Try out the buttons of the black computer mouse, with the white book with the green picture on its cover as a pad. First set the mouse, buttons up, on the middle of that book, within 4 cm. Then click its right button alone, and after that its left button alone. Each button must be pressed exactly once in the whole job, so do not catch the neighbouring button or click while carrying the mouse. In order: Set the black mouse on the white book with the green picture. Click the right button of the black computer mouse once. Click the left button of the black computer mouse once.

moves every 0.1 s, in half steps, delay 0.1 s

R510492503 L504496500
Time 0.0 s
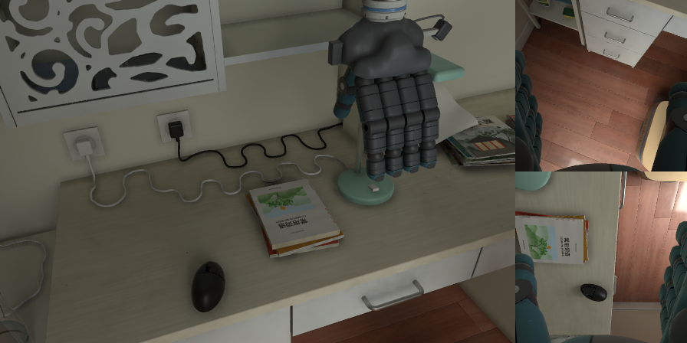C534 R541586400500600499531499405157t500404681i543593684m514593684r486593684l457593684e602480442 L509581257460576552577497564157t500597680i543407683m514407683r486407683l457407683e609570230

R496486506498508502500t500506500i500494500m500494500r500494500l500494500e507522510
R475476510492518505500t500511500i500489500m500489500r500489500l500489500e512552521
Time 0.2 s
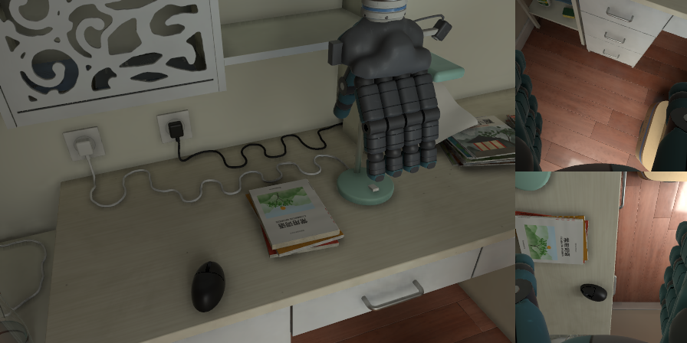C534 R541586400500600499530499405157t500404681i543593684m514593684r486593684l457593684e601480442 L509581258460576552577497564157t500597680i543407683m514407683r486407683l457407683e609570230

R451466512484530505500t500511500i500489500m500489500r500489500l500489500e510596529 L502498498
R431462511478542504500t500510499i500489500m500489500r500489500l500489500e504628528
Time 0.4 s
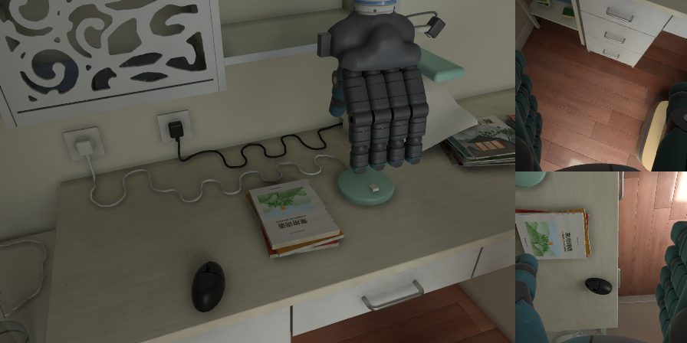C534 R536583400498600495521496402148t500411682i543585684m514585684r486585684l457585684e602484444 L509581257460576552577497564157t500597680i543407683m514407683r486407683l457407683e609570230

R418464508476550502500t500509499i500489500m500489500r500489500l500489500
R410466500474552500500t500509499i500489499m500489499r500489499l500489499
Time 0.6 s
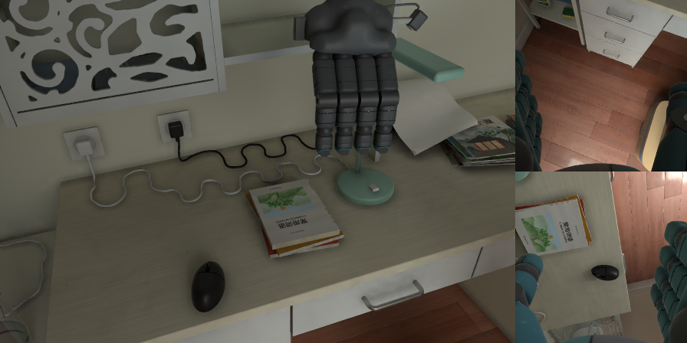C534 R526579401496599487504487401136t500417681i543579684m514579684r486579684l457579684e603495447 L509581258460576552577497564157t500597680i543407683m514407683r486407683l457407683e609570230

R405472495476550498500t500510499i500490499m500490499r500490499l500490499
R403482491479548493500t500510500i500489500m500489500r500489500l500489500
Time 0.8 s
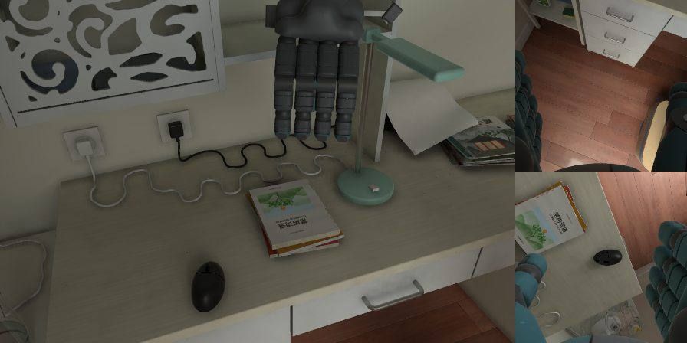C534 R515576401493597478484477404124t500422681i543571684m514571684r486571684l457571684e599510446 L509581258460576551577497564157t500597680i543407683m514407683r486407683l457407683e609570230

R401492487485550491500t500511500i500488500m500488500r500488500l500488500
R398502481493550490500t500511500i500488500m500488500r500488500l500488500
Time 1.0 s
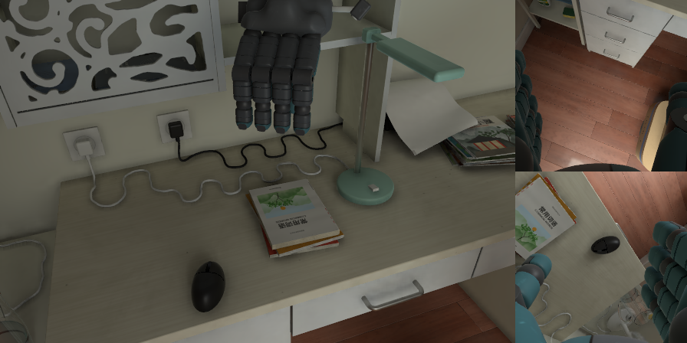C534 R504575400492596471466471411112t500427681i543565684m514565684r486565684l457565684e591524441 L509581257460576551577497564157t500597680i543407683m514407683r486407683l457407683e609570230

R404516471503550488500t500511500i500488500m500488500r500488500l500488500
R411530460511548485500t500511500i500488500m500488500r500488500l500488500
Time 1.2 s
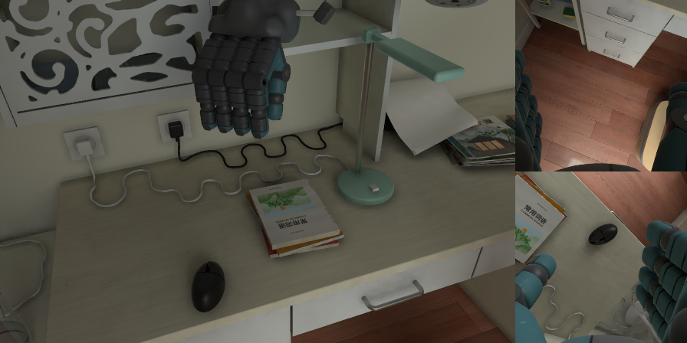C534 R492576398492595471448471419099t500433681i543558683m514558683r486558683l457558683e580533432 L509581257460576551577497564157t500597680i543407683m514407683r486407683l457407683e609571230

R426546449521544486500t500511500i500489500m500489500r500489500l500489500
R442560442531540490500t500511500i500495500m500495500r500495500l500495500
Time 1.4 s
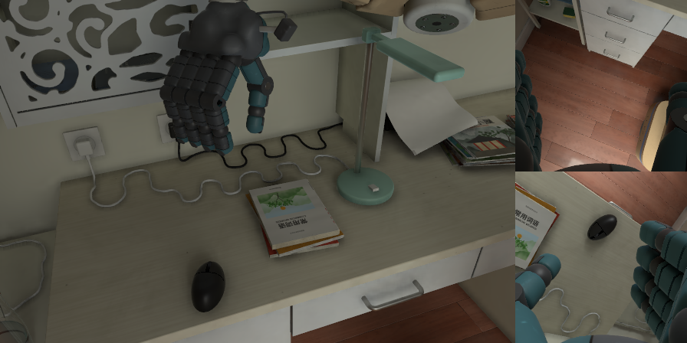C534 R482580394494597477433479429086t500439681i543551684m514551684r486551684l457551684e569538419 L509581257460576551577497564157t500597680i543407683m514407683r486407683l457407683e609571230

R460572441538536497500t500511500i500496500m500496500r500496500l500496500
R472582444540534503500t500502500
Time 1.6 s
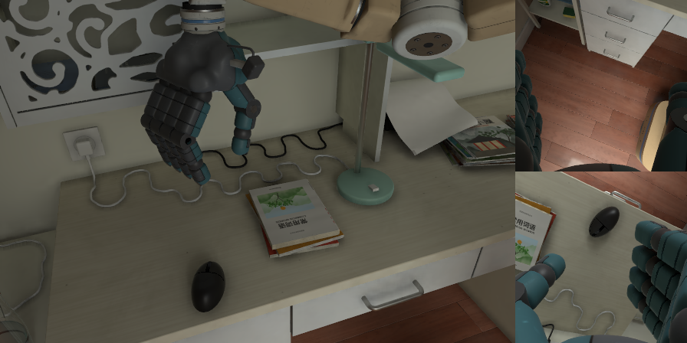C534 R476588388496599489423490437077t500444681i543547684m514547684r486547684l457547684e561542406 L509581257460576551577497564157t500597680i543407683m514407683r486407683l457407683e609571230

R487592453541534511500t500508499i500494499m500494499r500494499l500494499
R497598462541534517500t500504500i500499500m500499500r500499500l500499500
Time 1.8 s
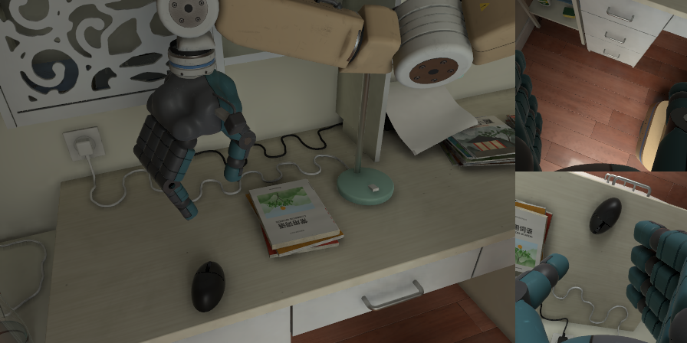C534 R473598382494600505415498447073t500447681i543546684m514546684r486546684l457546684e558548394 L509581257460576551577497564157t500597680i543407683m514407683r486407683l457407683e609571230

R508600471540536525500t500502500i500499500m500499500r500499500l500499500
R519600479534538532500t500509499i500497500m500497500r500497500l500497500
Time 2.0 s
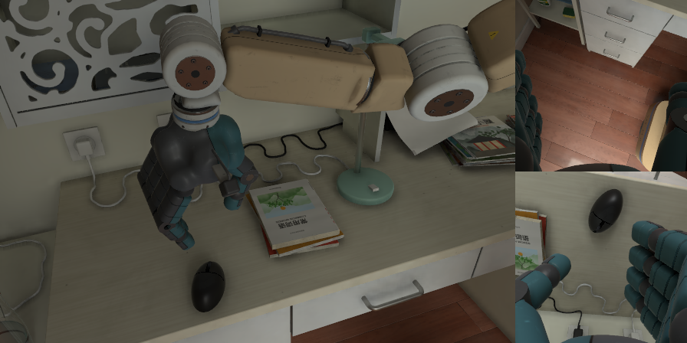C534 R473610379490597521409499459068t500450680i543544683m514544683r486544683l457544683e560556385 L509581257460576551577497564157t500597680i543407683m514407683r486407683l457407683e609571230

R527592484529536538500t500502500i500501500m500501500r500501500l500501500
R533582490525534540500
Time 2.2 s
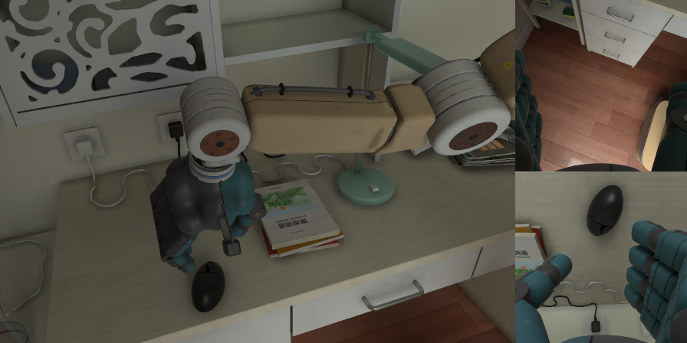C534 R475621377482592534404492472065t500453680i543543683m514543683r486543683l457543683e565565378 L509581257460576551577497564157t500597680i543407683m514407683r486407683l457407683e609571230

R534562494517528535500 L504496500
R526542494510520527500
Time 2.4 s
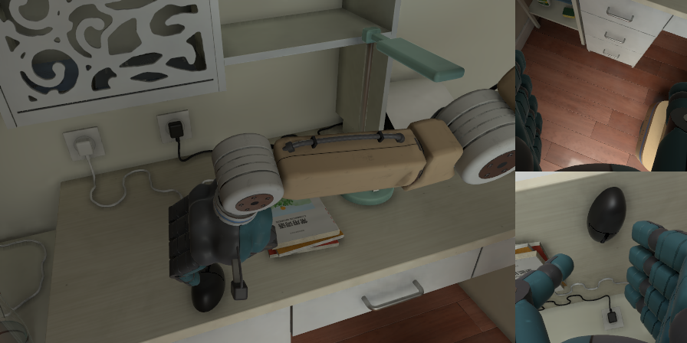C534 R479629376474586544404480483065t500453680i543544683m514544683r486544683l457544683e573574374 L509581257460576552577497564157t500597680i543407683m514407683r486407683l457407683e609571230

R516520495507510518500
R510506497
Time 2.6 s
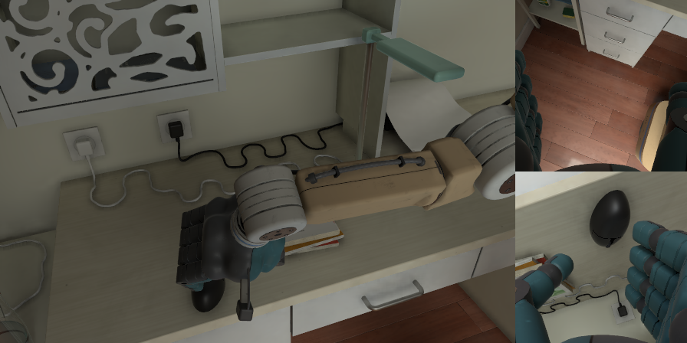C534 R481633376470582549405471489066t500453680i543545683m514545683r486545683l457545683e579579371 L509581257460576552577497564157t500597680i543407683m514407683r486407683l457407683e609571231

R504498500500500502500
hold
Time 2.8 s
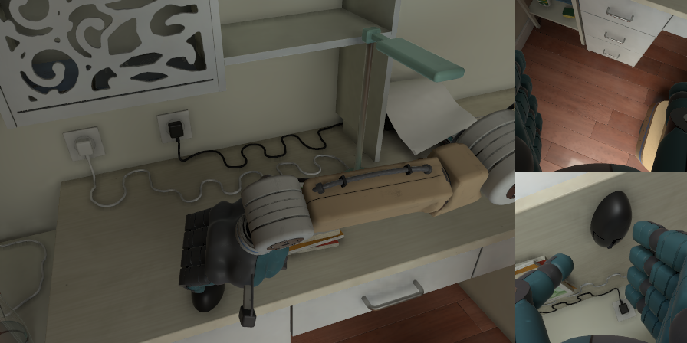C534 R481634376468581549405470489066t500453680i543545683m514545683r486545683l457545683e581580370 L509581257460576552577497564157t500597680i543407683m514407683r486407683l457407683e609571231

hold
hold
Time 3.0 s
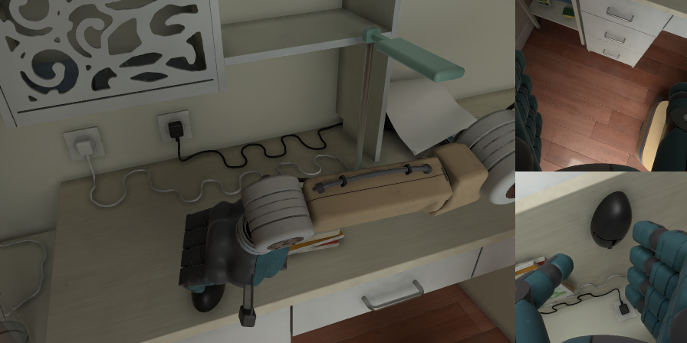C534 R481634376468581549405470489066t500453680i543545683m514545683r486545683l457545683e581580370 L509581257460576552577497564157t500597680i543407683m514407683r486407683l457407683e609571231

R504494500
R506492500
R506492498
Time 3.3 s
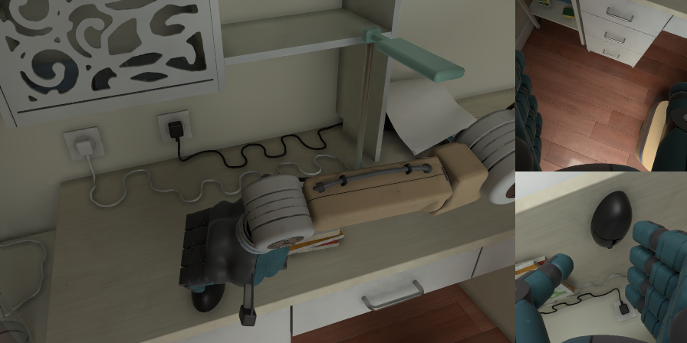C534 R481634376468581549405470489066t500453680i543545683m514545683r486545683l457545683e581581371 L509581257460576552577497564157t500597680i543407683m514407683r486407683l457407683e609571231

hold
hold
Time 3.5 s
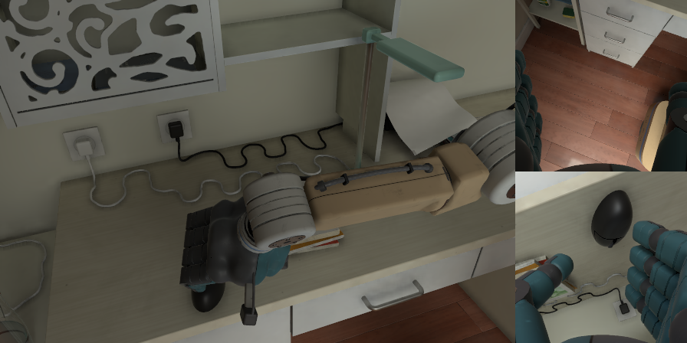C534 R481633376468581549405470489066t500453680i543545683m514545683r486545683l457545683e581581371 L509581257460576552577497564157t500597680i543407683m514407683r486407683l457407683e609571231

R502494500
L504494498
Re488500495 Le490498497
R504494498e488510497 Le488504495
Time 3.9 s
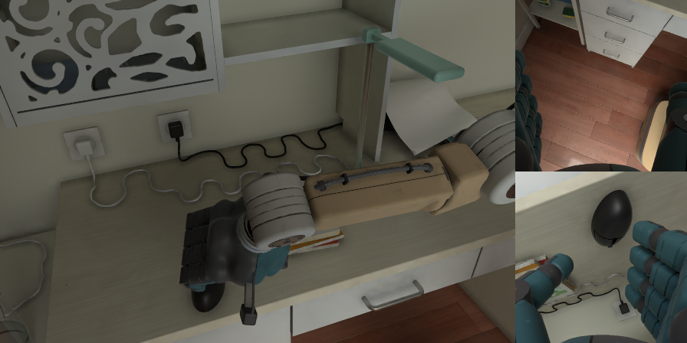C534 R481633376468581549405470489066t500453680i543545683m514545683r486545683l457545683e581581371 L509581257460576552577497564157t500597680i543407683m514407683r486407683l457407683e609571230

Re486518499 Le483510493
R502494500e484524499 Le481514491
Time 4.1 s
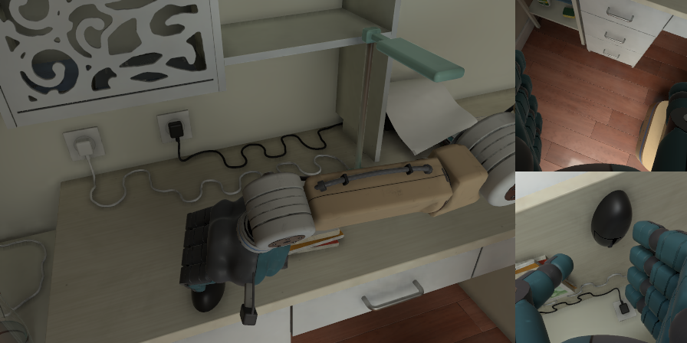C534 R481633376468581549405470489066t500453680i543545683m514545683r486545683l457545683e581582371 L509581257460576551577497564157t500597680i543407683m514407683r486407683l457407683e608572230

Re484526499 Le479516491
Re484526499 Le479514491
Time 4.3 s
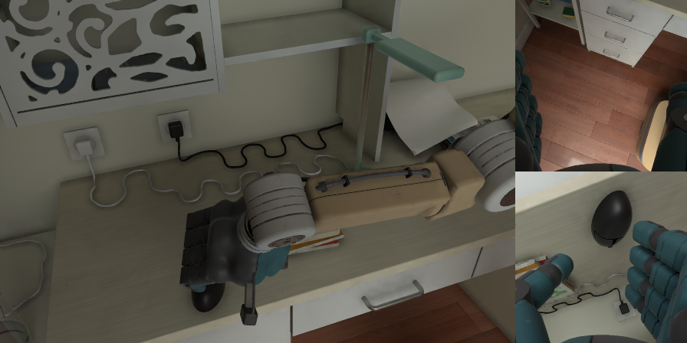C534 R481633376468581549405470489066t500453680i543545683m514545683r486545683l457545683e581586372 L509581257460576551577497564157t500597680i543407683m514407683r486407683l457407683e607574229

Re484522499 L502496500e481512491
Re484518497 L502496500e483510493
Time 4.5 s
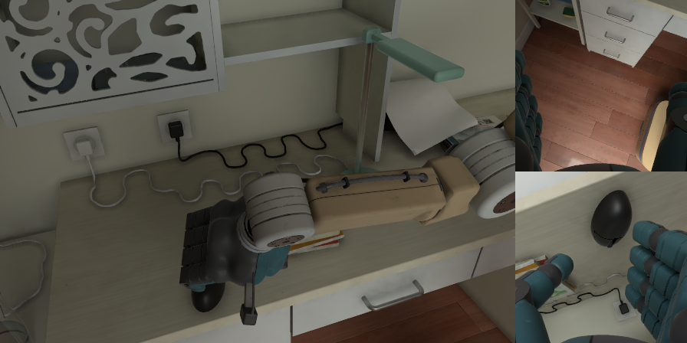C534 R481633376468581549405470489066t500453680i543545683m514545683r486545683l457545683e580589372 L509581257460576551577497564157t500597680i543407683m514407683r486407683l457407683e605576228

R502496500e486512497 Le487506493
R504498500e488506495 L504498500
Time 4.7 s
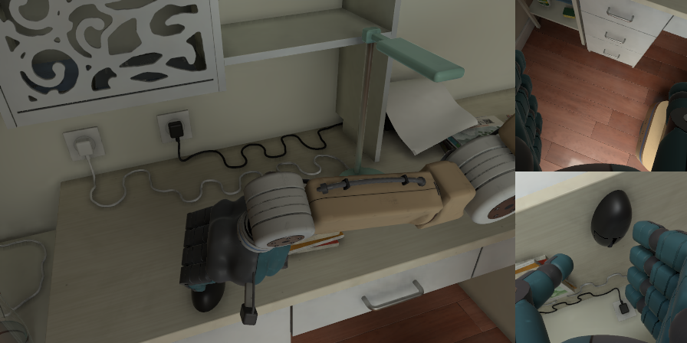C534 R481633376468581549405470489066t500453680i543545683m514545683r486545683l457545683e579592373 L509581257460576551577497564157t500597680i543407683m514407683r486407683l457407683e604578228

hold
hold
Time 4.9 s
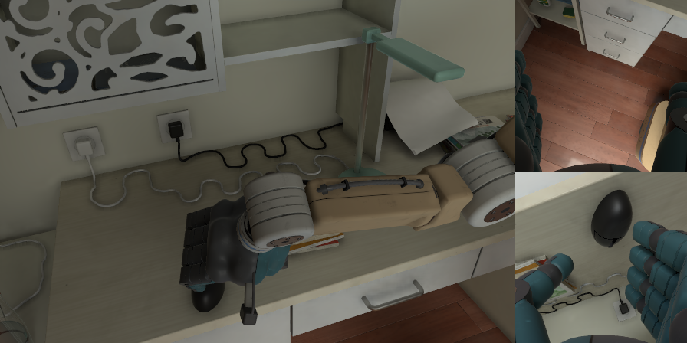C534 R481633376468581549405470489066t500453680i543545683m514545683r486545683l457545683e579594373 L509581257460576551577497564157t500597680i543407683m514407683r486407683l457407683e603579227

hold
R498502500494502496500 L504498498
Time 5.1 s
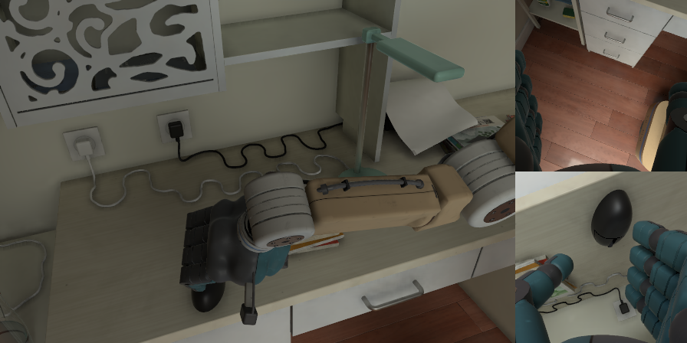C534 R481633376468581549405470489066t500453680i543545683m514545683r486545683l457545683e579594373 L509581258460576551577497564157t500597680i543407683m514407683r486407683l457407683e603579227

R492504505485502493500
R485508509479502491500
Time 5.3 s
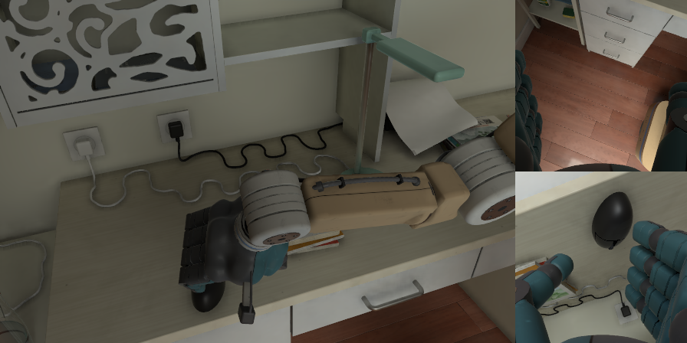C534 R481634376470583547405471491066t500453680i543545683m514545683r486545683l457545683e578593374 L509581257460576551577497564157t500597680i543407683m514407683r486407683l457407683e603579227

R483512511475504490500
R481512511471506488500
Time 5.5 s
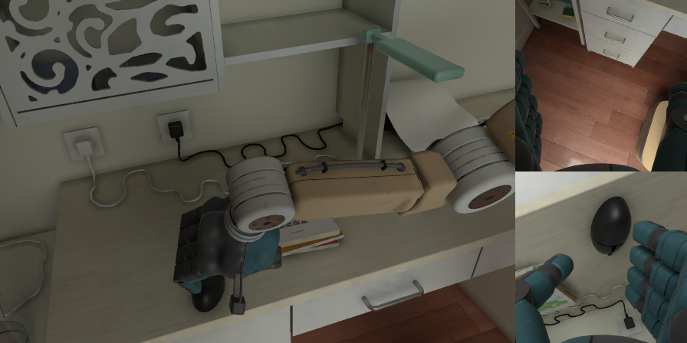C534 R478636377474588540403474494066t500453680i543545683m514545683r486545683l457545683e575590377 L509581257460576551577497564157t500597680i543407683m514407683r486407683l457407683e603579227

R481512509469506486500
R481512509469504486500
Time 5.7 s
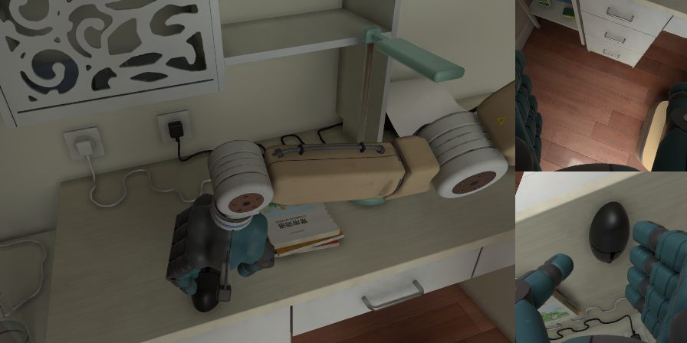C534 R476638379480593530402479499066t500453680i543545683m514545683r486545683l457545683e570585380 L509581257460576551577497564157t500597680i543407683m514407683r486407683l457407683e603579227

R481512511469504486500
R481512511471506488500
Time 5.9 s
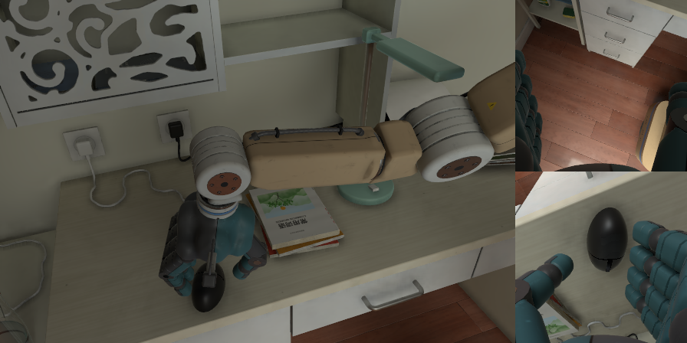C534 R473640379487597520401486503066t500453680i543545683m514545683r486545683l457545683e566580382 L509581257460576551577497564157t500597680i543407683m514407683r486407683l457407683e603579227

R483514509473506488500
R488520507479504491500
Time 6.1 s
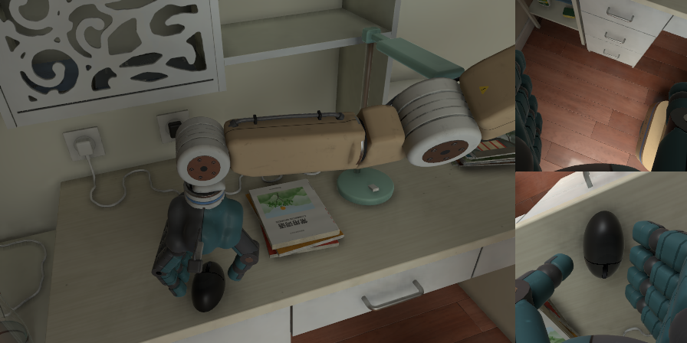C534 R471642381493599509401492507066t500453680i543545683m514545683r486545683l457545683e561573383 L509581257460576551577497564157t500597680i543407683m514407683r486407683l457407683e603579227

R496524504486502495500
R504526502
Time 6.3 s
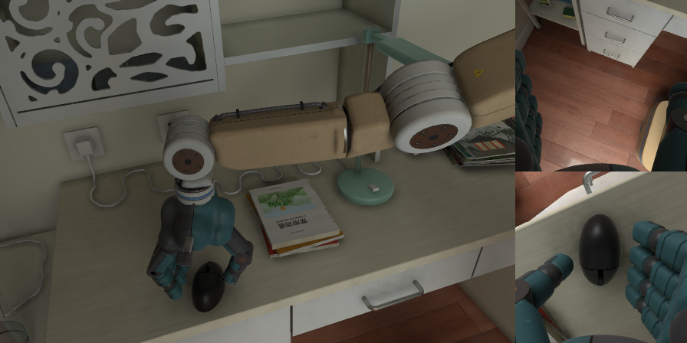C534 R469647381497600501400497509066t500453680i543545683m514545683r486545683l457545683e553562379 L509581257460576551577497564157t500597680i543407683m514407683r486407683l457407683e603579227

R508520499
R512508497
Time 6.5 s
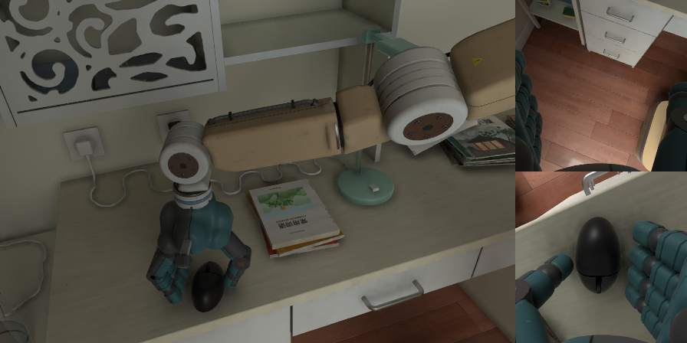C534 R468649382497600500400498509066t500453680i543545683m514545683r486545683l457545683e552560378 L509581257460576551577497564157t500597680i543407683m514407683r486407683l457407683e603579227

hold
hold
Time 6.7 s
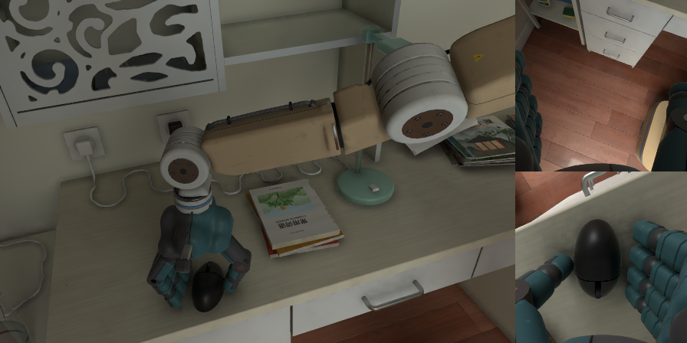C534 R468650381497600500400497508066t500453680i543545683m514545683r486545683l457545683e550558376 L509581257460576551577497564157t500597680i543407683m514407683r486407683l457407683e603579227

Rt500503500i500497500m500497500r500497500l500497500
Rt500508500i500492500m500492500r500492500l500492500
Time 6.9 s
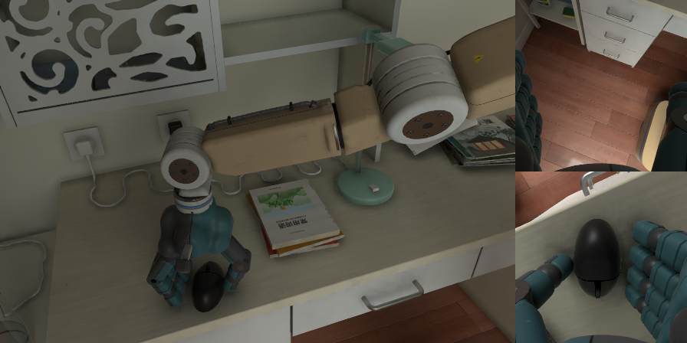C534 R468650382497600500400497508066t500453680i543545683m514545683r486545683l457545683e551559376 L509581257460576551577497564157t500597680i543407683m514407683r486407683l457407683e603579227

Rt500512500i500488500m500488500r500488500l500488500
Rt500512500i500488500m500488500r500488500l500488500
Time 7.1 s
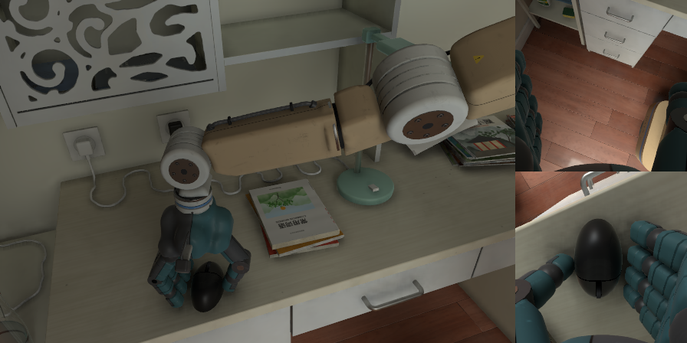C534 R468650382497600501400497508059t500456681i543540683m514540683r486540683l457540683e551559376 L509581257460576551577497564157t500597680i543407683m514407683r486407683l457407683e603579227

Rt500508500i500488500m500488500r500493500l500488500
Rt500501500i500492500m500492500r500499500l500492500
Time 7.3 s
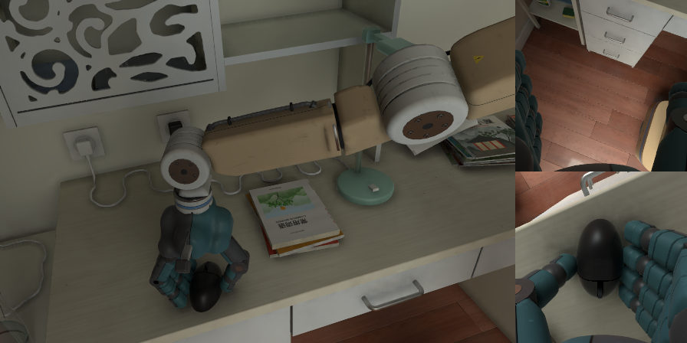C534 R468650381497600501400497508051t500458681i543535684m514535684r486535684l457535684e551559376 L509581257460576552577497564157t500597680i543407683m514407683r486407683l457407683e603579227

Rt500507498i500499499m500499499r500499499l500499499
Rt500514496i500498498m500499498r500499498l500498498
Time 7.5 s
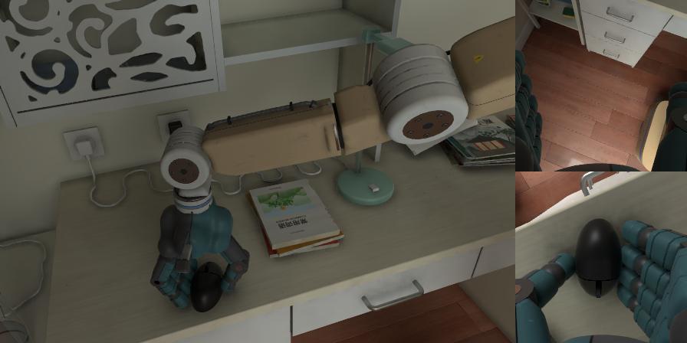C534 R468650381497600501400497508051t500456681i543533684m514533684r486533684l457533684e551559376 L509581257460576551577497564157t500597680i543407683m514407683r486407683l457407683e603579227

Rt500519495i500496498m500496498r500497498l500496498
Rt500516497r500495499
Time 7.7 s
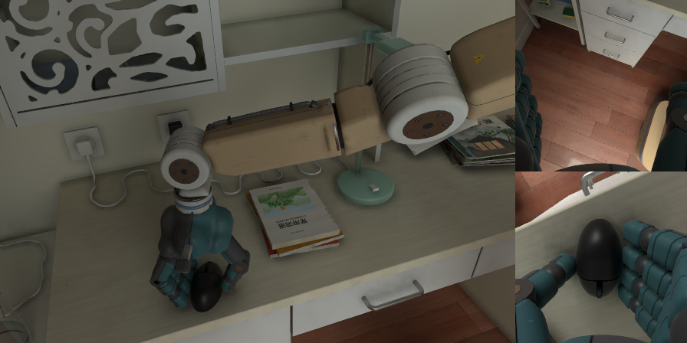C534 R468650382497600501400497508051t500459680i543535683m514535683r486535684l457535683e551559376 L509581257460576551577497564157t500597680i543407683m514407683r486407683l457407683e603579227

Rt500515497m500494499
Rr500494499
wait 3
R510482493502506504500
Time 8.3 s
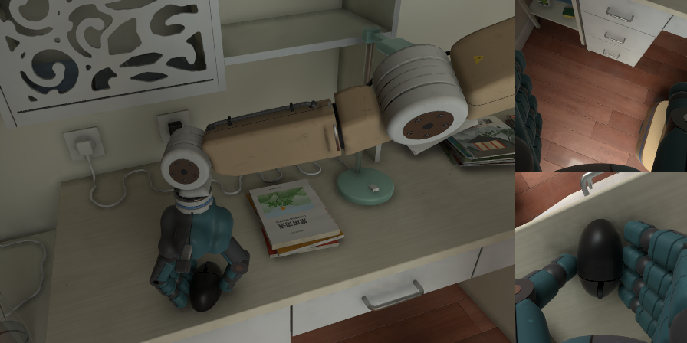C534 R468650382497600501400497508050t500460680i543535683m514535683r486535683l457535683e551559376 L509581257460576551577497564157t500597680i543407683m514407683r486407683l457407683e603579227

R509470489507510510500
R511466491509514511500
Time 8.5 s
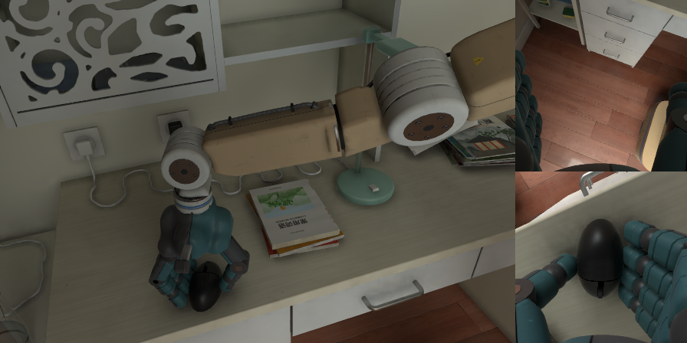C534 R468650381496600501401496510050t500460680i543535683m514535683r486535683l457535683e552561377 L509581257460576552577497564157t500597680i543407683m514407683r486407683l457407683e603579227

R518468497509526513500
R522468498509538515500
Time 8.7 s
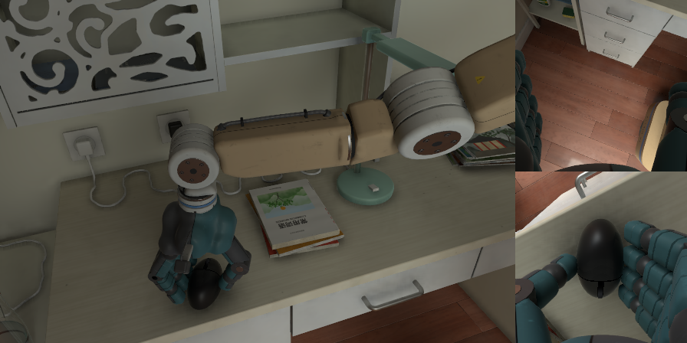C534 R469646380491600505402491515050t500460680i543535683m514535683r486535683l457535683e558569381 L509581257460576552577497564157t500597680i543407683m514407683r486407683l457407683e603579227

R528474504511542515500
R528476506511542515500
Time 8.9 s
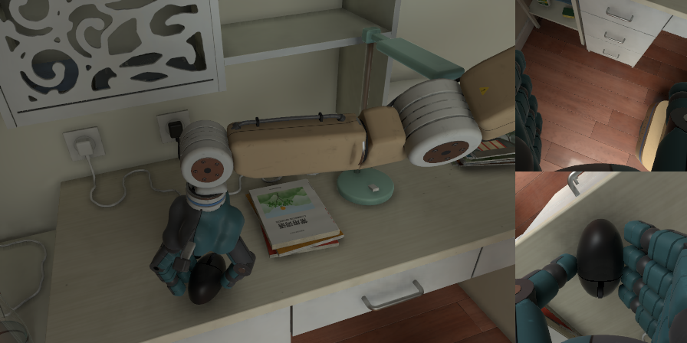C534 R471643380486599510405484528050t500460680i543535683m514535683r486535683l457535683e563575384 L509581257460576552577497564157t500597680i543407683m514407683r486407683l457407683e603579227

R528478506509542517500
R527480506507538518500
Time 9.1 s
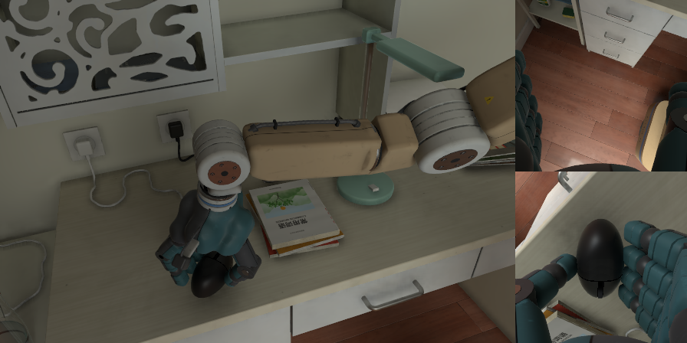C534 R473641381482597517413477543050t500460680i543535683m514535683r486535683l457535683e567580386 L509581257460576552577497564157t500597680i543407683m514407683r486407683l457407683e603579227

R522484504505528512500
R514488503503516508500
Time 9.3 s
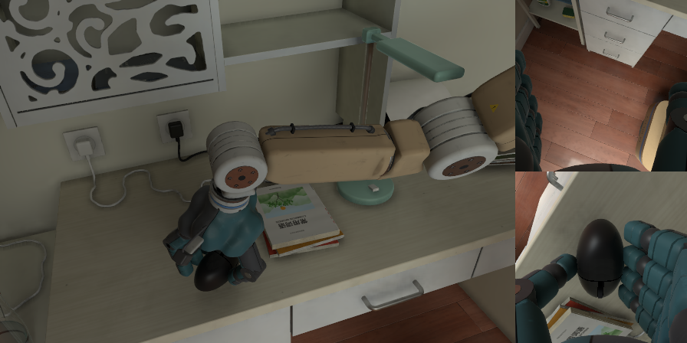C534 R476639382478595522422469555050t500460680i543535683m514535683r486535683l457535683e571583387 L509581257460576552577497564157t500597680i543407683m514407683r486407683l457407683e603579227

R508492501502508504500
hold
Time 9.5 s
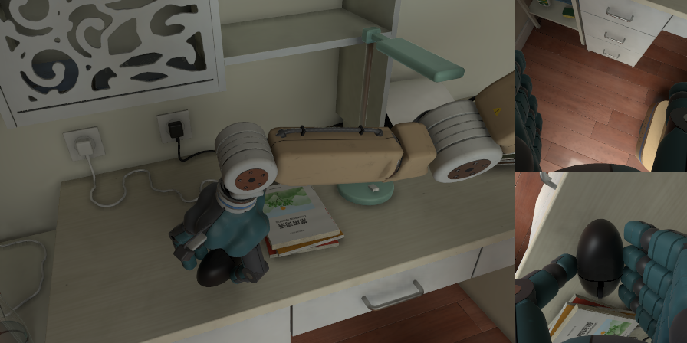C534 R477638383477594525427466559050t500460680i543535683m514535683r486535683l457535683e573585388 L509581257460576552577497564157t500597680i543407683m514407683r486407683l457407683e603579227

R502496498500500498500
hold
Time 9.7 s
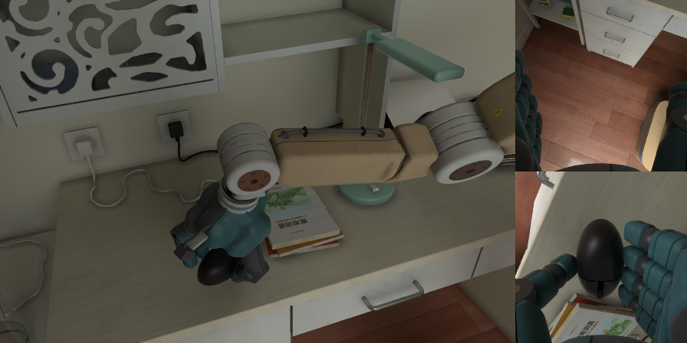C534 R478638383477594526428466560050t500460680i543535683m514535683r486535683l457535683e573585387 L509581257460576551577497564157t500597680i543407683m514407683r486407683l457407683e603579227

hold
hold
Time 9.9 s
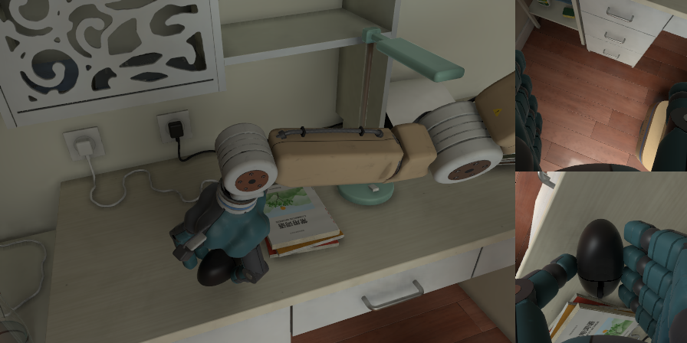C534 R477638383478594526428466560050t500460680i543535683m514535683r486535683l457535683e573585387 L509581257460576551577497564157t500597680i543407683m514407683r486407683l457407683e603579227

hold
hold
R504496500e495486490 Le500488504
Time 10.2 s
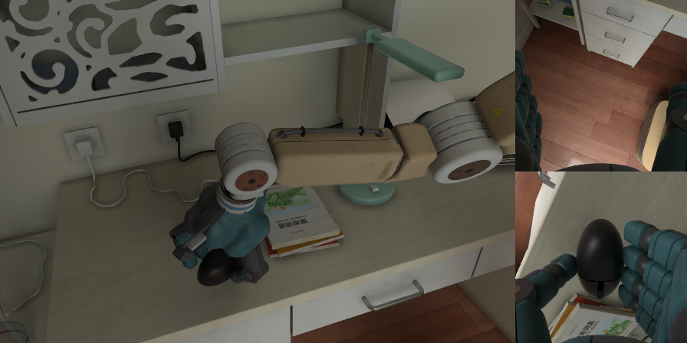C534 R478638383478594525428466560050t500460680i543535683m514535683r486535683l457535683e573585387 L509581257460576551577497564157t500597680i543407683m514407683r486407683l457407683e603579227

Re495480486 L502498498e502484506
Re495476484 L504498500e504482506
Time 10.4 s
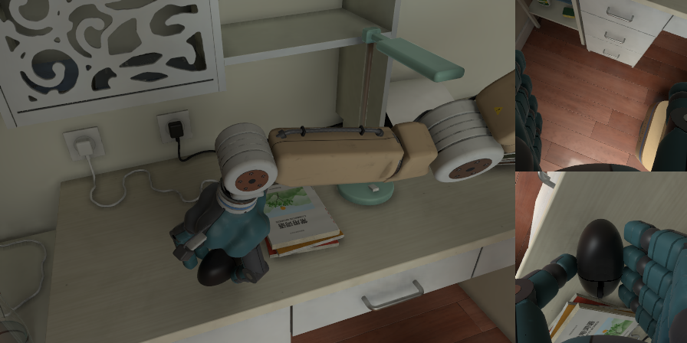C534 R477638383477594525428466560050t500460680i543535683m514535683r486535683l457535683e573584387 L509581257460576551577497564157t500597680i543407683m514407683r486407683l457407683e604579227

Re495474484 Le507482508
R502496498e495470484 Le507478508
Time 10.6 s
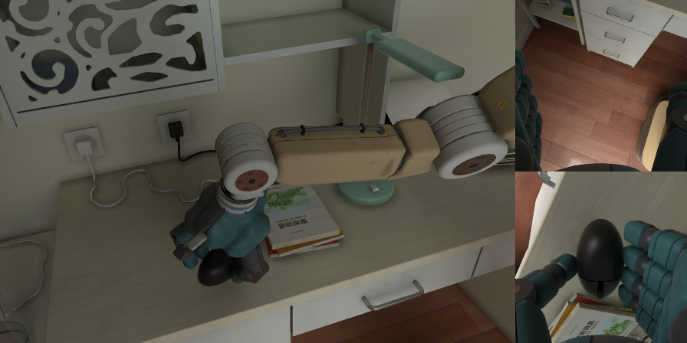C534 R478638383478594525428467560050t500460680i543535683m514535683r486535683l457535683e573581386 L509581257460576552577497564157t500597680i543407683m514407683r486407683l457407683e605577228

Re495468482 L502498498e507474508
Re495464482 Le507472508
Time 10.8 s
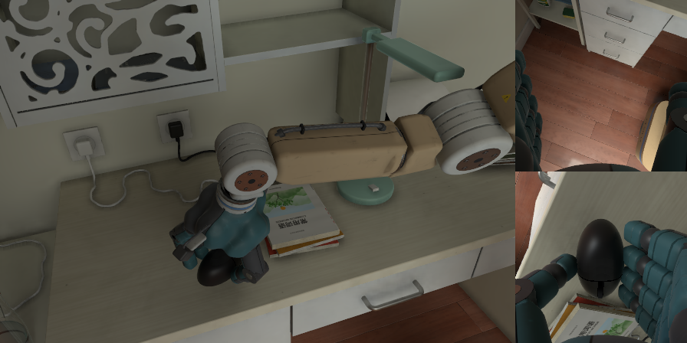C534 R477638383478594525428467560050t500460680i543535683m514535683r486535683l457535683e574578385 L509581257460576552577497564157t500597680i543407683m514407683r486407683l457407683e607574229

R504496500e495462482 Le509470509
Re493460482 Le509470509
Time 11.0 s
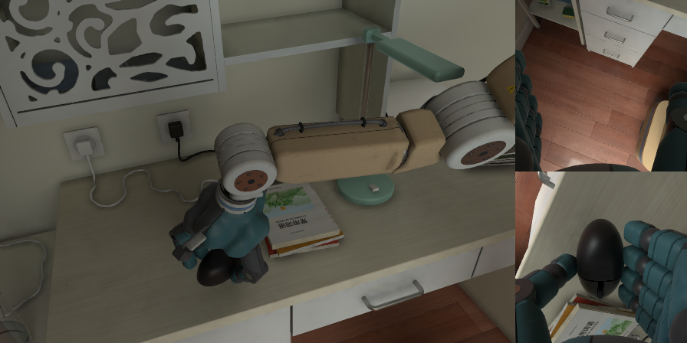C534 R477638383478594525428467560050t500460680i543535683m514535683r486535683l457535683e574576385 L509581257460576552577497564157t500597680i543407683m514407683r486407683l457407683e607573229

Re493458480 Le507470508
Re491458481 Le507468508
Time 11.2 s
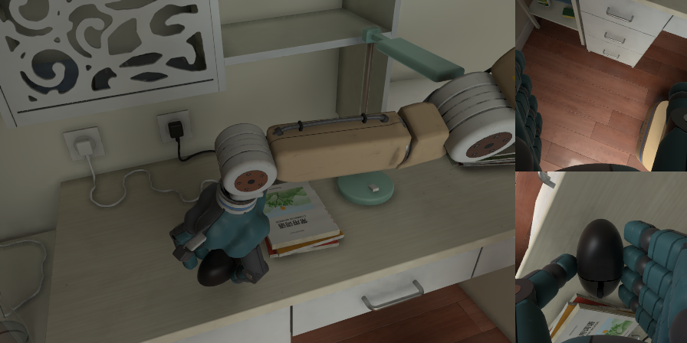C534 R478638383478594525428467560050t500460680i543535683m514535683r486535683l457535683e574572383 L509581257460576552577497564157t500597680i543407683m514407683r486407683l457407683e609570230

Re489456481 Le507468508
Re488454479 Le505466508
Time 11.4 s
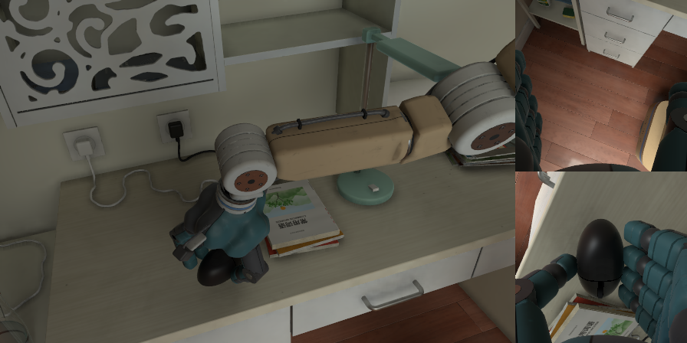C534 R478639383478594526428467560050t500460680i543535683m514535683r486535683l457535683e574568382 L509581257460576552577497564157t500597680i543407683m514407683r486407683l457407683e610568231

Re486452479 L504496500e505466508
Re484452479 Le504464506
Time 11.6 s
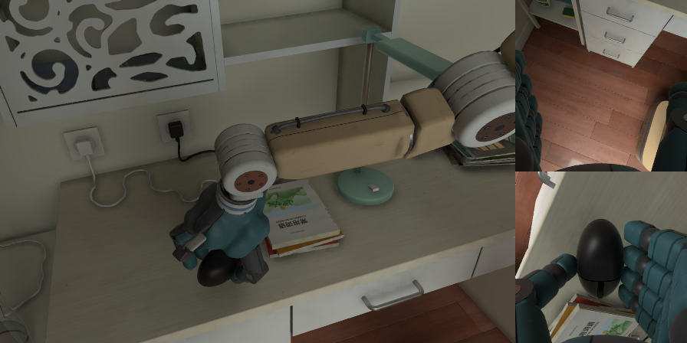C534 R478639383478594525427467560050t500460680i543535683m514535683r486535683l457535683e574564381 L509581257460576552577497564157t500597680i543407683m514407683r486407683l457407683e612565232

Re482450479 Le502464506
Re480448477 Le502464506
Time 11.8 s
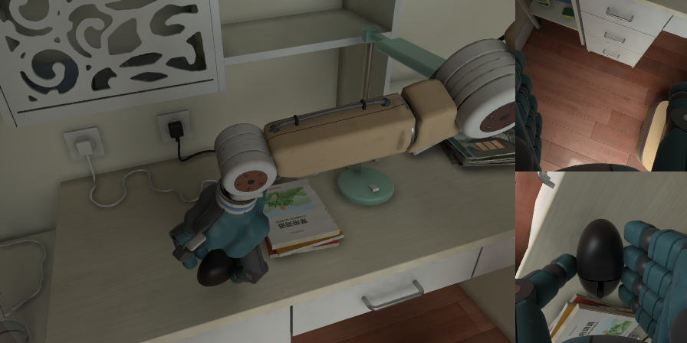C534 R477639383478594525428467560050t500460680i543535683m514535683r486535683l457535683e573559379 L509581257460576552577497564157t500597680i543407683m514407683r486407683l457407683e613561233

Re478446475 Le502462504
R504492500e476444476 Le500462504
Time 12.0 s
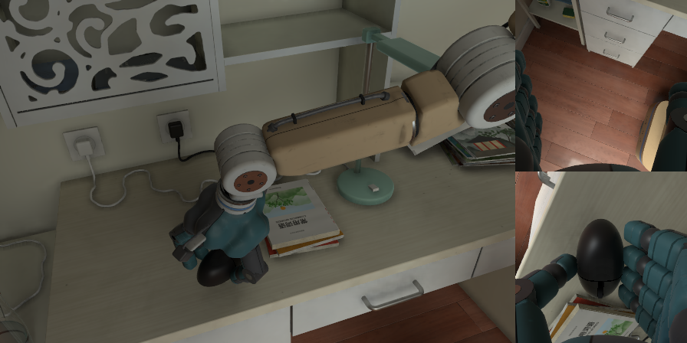C534 R477639383478594525427467560050t500460680i543535683m514535683r486535683l457535683e573555378 L509581257460576552577497564157t500597680i543407683m514407683r486407683l457407683e614558234

Re474442474 L504496500e498462504
R506492500e472438472 Le498462504
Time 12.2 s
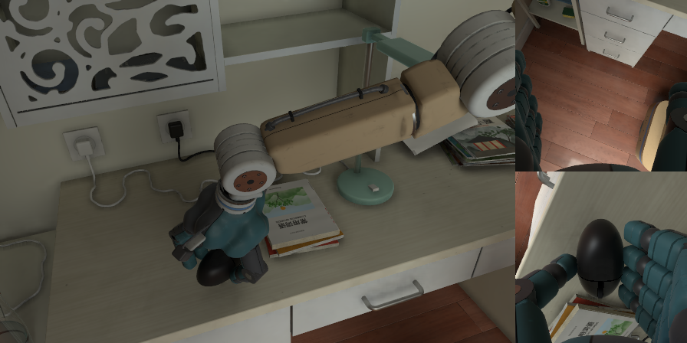C534 R477638383478594525428466560050t500460680i543535683m514535683r486535683l457535683e571550376 L509581257460576552577497564157t500597680i543407683m514407683r486407683l457407683e615555234

Re470442472 L504496500e498466502
R506490498e472450476 Le496472500
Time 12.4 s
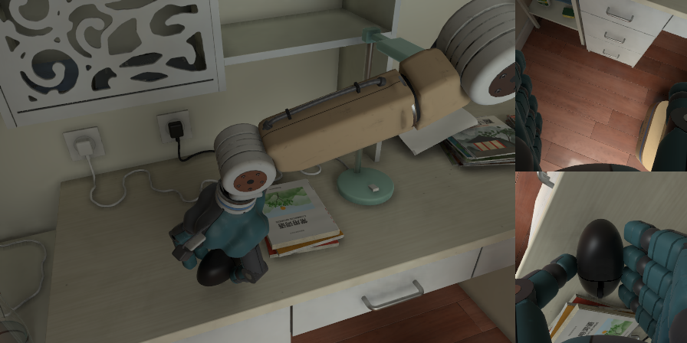C534 R477639383478594525427466560050t500460680i543535683m514535683r486535683l457535683e569542373 L509581257460576552577497564157t500597680i543407683m514407683r486407683l457407683e616550235

Re477460480 Le494480498
Re477466482
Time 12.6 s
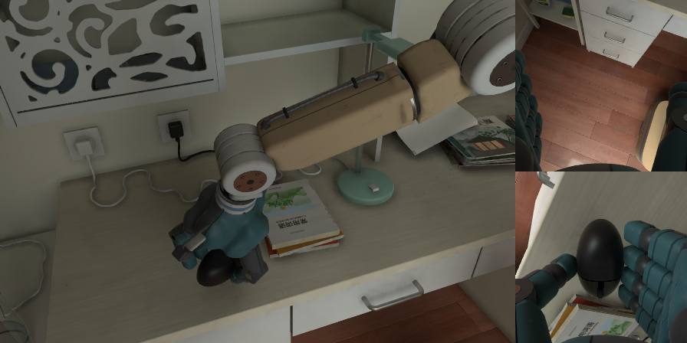C534 R477639383478594525427467560050t500460680i543535683m514535683r486535683l457535683e568540372 L509582257460576552577497564157t500597680i543407683m514407683r486407683l457407683e617549235

R508490499
hold
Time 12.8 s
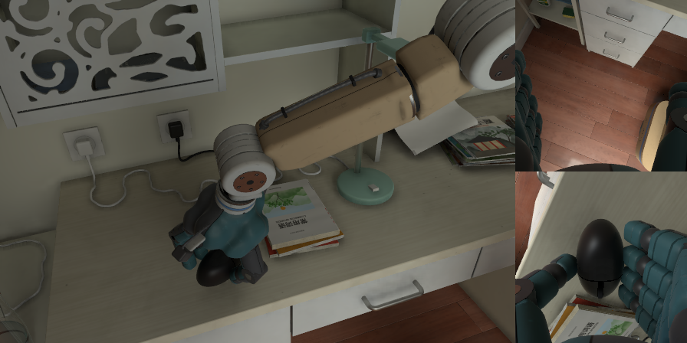C534 R477639383478594526427467560050t500460680i543535683m514535683r486535683l457535683e567538371 L509582257460576552577497564157t500597680i543407683m514407683r486407683l457407683e617548236

hold
R513484511496510502500
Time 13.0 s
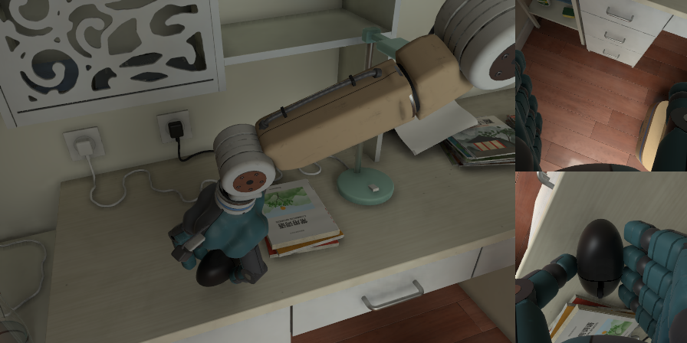C534 R477639383478594525427467560050t500460680i543535683m514535683r486535683l457535683e567538371 L509582257460576552577497564157t500597680i543407683m514407683r486407683l457407683e617548236

R518480525492520505500
R521476543488530505500 L504494500
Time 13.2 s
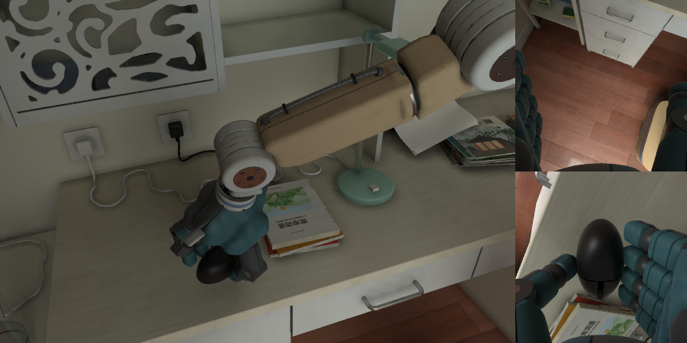C534 R478638385478594525431467564050t500460680i543535683m514535683r486535683l457535683e568539372 L509582257460576552577497564157t500597680i543407683m514407683r486407683l457407683e617548236

R522474551484538505500
R522472557484542505500
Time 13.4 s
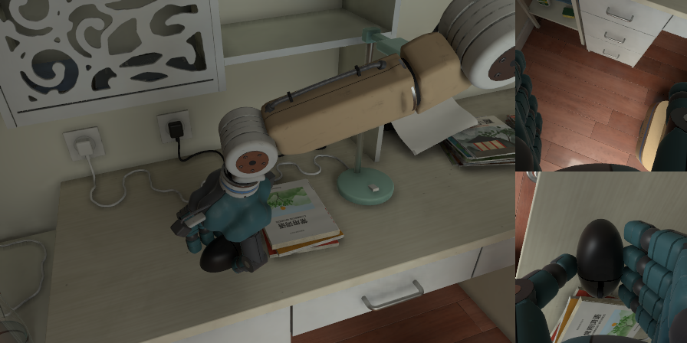C534 R480635391480595522444470577050t500460680i543535683m514535683r486535683l457535683e572541380 L509581258460576552577497564157t500597680i543407683m514407683r486407683l457407683e617548236

R524472554484542505500
R524474552484544505500
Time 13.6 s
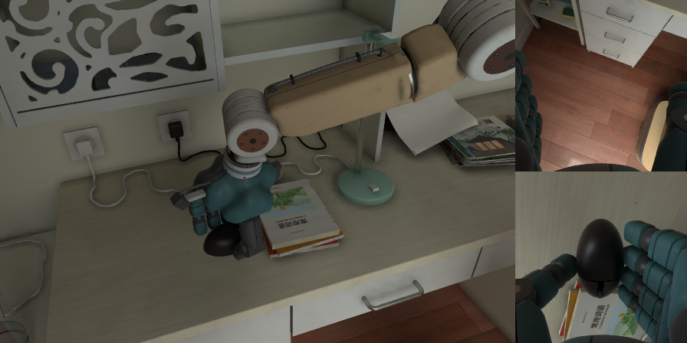C534 R482633396481596520454473585050t500460680i543535683m514535683r486535683l457535683e573541383 L509581258460576552577497564157t500597680i543407683m514407683r486407683l457407683e617548236

R524478550484544503500
R523488542486544501500 L504496498
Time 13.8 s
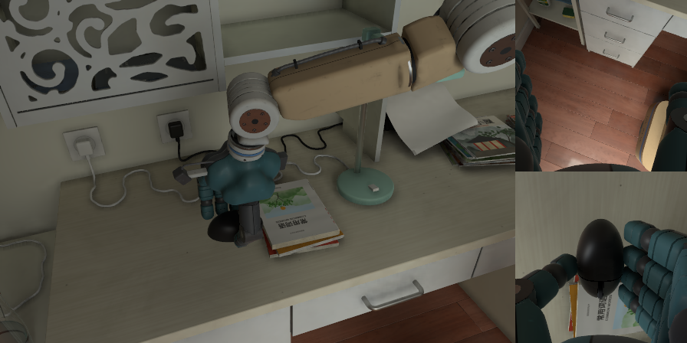C534 R484631403483597516474480594050t500460680i543535683m514535683r486535683l457535683e575540392 L509581257460576552577497564157t500597680i543407683m514407683r486407683l457407683e617548235

R525498536488544497500
R526504532490544497500
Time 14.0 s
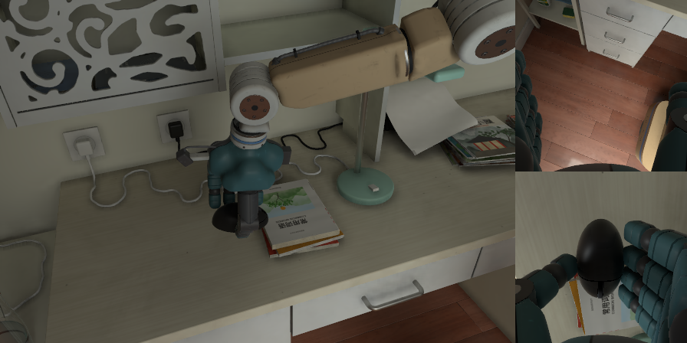C534 R486631407486598515487484598050t500460680i543535683m514535683r486535683l457535683e575539393 L509581257460576552577497564157t500597680i543407683m514407683r486407683l457407683e617548235

R526502530492546497500
R526502532492546495500
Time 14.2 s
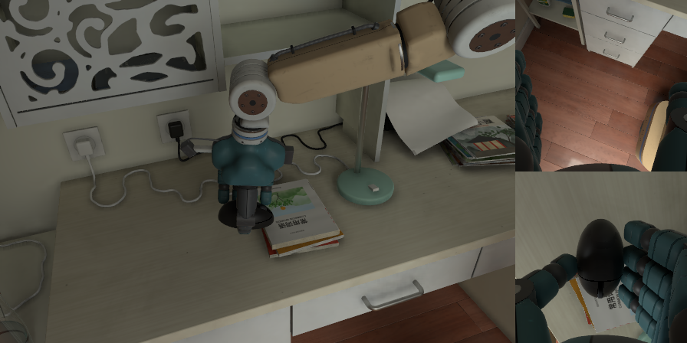C534 R488633410490599513504488599050t500460680i543535683m514535683r486535683l457535683e574537394 L509581257460576552577497564157t500597680i543407683m514407683r486407683l457407683e617548235

R528500530492544497500
R534502530492544497500
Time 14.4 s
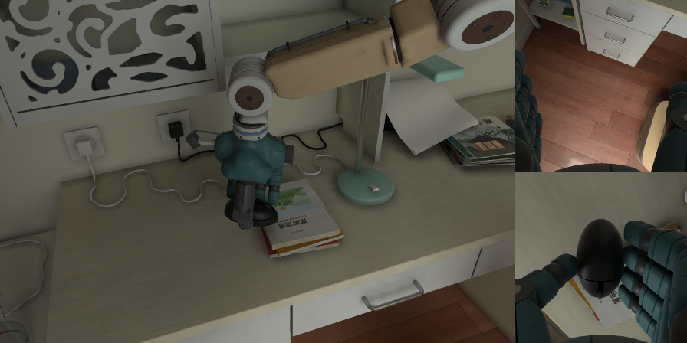C534 R490634414494599511521491597050t500460680i543535683m514535683r486535683l457535683e571535394 L509581257460576552577497564157t500597680i543407683m514407683r486407683l457407683e617548235

R542504531494546496500e474470496
R542502529494546498500e484478499
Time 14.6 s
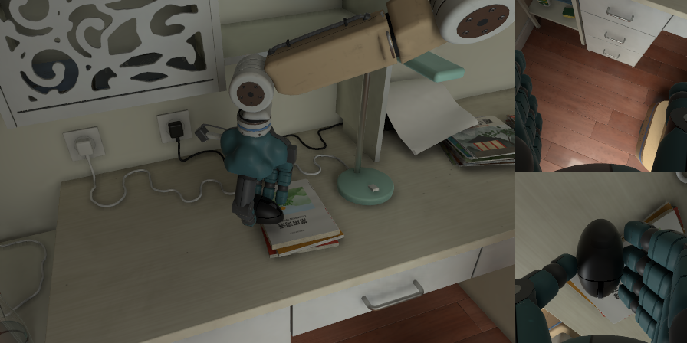C534 R493635418497600508538494592050t500460680i543535683m514535683r486535683l457535683e570533395 L509581257460576552577497564157t500597680i543407683m514407683r486407683l457407683e617548235

R546504527494544498500e488484505
R546504527496542496500e486484503
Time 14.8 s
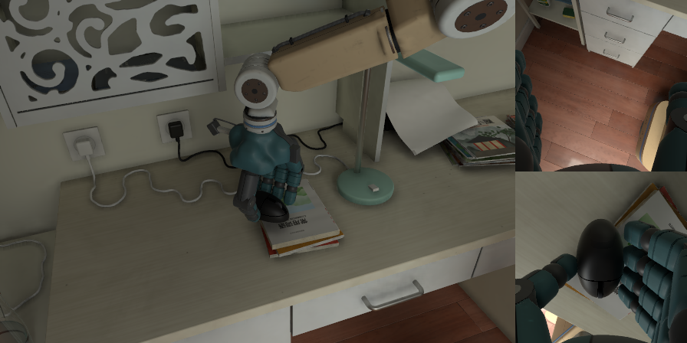C534 R497637421499600506554495584050t500460680i543535683m514535683r486535683l457535683e569531397 L509581257460576552577497564157t500597680i543407683m514407683r486407683l457407683e617548235

R542500525496540496500e480480497
R533498516496530498500e477478494
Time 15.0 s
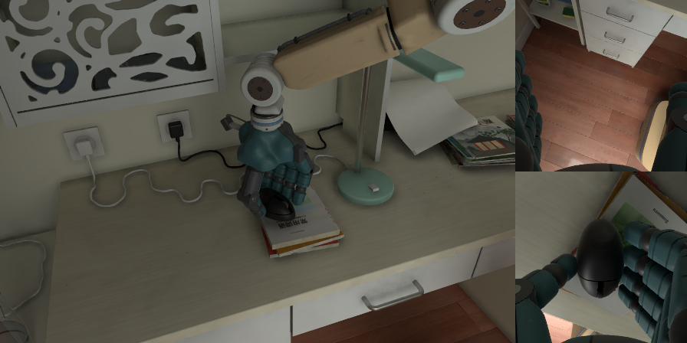C534 R501638425502600504567496575050t500460680i543535683m514535683r486535683l457535683e570531398 L509581257460576552577497564157t500597680i543407683m514407683r486407683l457407683e617548235

R527494508498520498500
R520490501500510498500
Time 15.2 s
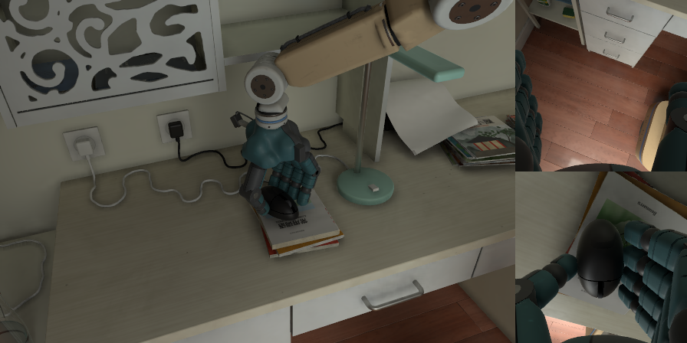C534 R504639427503600502574497567050t500460680i543535683m514535683r486535683l457535683e568529398 L509581257460576552577497564157t500597680i543407683m514407683r486407683l457407683e617548235

Re494496496
hold
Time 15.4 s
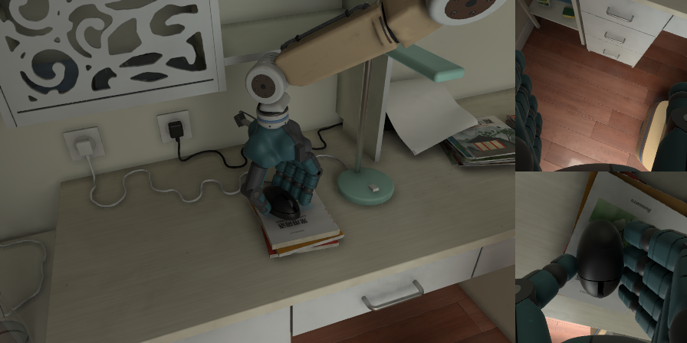C534 R504639428503600502576496565050t500460680i543535683m514535683r486535683l457535683e567527398 L509581257460576552577497564157t500597680i543407683m514407683r486407683l457407683e617548235

hold
hold
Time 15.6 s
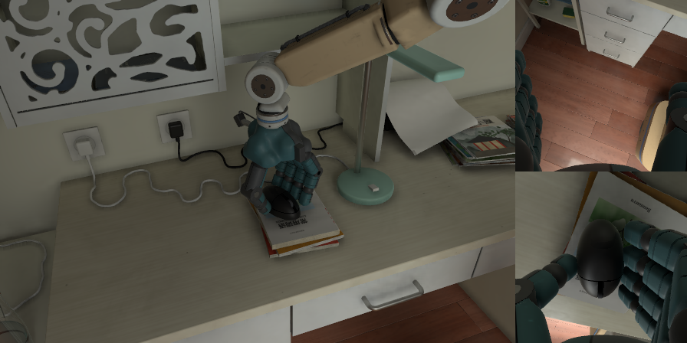C534 R504639428504600502576496565050t500460680i543535683m514535683r486535683l457535683e567528398 L509581257460576552577497564157t500597680i543407683m514407683r486407683l457407683e617548235

hold
R517496487e457464465
R523506480
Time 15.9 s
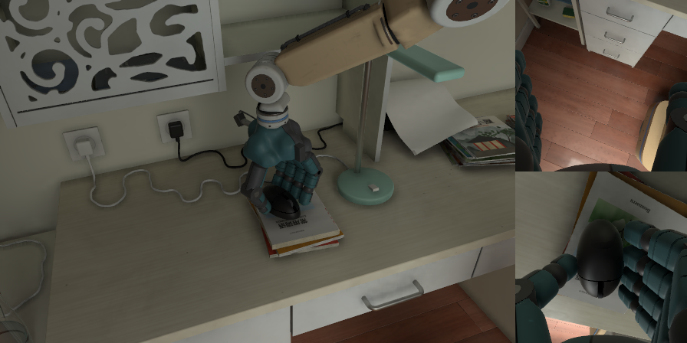C534 R504639428504600502576496565050t500460680i543535683m514535683r486535683l457535683e567528398 L509581257460576552577497564157t500597680i543407683m514407683r486407683l457407683e617548235

R519506479
R517506489e558560528
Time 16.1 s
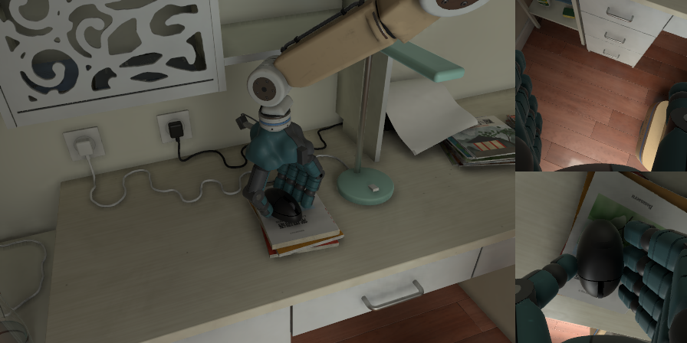C534 R505641426503600502576496565050t500460680i543535683m514535683r486535683l457535683e561522393 L509581257460576552577497564157t500597680i543407683m514407683r486407683l457407683e617548235

R518498493e552550528
Re517516509
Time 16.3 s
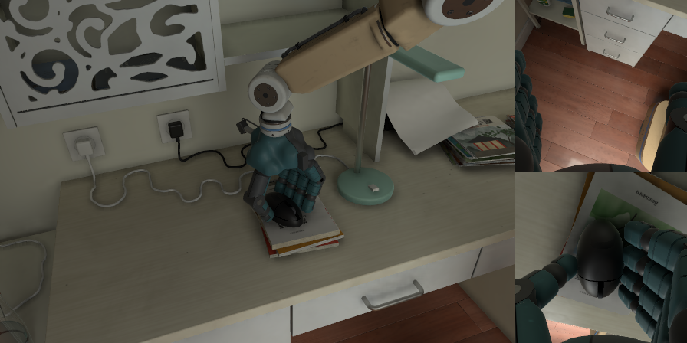C534 R506643425504600502576496565050t500460680i543535683m514535683r486535683l457535683e567529396 L509581257460576552577497564157t500597680i543407683m514407683r486407683l457407683e617548235

hold
hold
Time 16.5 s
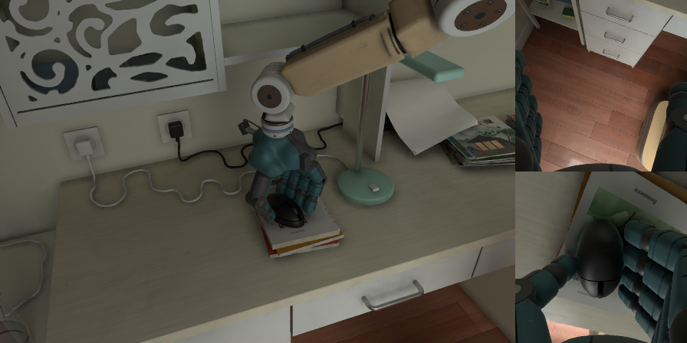C534 R507643426504600502576496565050t500460680i543535683m514535683r486535683l457535683e570531398 L510581258460576552577497564157t500597680i543407683m514407683r486407683l457407683e617548235

Rt500510498i500496499m500495499r500495499l500496499
Rt500503500i500498500m500498500r500498500l500499500
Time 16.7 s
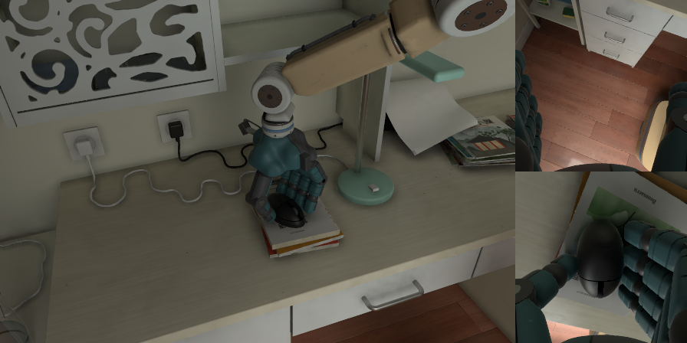C534 R507643425504600502576496565050t500460680i543535683m514535683r486535683l457535683e570531398 L509581257460576552577497564157t500597680i543407683m514407683r486407683l457407683e617548235

Rt500499500i500501500m500501500r500501500l500501500
Rt500499500i500501500m500501500r500501500l500501500
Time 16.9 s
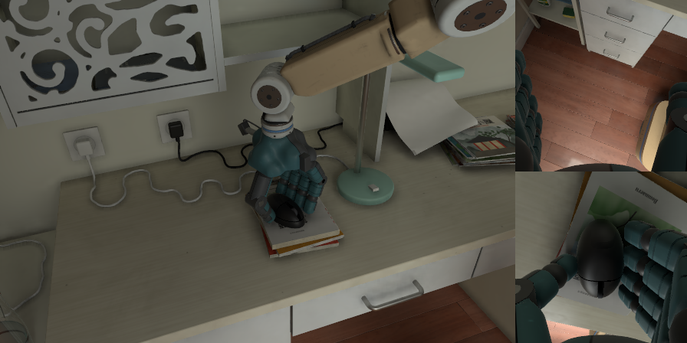C534 R506643425504600502576496565051t500459680i543535683m514535683r486536684l457535683e570531398 L509581257460576552577497564157t500597680i543407683m514407683r486407683l457407683e617548235

Rt500498500i500502500m500502500r500502500l500502500
Rt500498500i500503500m500503500r500503500l500503500
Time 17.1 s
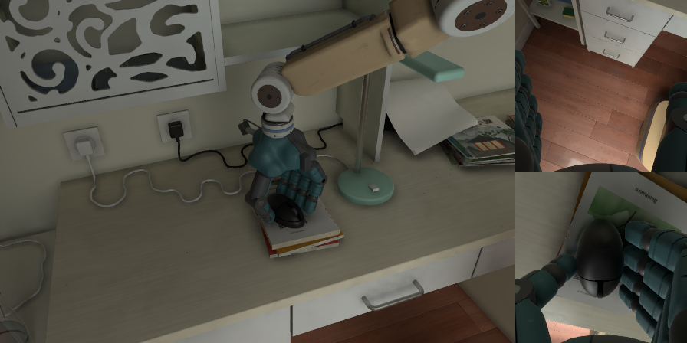C534 R507643425504600502576496565054t500457680i543537684m514537684r486537684l457537684e570531398 L509581257460576552577497564157t500597680i543407683m514407683r486407683l457407683e617548235

Rt500496500i500504500m500504500r500505500l500504500
Rt500496500
Rt500496500r500502500
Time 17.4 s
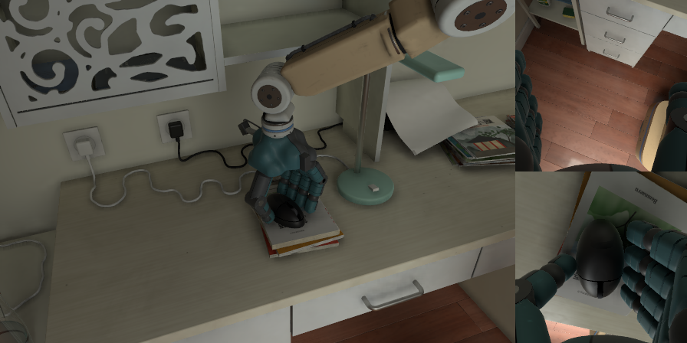C534 R507643425504600502576496565057t500456680i543539684m514539684r486539684l457539684e570531398 L509581257460576552577497564157t500597680i543407683m514407683r486407683l457407683e617548235

Rt500496500
R508488495502502502500t500495500i500503500m500503500r500503500l500503500
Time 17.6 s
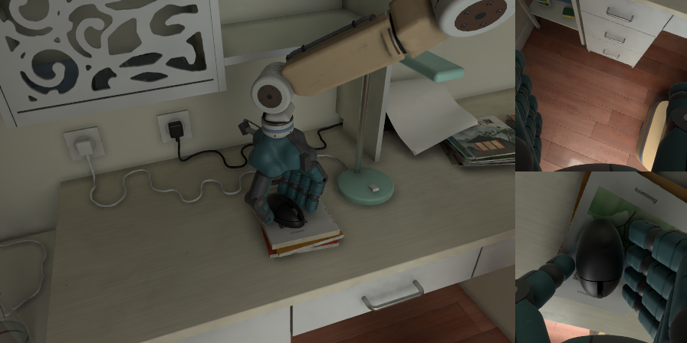C534 R507643425504600502576496565060t500455680i543541684m514541684r486541684l457541684e570531398 L509581257460576552577497564157t500597680i543407683m514407683r486407683l457407683e617548235

R502472494504504500500t500489500i500509500m500509500r500509500l500509500
R497450492508506497500t500486500i500514500m500514500r500514500l500514500
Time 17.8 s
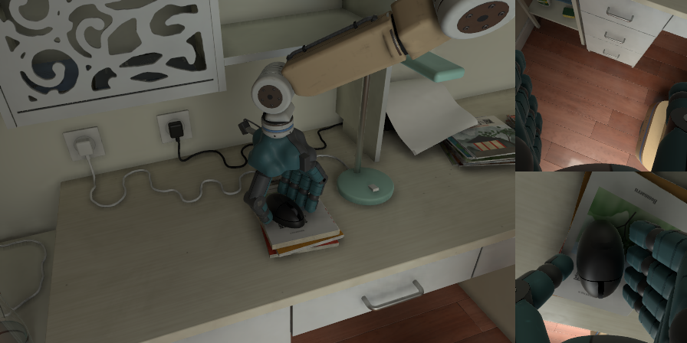C534 R506643425503600503577496564064t500452680i543542684m514542684r486542684l457542684e571532399 L509581257460576552577497564157t500597680i543407683m514407683r486407683l457407683e617548235

R493434492514510497500t500484500i500517500m500517500r500517500l500517500
R491434493516510497500t500483500i500518500m500518500r500518500l500518500
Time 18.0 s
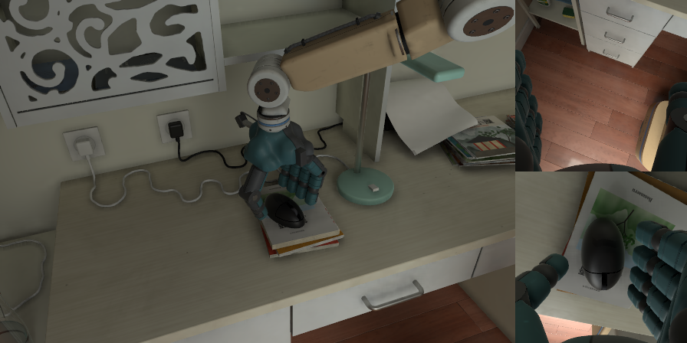C534 R505637425505600506578492562080t500445680i543551684m514551684r486551684l457551684e575534401 L509581257460576552577497564157t500597680i543407683m514407683r486407683l457407683e617548235

R484438495522506498500t500482500i500518500m500518500r500518500l500518500
R480448497530504498500t500487500
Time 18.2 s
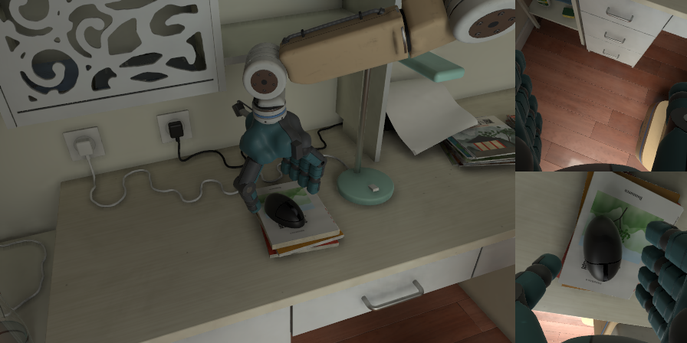C534 R503630424506599513580488558100t500436681i543562684m514562684r486562684l457562684e577536403 L509581257460576552577497564157t500597680i543407683m514407683r486407683l457407683e617548235

R485470487532500500500
R490488475530494502500
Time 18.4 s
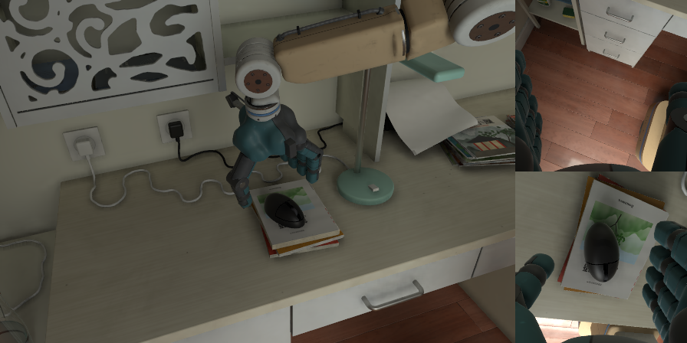C534 R501626424506597525581481556116t500428681i543570684m514570684r486570684l457570684e577536401 L509581257460576552577497564157t500597680i543407683m514407683r486407683l457407683e617548235

R498496476524494500500
R501496482516496501500
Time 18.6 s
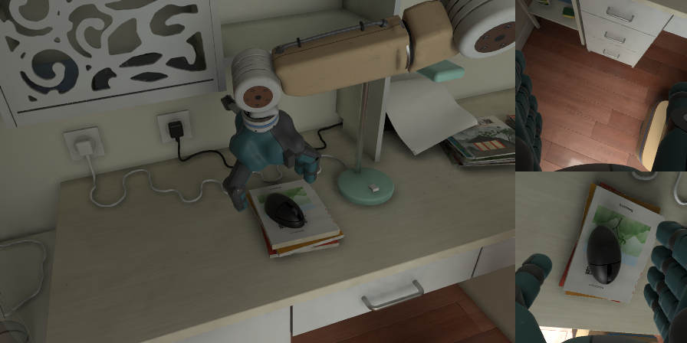C534 R500626421505593537579474555119t500426681i543571684m514571684r486571684l457571684e577540395 L509581257460576552577497564157t500597680i543407683m514407683r486407683l457407683e617548235

R501494490
hold
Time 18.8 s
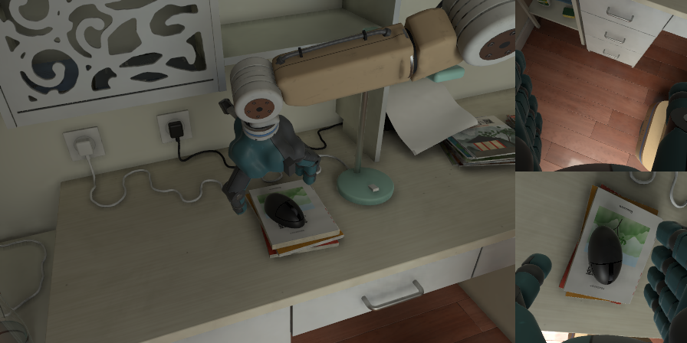C534 R499626420504592539579473555119t500426681i543571684m514571684r486571684l457571684e577540394 L509581257460576552577497564157t500597680i543407683m514407683r486407683l457407683e617548235

R504496500
hold
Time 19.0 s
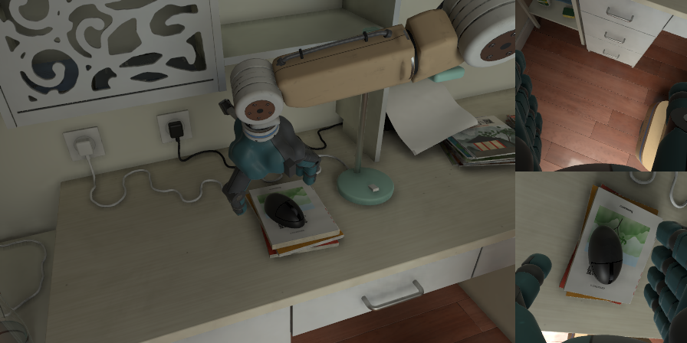C534 R499626420504592540579473555119t500426681i543571684m514571684r486571684l457571684e577541394 L509581257460576552577497564157t500597680i543407683m514407683r486407683l457407683e617548235

R502496496502500502500
R485502487505498508500
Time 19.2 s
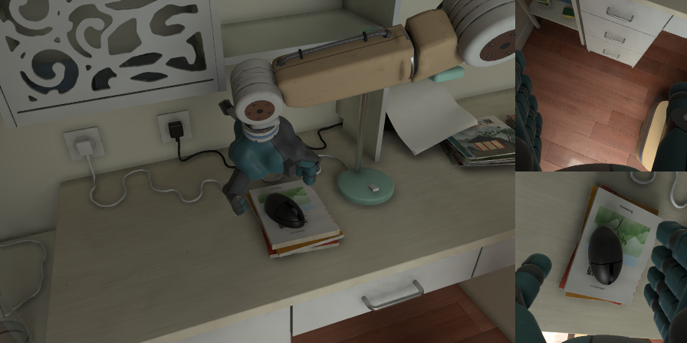C534 R499626420504592540579473555119t500426681i543571684m514571684r486571684l457571684e577541394 L509581257460576552577497564157t500597680i543407683m514407683r486407683l457407683e617548235

R468510478505496514500
R456514471507496520500
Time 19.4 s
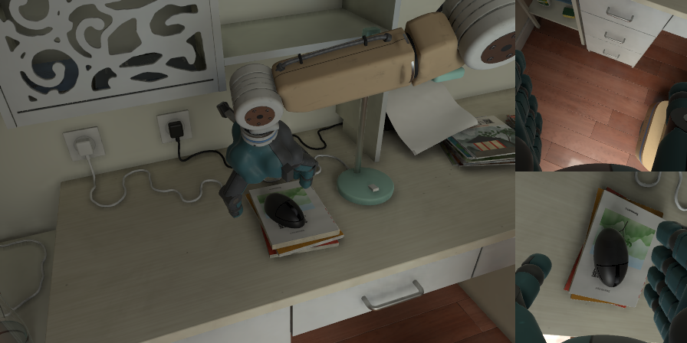C534 R496627419500591541579475555119t500426681i543571684m514571684r486571684l457571684e576541392 L509581257460576552577497564157t500597680i543407683m514407683r486407683l457407683e617548235

R454516469510496521500
R468518478507496516500
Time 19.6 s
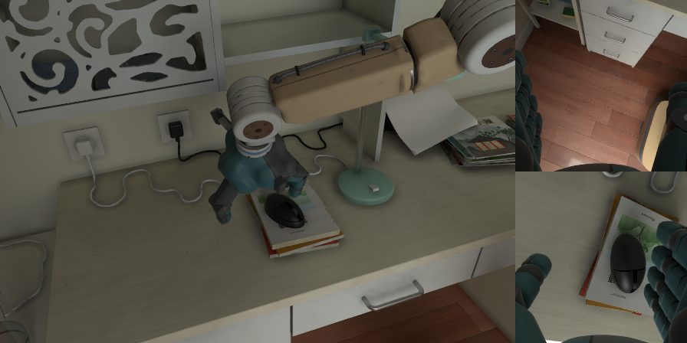C534 R491630415493590544580479556120t500426681i543571684m514571684r486571684l457571684e575541388 L509581257460576551577497564157t500597680i543407683m514407683r486407683l457407683e617548235

R485518487503498510500
R496516494
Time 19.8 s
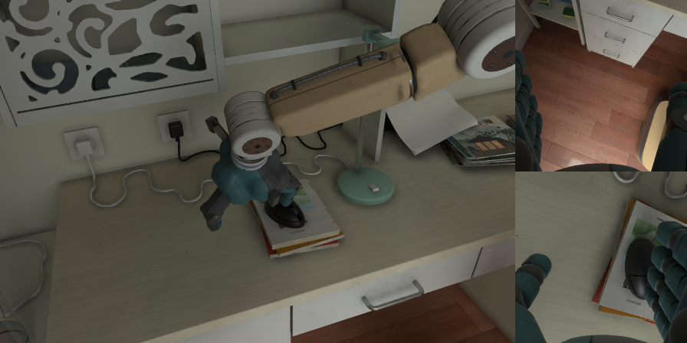C534 R487632414489588546581481556120t500426681i543571684m514571684r486571684l457571684e572540384 L509581257460576552577497564157t500597680i543407683m514407683r486407683l457407683e617548235

R504514498
R506510500
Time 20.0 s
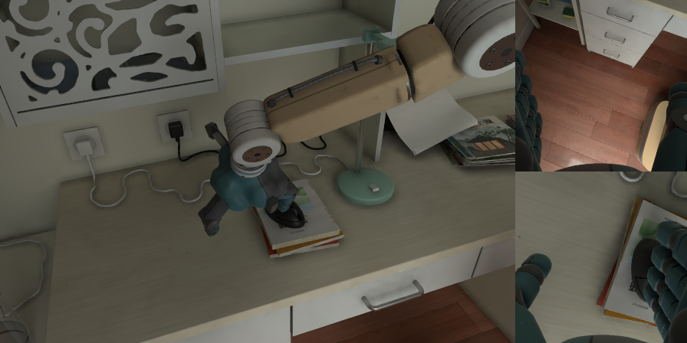C534 R486635413488588545581482556120t500426681i543571684m514571684r486571684l457571684e570539381 L509581257460576551577497564157t500597680i543407683m514407683r486407683l457407683e617548235

R510508499
R512508499
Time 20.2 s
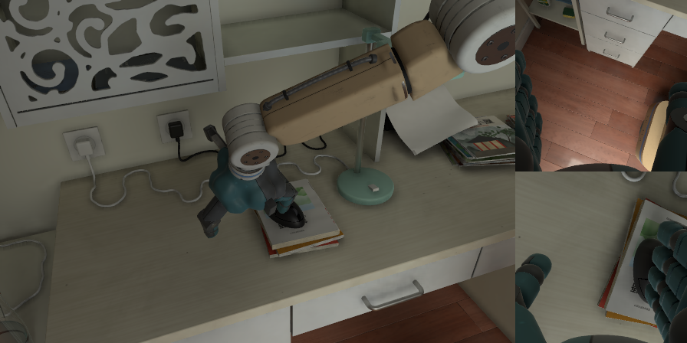C534 R486636413489588546580481556121t500426681i543572684m514572684r486572684l457572683e565535378 L510581257460576552577497564157t500597680i543407683m514407683r486407683l457407683e617548236

Rl500499500
hold
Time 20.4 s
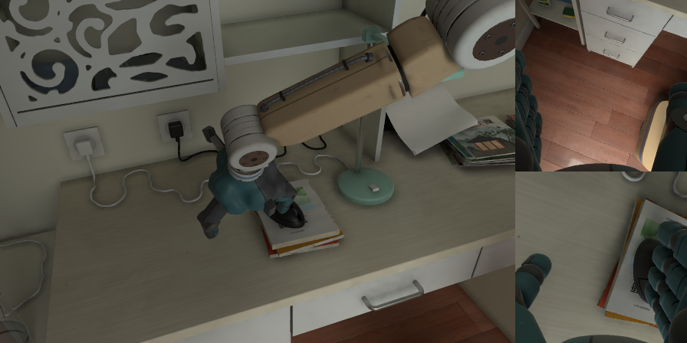C534 R486636413489588546580480556121t500426681i543572683m514572683r486572683l457572683e565534377 L509581257460576552577497564157t500597680i543407683m514407683r486407683l457407683e617548236

Rl500498500
R512502499
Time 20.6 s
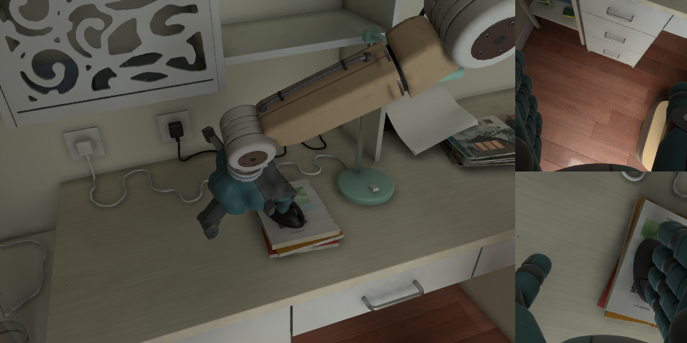C534 R486636413489588546580480556121t500426681i543572683m514572683r486572683l457572683e564534377 L509581257460576552577497564157t500597680i543407683m514407683r486407683l457407683e617548236

R512490499
R512478501
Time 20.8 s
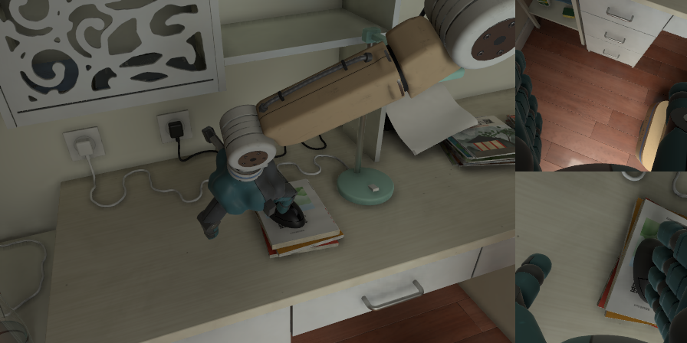C534 R486636413489588546580480556121t500426681i543572683m514572683r486572683l457572683e565534377 L509581257460576552577497564157t500597680i543407683m514407683r486407683l457407683e617548236

R515468507
R521468511l500499500
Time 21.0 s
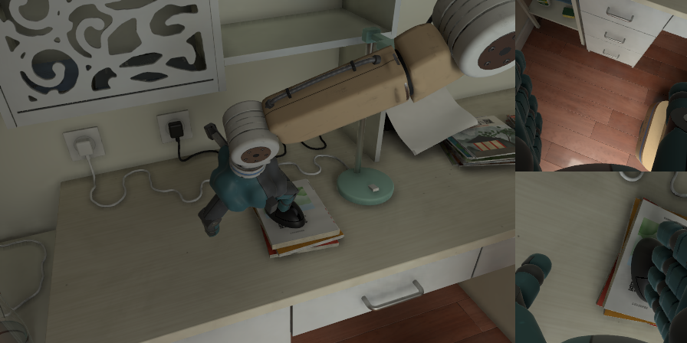C534 R487633414488588545581482556120t500426681i543572684m514572684r486572684l457572684e572540383 L509581258460576552577497564157t500597680i543407683m514407683r486407683l457407683e617548236

R529482518
R534494522
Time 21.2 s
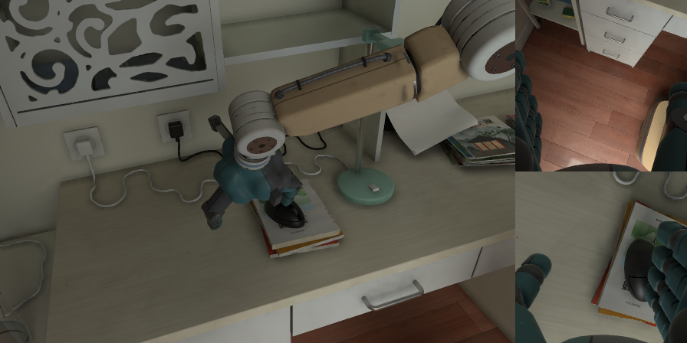C534 R489631416487588545581483556120t500426681i543572684m514572684r486572684l457572684e576543387 L509581257460576552577497564157t500597680i543407683m514407683r486407683l457407683e617548235

R527506518
R515514509
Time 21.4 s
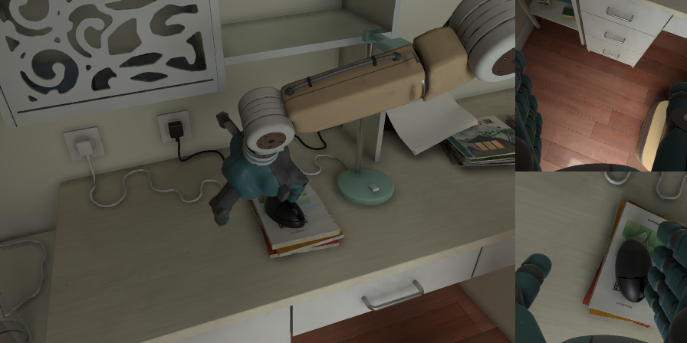C534 R492632418487588545581483557120t500426681i543572684m514572684r486572684l457572684e579544390 L509581257460576552577497564157t500597680i543407683m514407683r486407683l457407683e617548235

R508516501
R504512498
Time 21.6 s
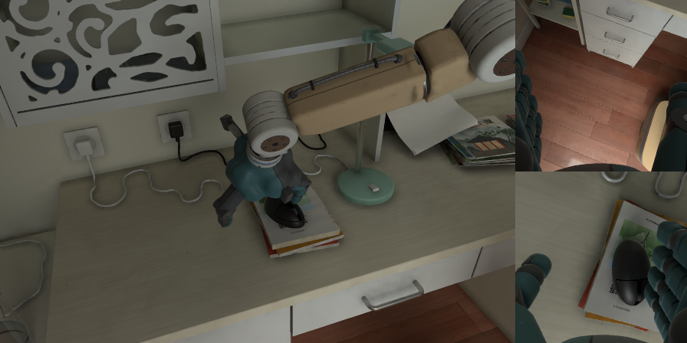C534 R493634418487588545581483556120t500426681i543572684m514572684r486572684l457572684e579544389 L509581257460576552577497564157t500597680i543407683m514407683r486407683l457407683e617548235

R506508498
R506508498
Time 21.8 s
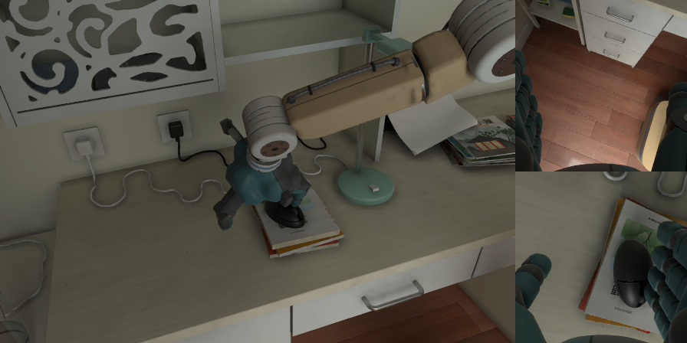C534 R493636418488588546581482556120t500426681i543572684m514572684r486572684l457572684e578544388 L509581257460576552577497564157t500597680i543407683m514407683r486407683l457407683e617548235

R506508500
Rl500499500
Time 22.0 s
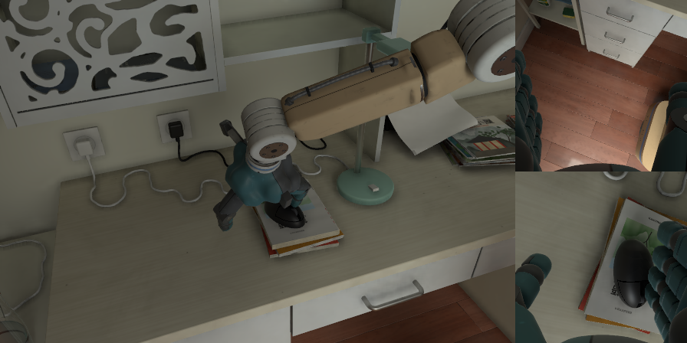C534 R492636418488588546581481556121t500426681i543572683m514572683r486572683l457572683e577543387 L510581257460576552577497564157t500597680i543407683m514407683r486407683l457407683e617548235

hold
hold
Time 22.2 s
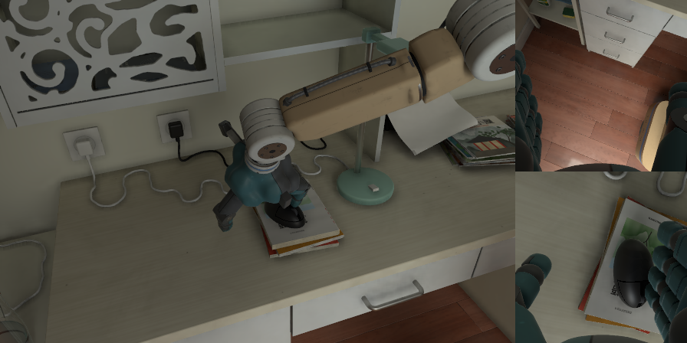C534 R492636418489588546580481556121t500426681i543572683m514572683r486572683l457572683e575542386 L509581257460576552577497564157t500597680i543407683m514407683r486407683l457407683e617548236

R506490500
R506476500l500498500
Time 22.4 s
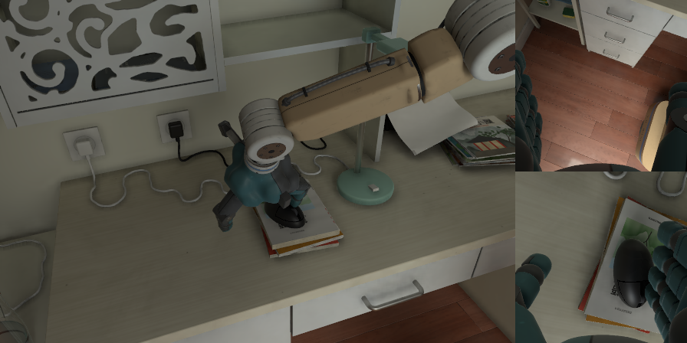C534 R492636418489588546580481556121t500426681i543572683m514572683r486572683l457572683e575542386 L509581257460576552577497564157t500597680i543407683m514407683r486407683l457407683e617548236

R506464500
R506456498t500496500i500503500m500503500r500503500l500502500
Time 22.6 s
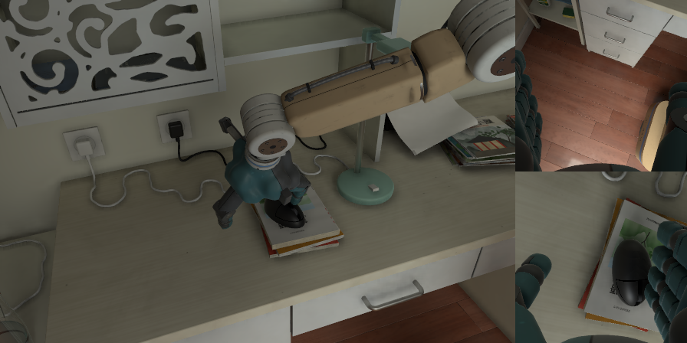C534 R492634418488588545581482556120t500426681i543572684m514572684r486572684l457572684e578544388 L509581258460576552577497564157t500597680i543407683m514407683r486407683l457407683e617548236

R507452491t500491500i500509500m500509500r500509500l500508500
R509448483t500486500i500514500m500514500r500514500l500514500
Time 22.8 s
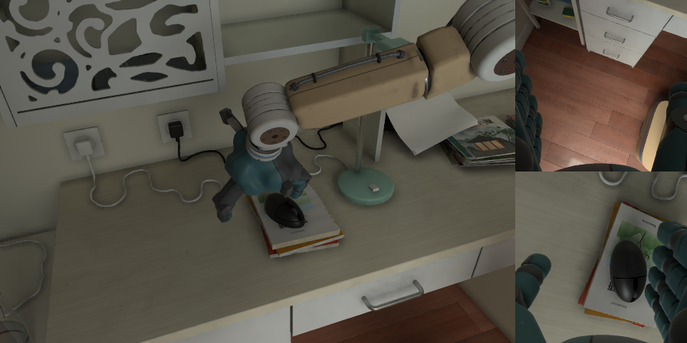C534 R493629418487588545581483556123t500424681i543573684m514573684r486573684l457573684e581545391 L509581258460576552577497564157t500597680i543407683m514407683r486407683l457407683e617548235

R508436477t500484500i500515500m500515500r500515500l500515500
R508428473t500485500i500514500m500514500r500514500l500514500
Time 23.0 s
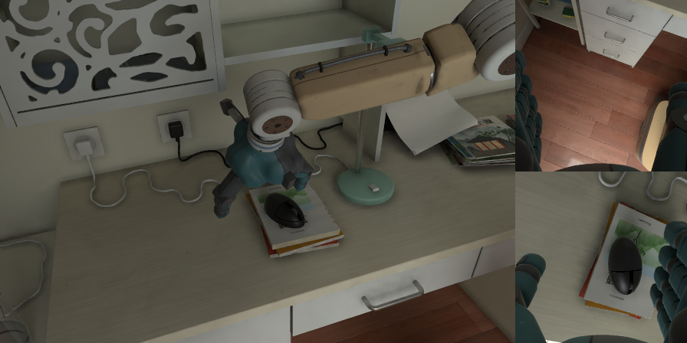C534 R494621415487588545581483557145t500414681i543585684m514585684r486585684l457585684e584546394 L509581257460576552577497564157t500597680i543407683m514407683r486407683l457407683e617548235

R508426473
R510430475
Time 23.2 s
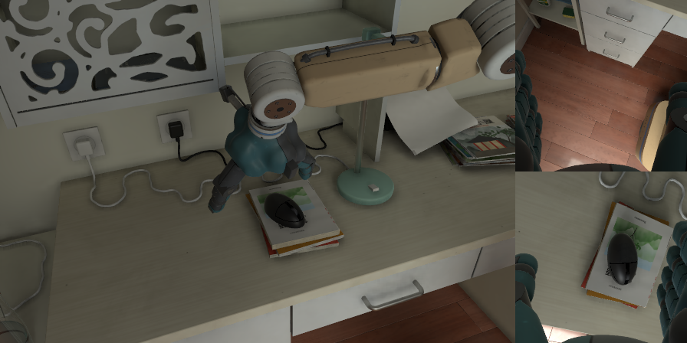C534 R494615413487588545581483557157t500407681i543591684m514591684r486591684l457591684e585546395 L509581257460576552577497564157t500597680i543407683m514407683r486407683l457407683e617548235

R509442479
R507458483
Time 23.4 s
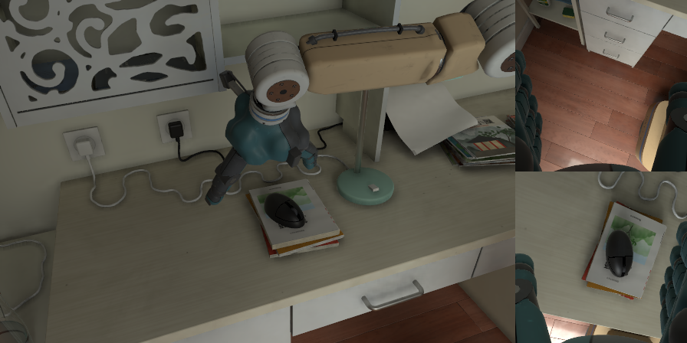C534 R495608410487588545581483557157t500404680i543594684m514594684r486594684l457594684e586546397 L509581257460576552577497564157t500597680i543407683m514407683r486407683l457407683e617548235

R503476492
hold
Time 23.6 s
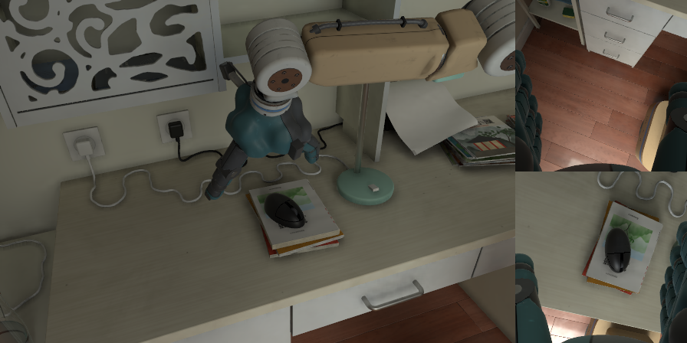C534 R495605409487588545581483556157t500403681i543594684m514594684r486594684l457594684e586546397 L509581257460576552577497564157t500597680i543407683m514407683r486407683l457407683e617548235

hold
hold
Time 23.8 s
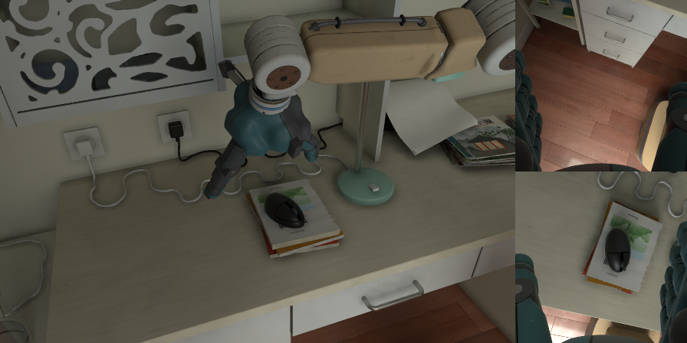C534 R495605409487588545581483556157t500404681i543594684m514594684r486594684l457594684e585546397 L509581257460576552577497564157t500597680i543407683m514407683r486407683l457407683e617548235

hold
hold
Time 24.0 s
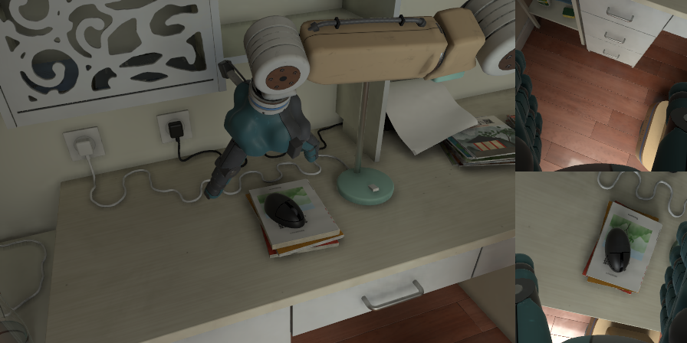C534 R495605409487588545581483556157t500404681i543594684m514594684r486594684l457594684e585546397 L509581257460576552577497564157t500597680i543407683m514407683r486407683l457407683e617548235

hold
hold
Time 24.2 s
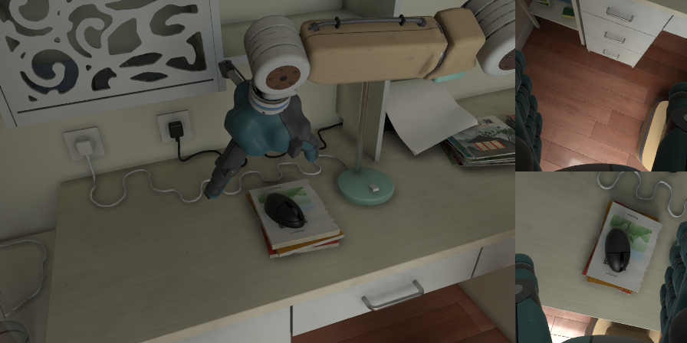C534 R495605409487588545581483556157t500404681i543594684m514594684r486594684l457594684e585546397 L509581257460576552577497564157t500597680i543407683m514407683r486407683l457407683e617548235

hold
hold
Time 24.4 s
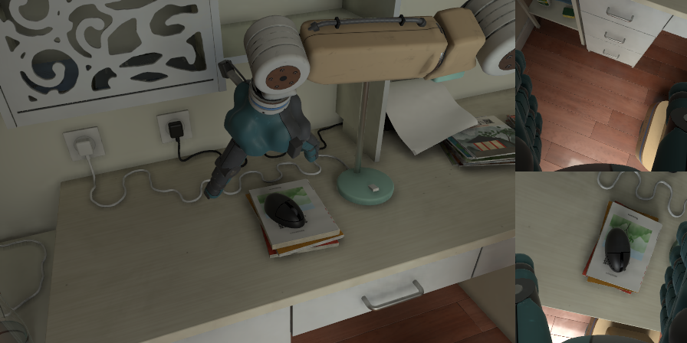C534 R495605409487588545581483556157t500404681i543594684m514594684r486594684l457594684e585546397 L509581257460576552577497564157t500597680i543407683m514407683r486407683l457407683e617548235

hold
hold
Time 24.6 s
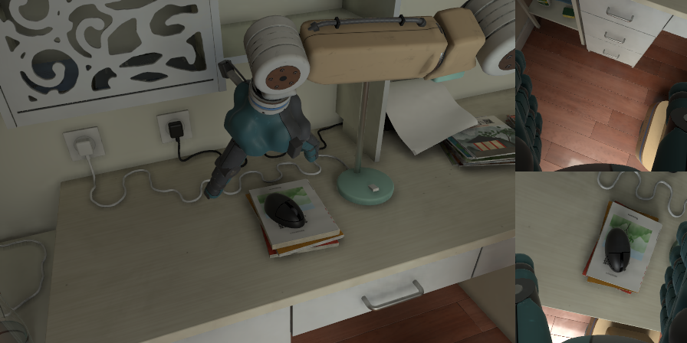C534 R495605409487588545581483556157t500404681i543594684m514594684r486594684l457594684e585546397 L509581257460576552577497564157t500597680i543407683m514407683r486407683l457407683e617548235

done
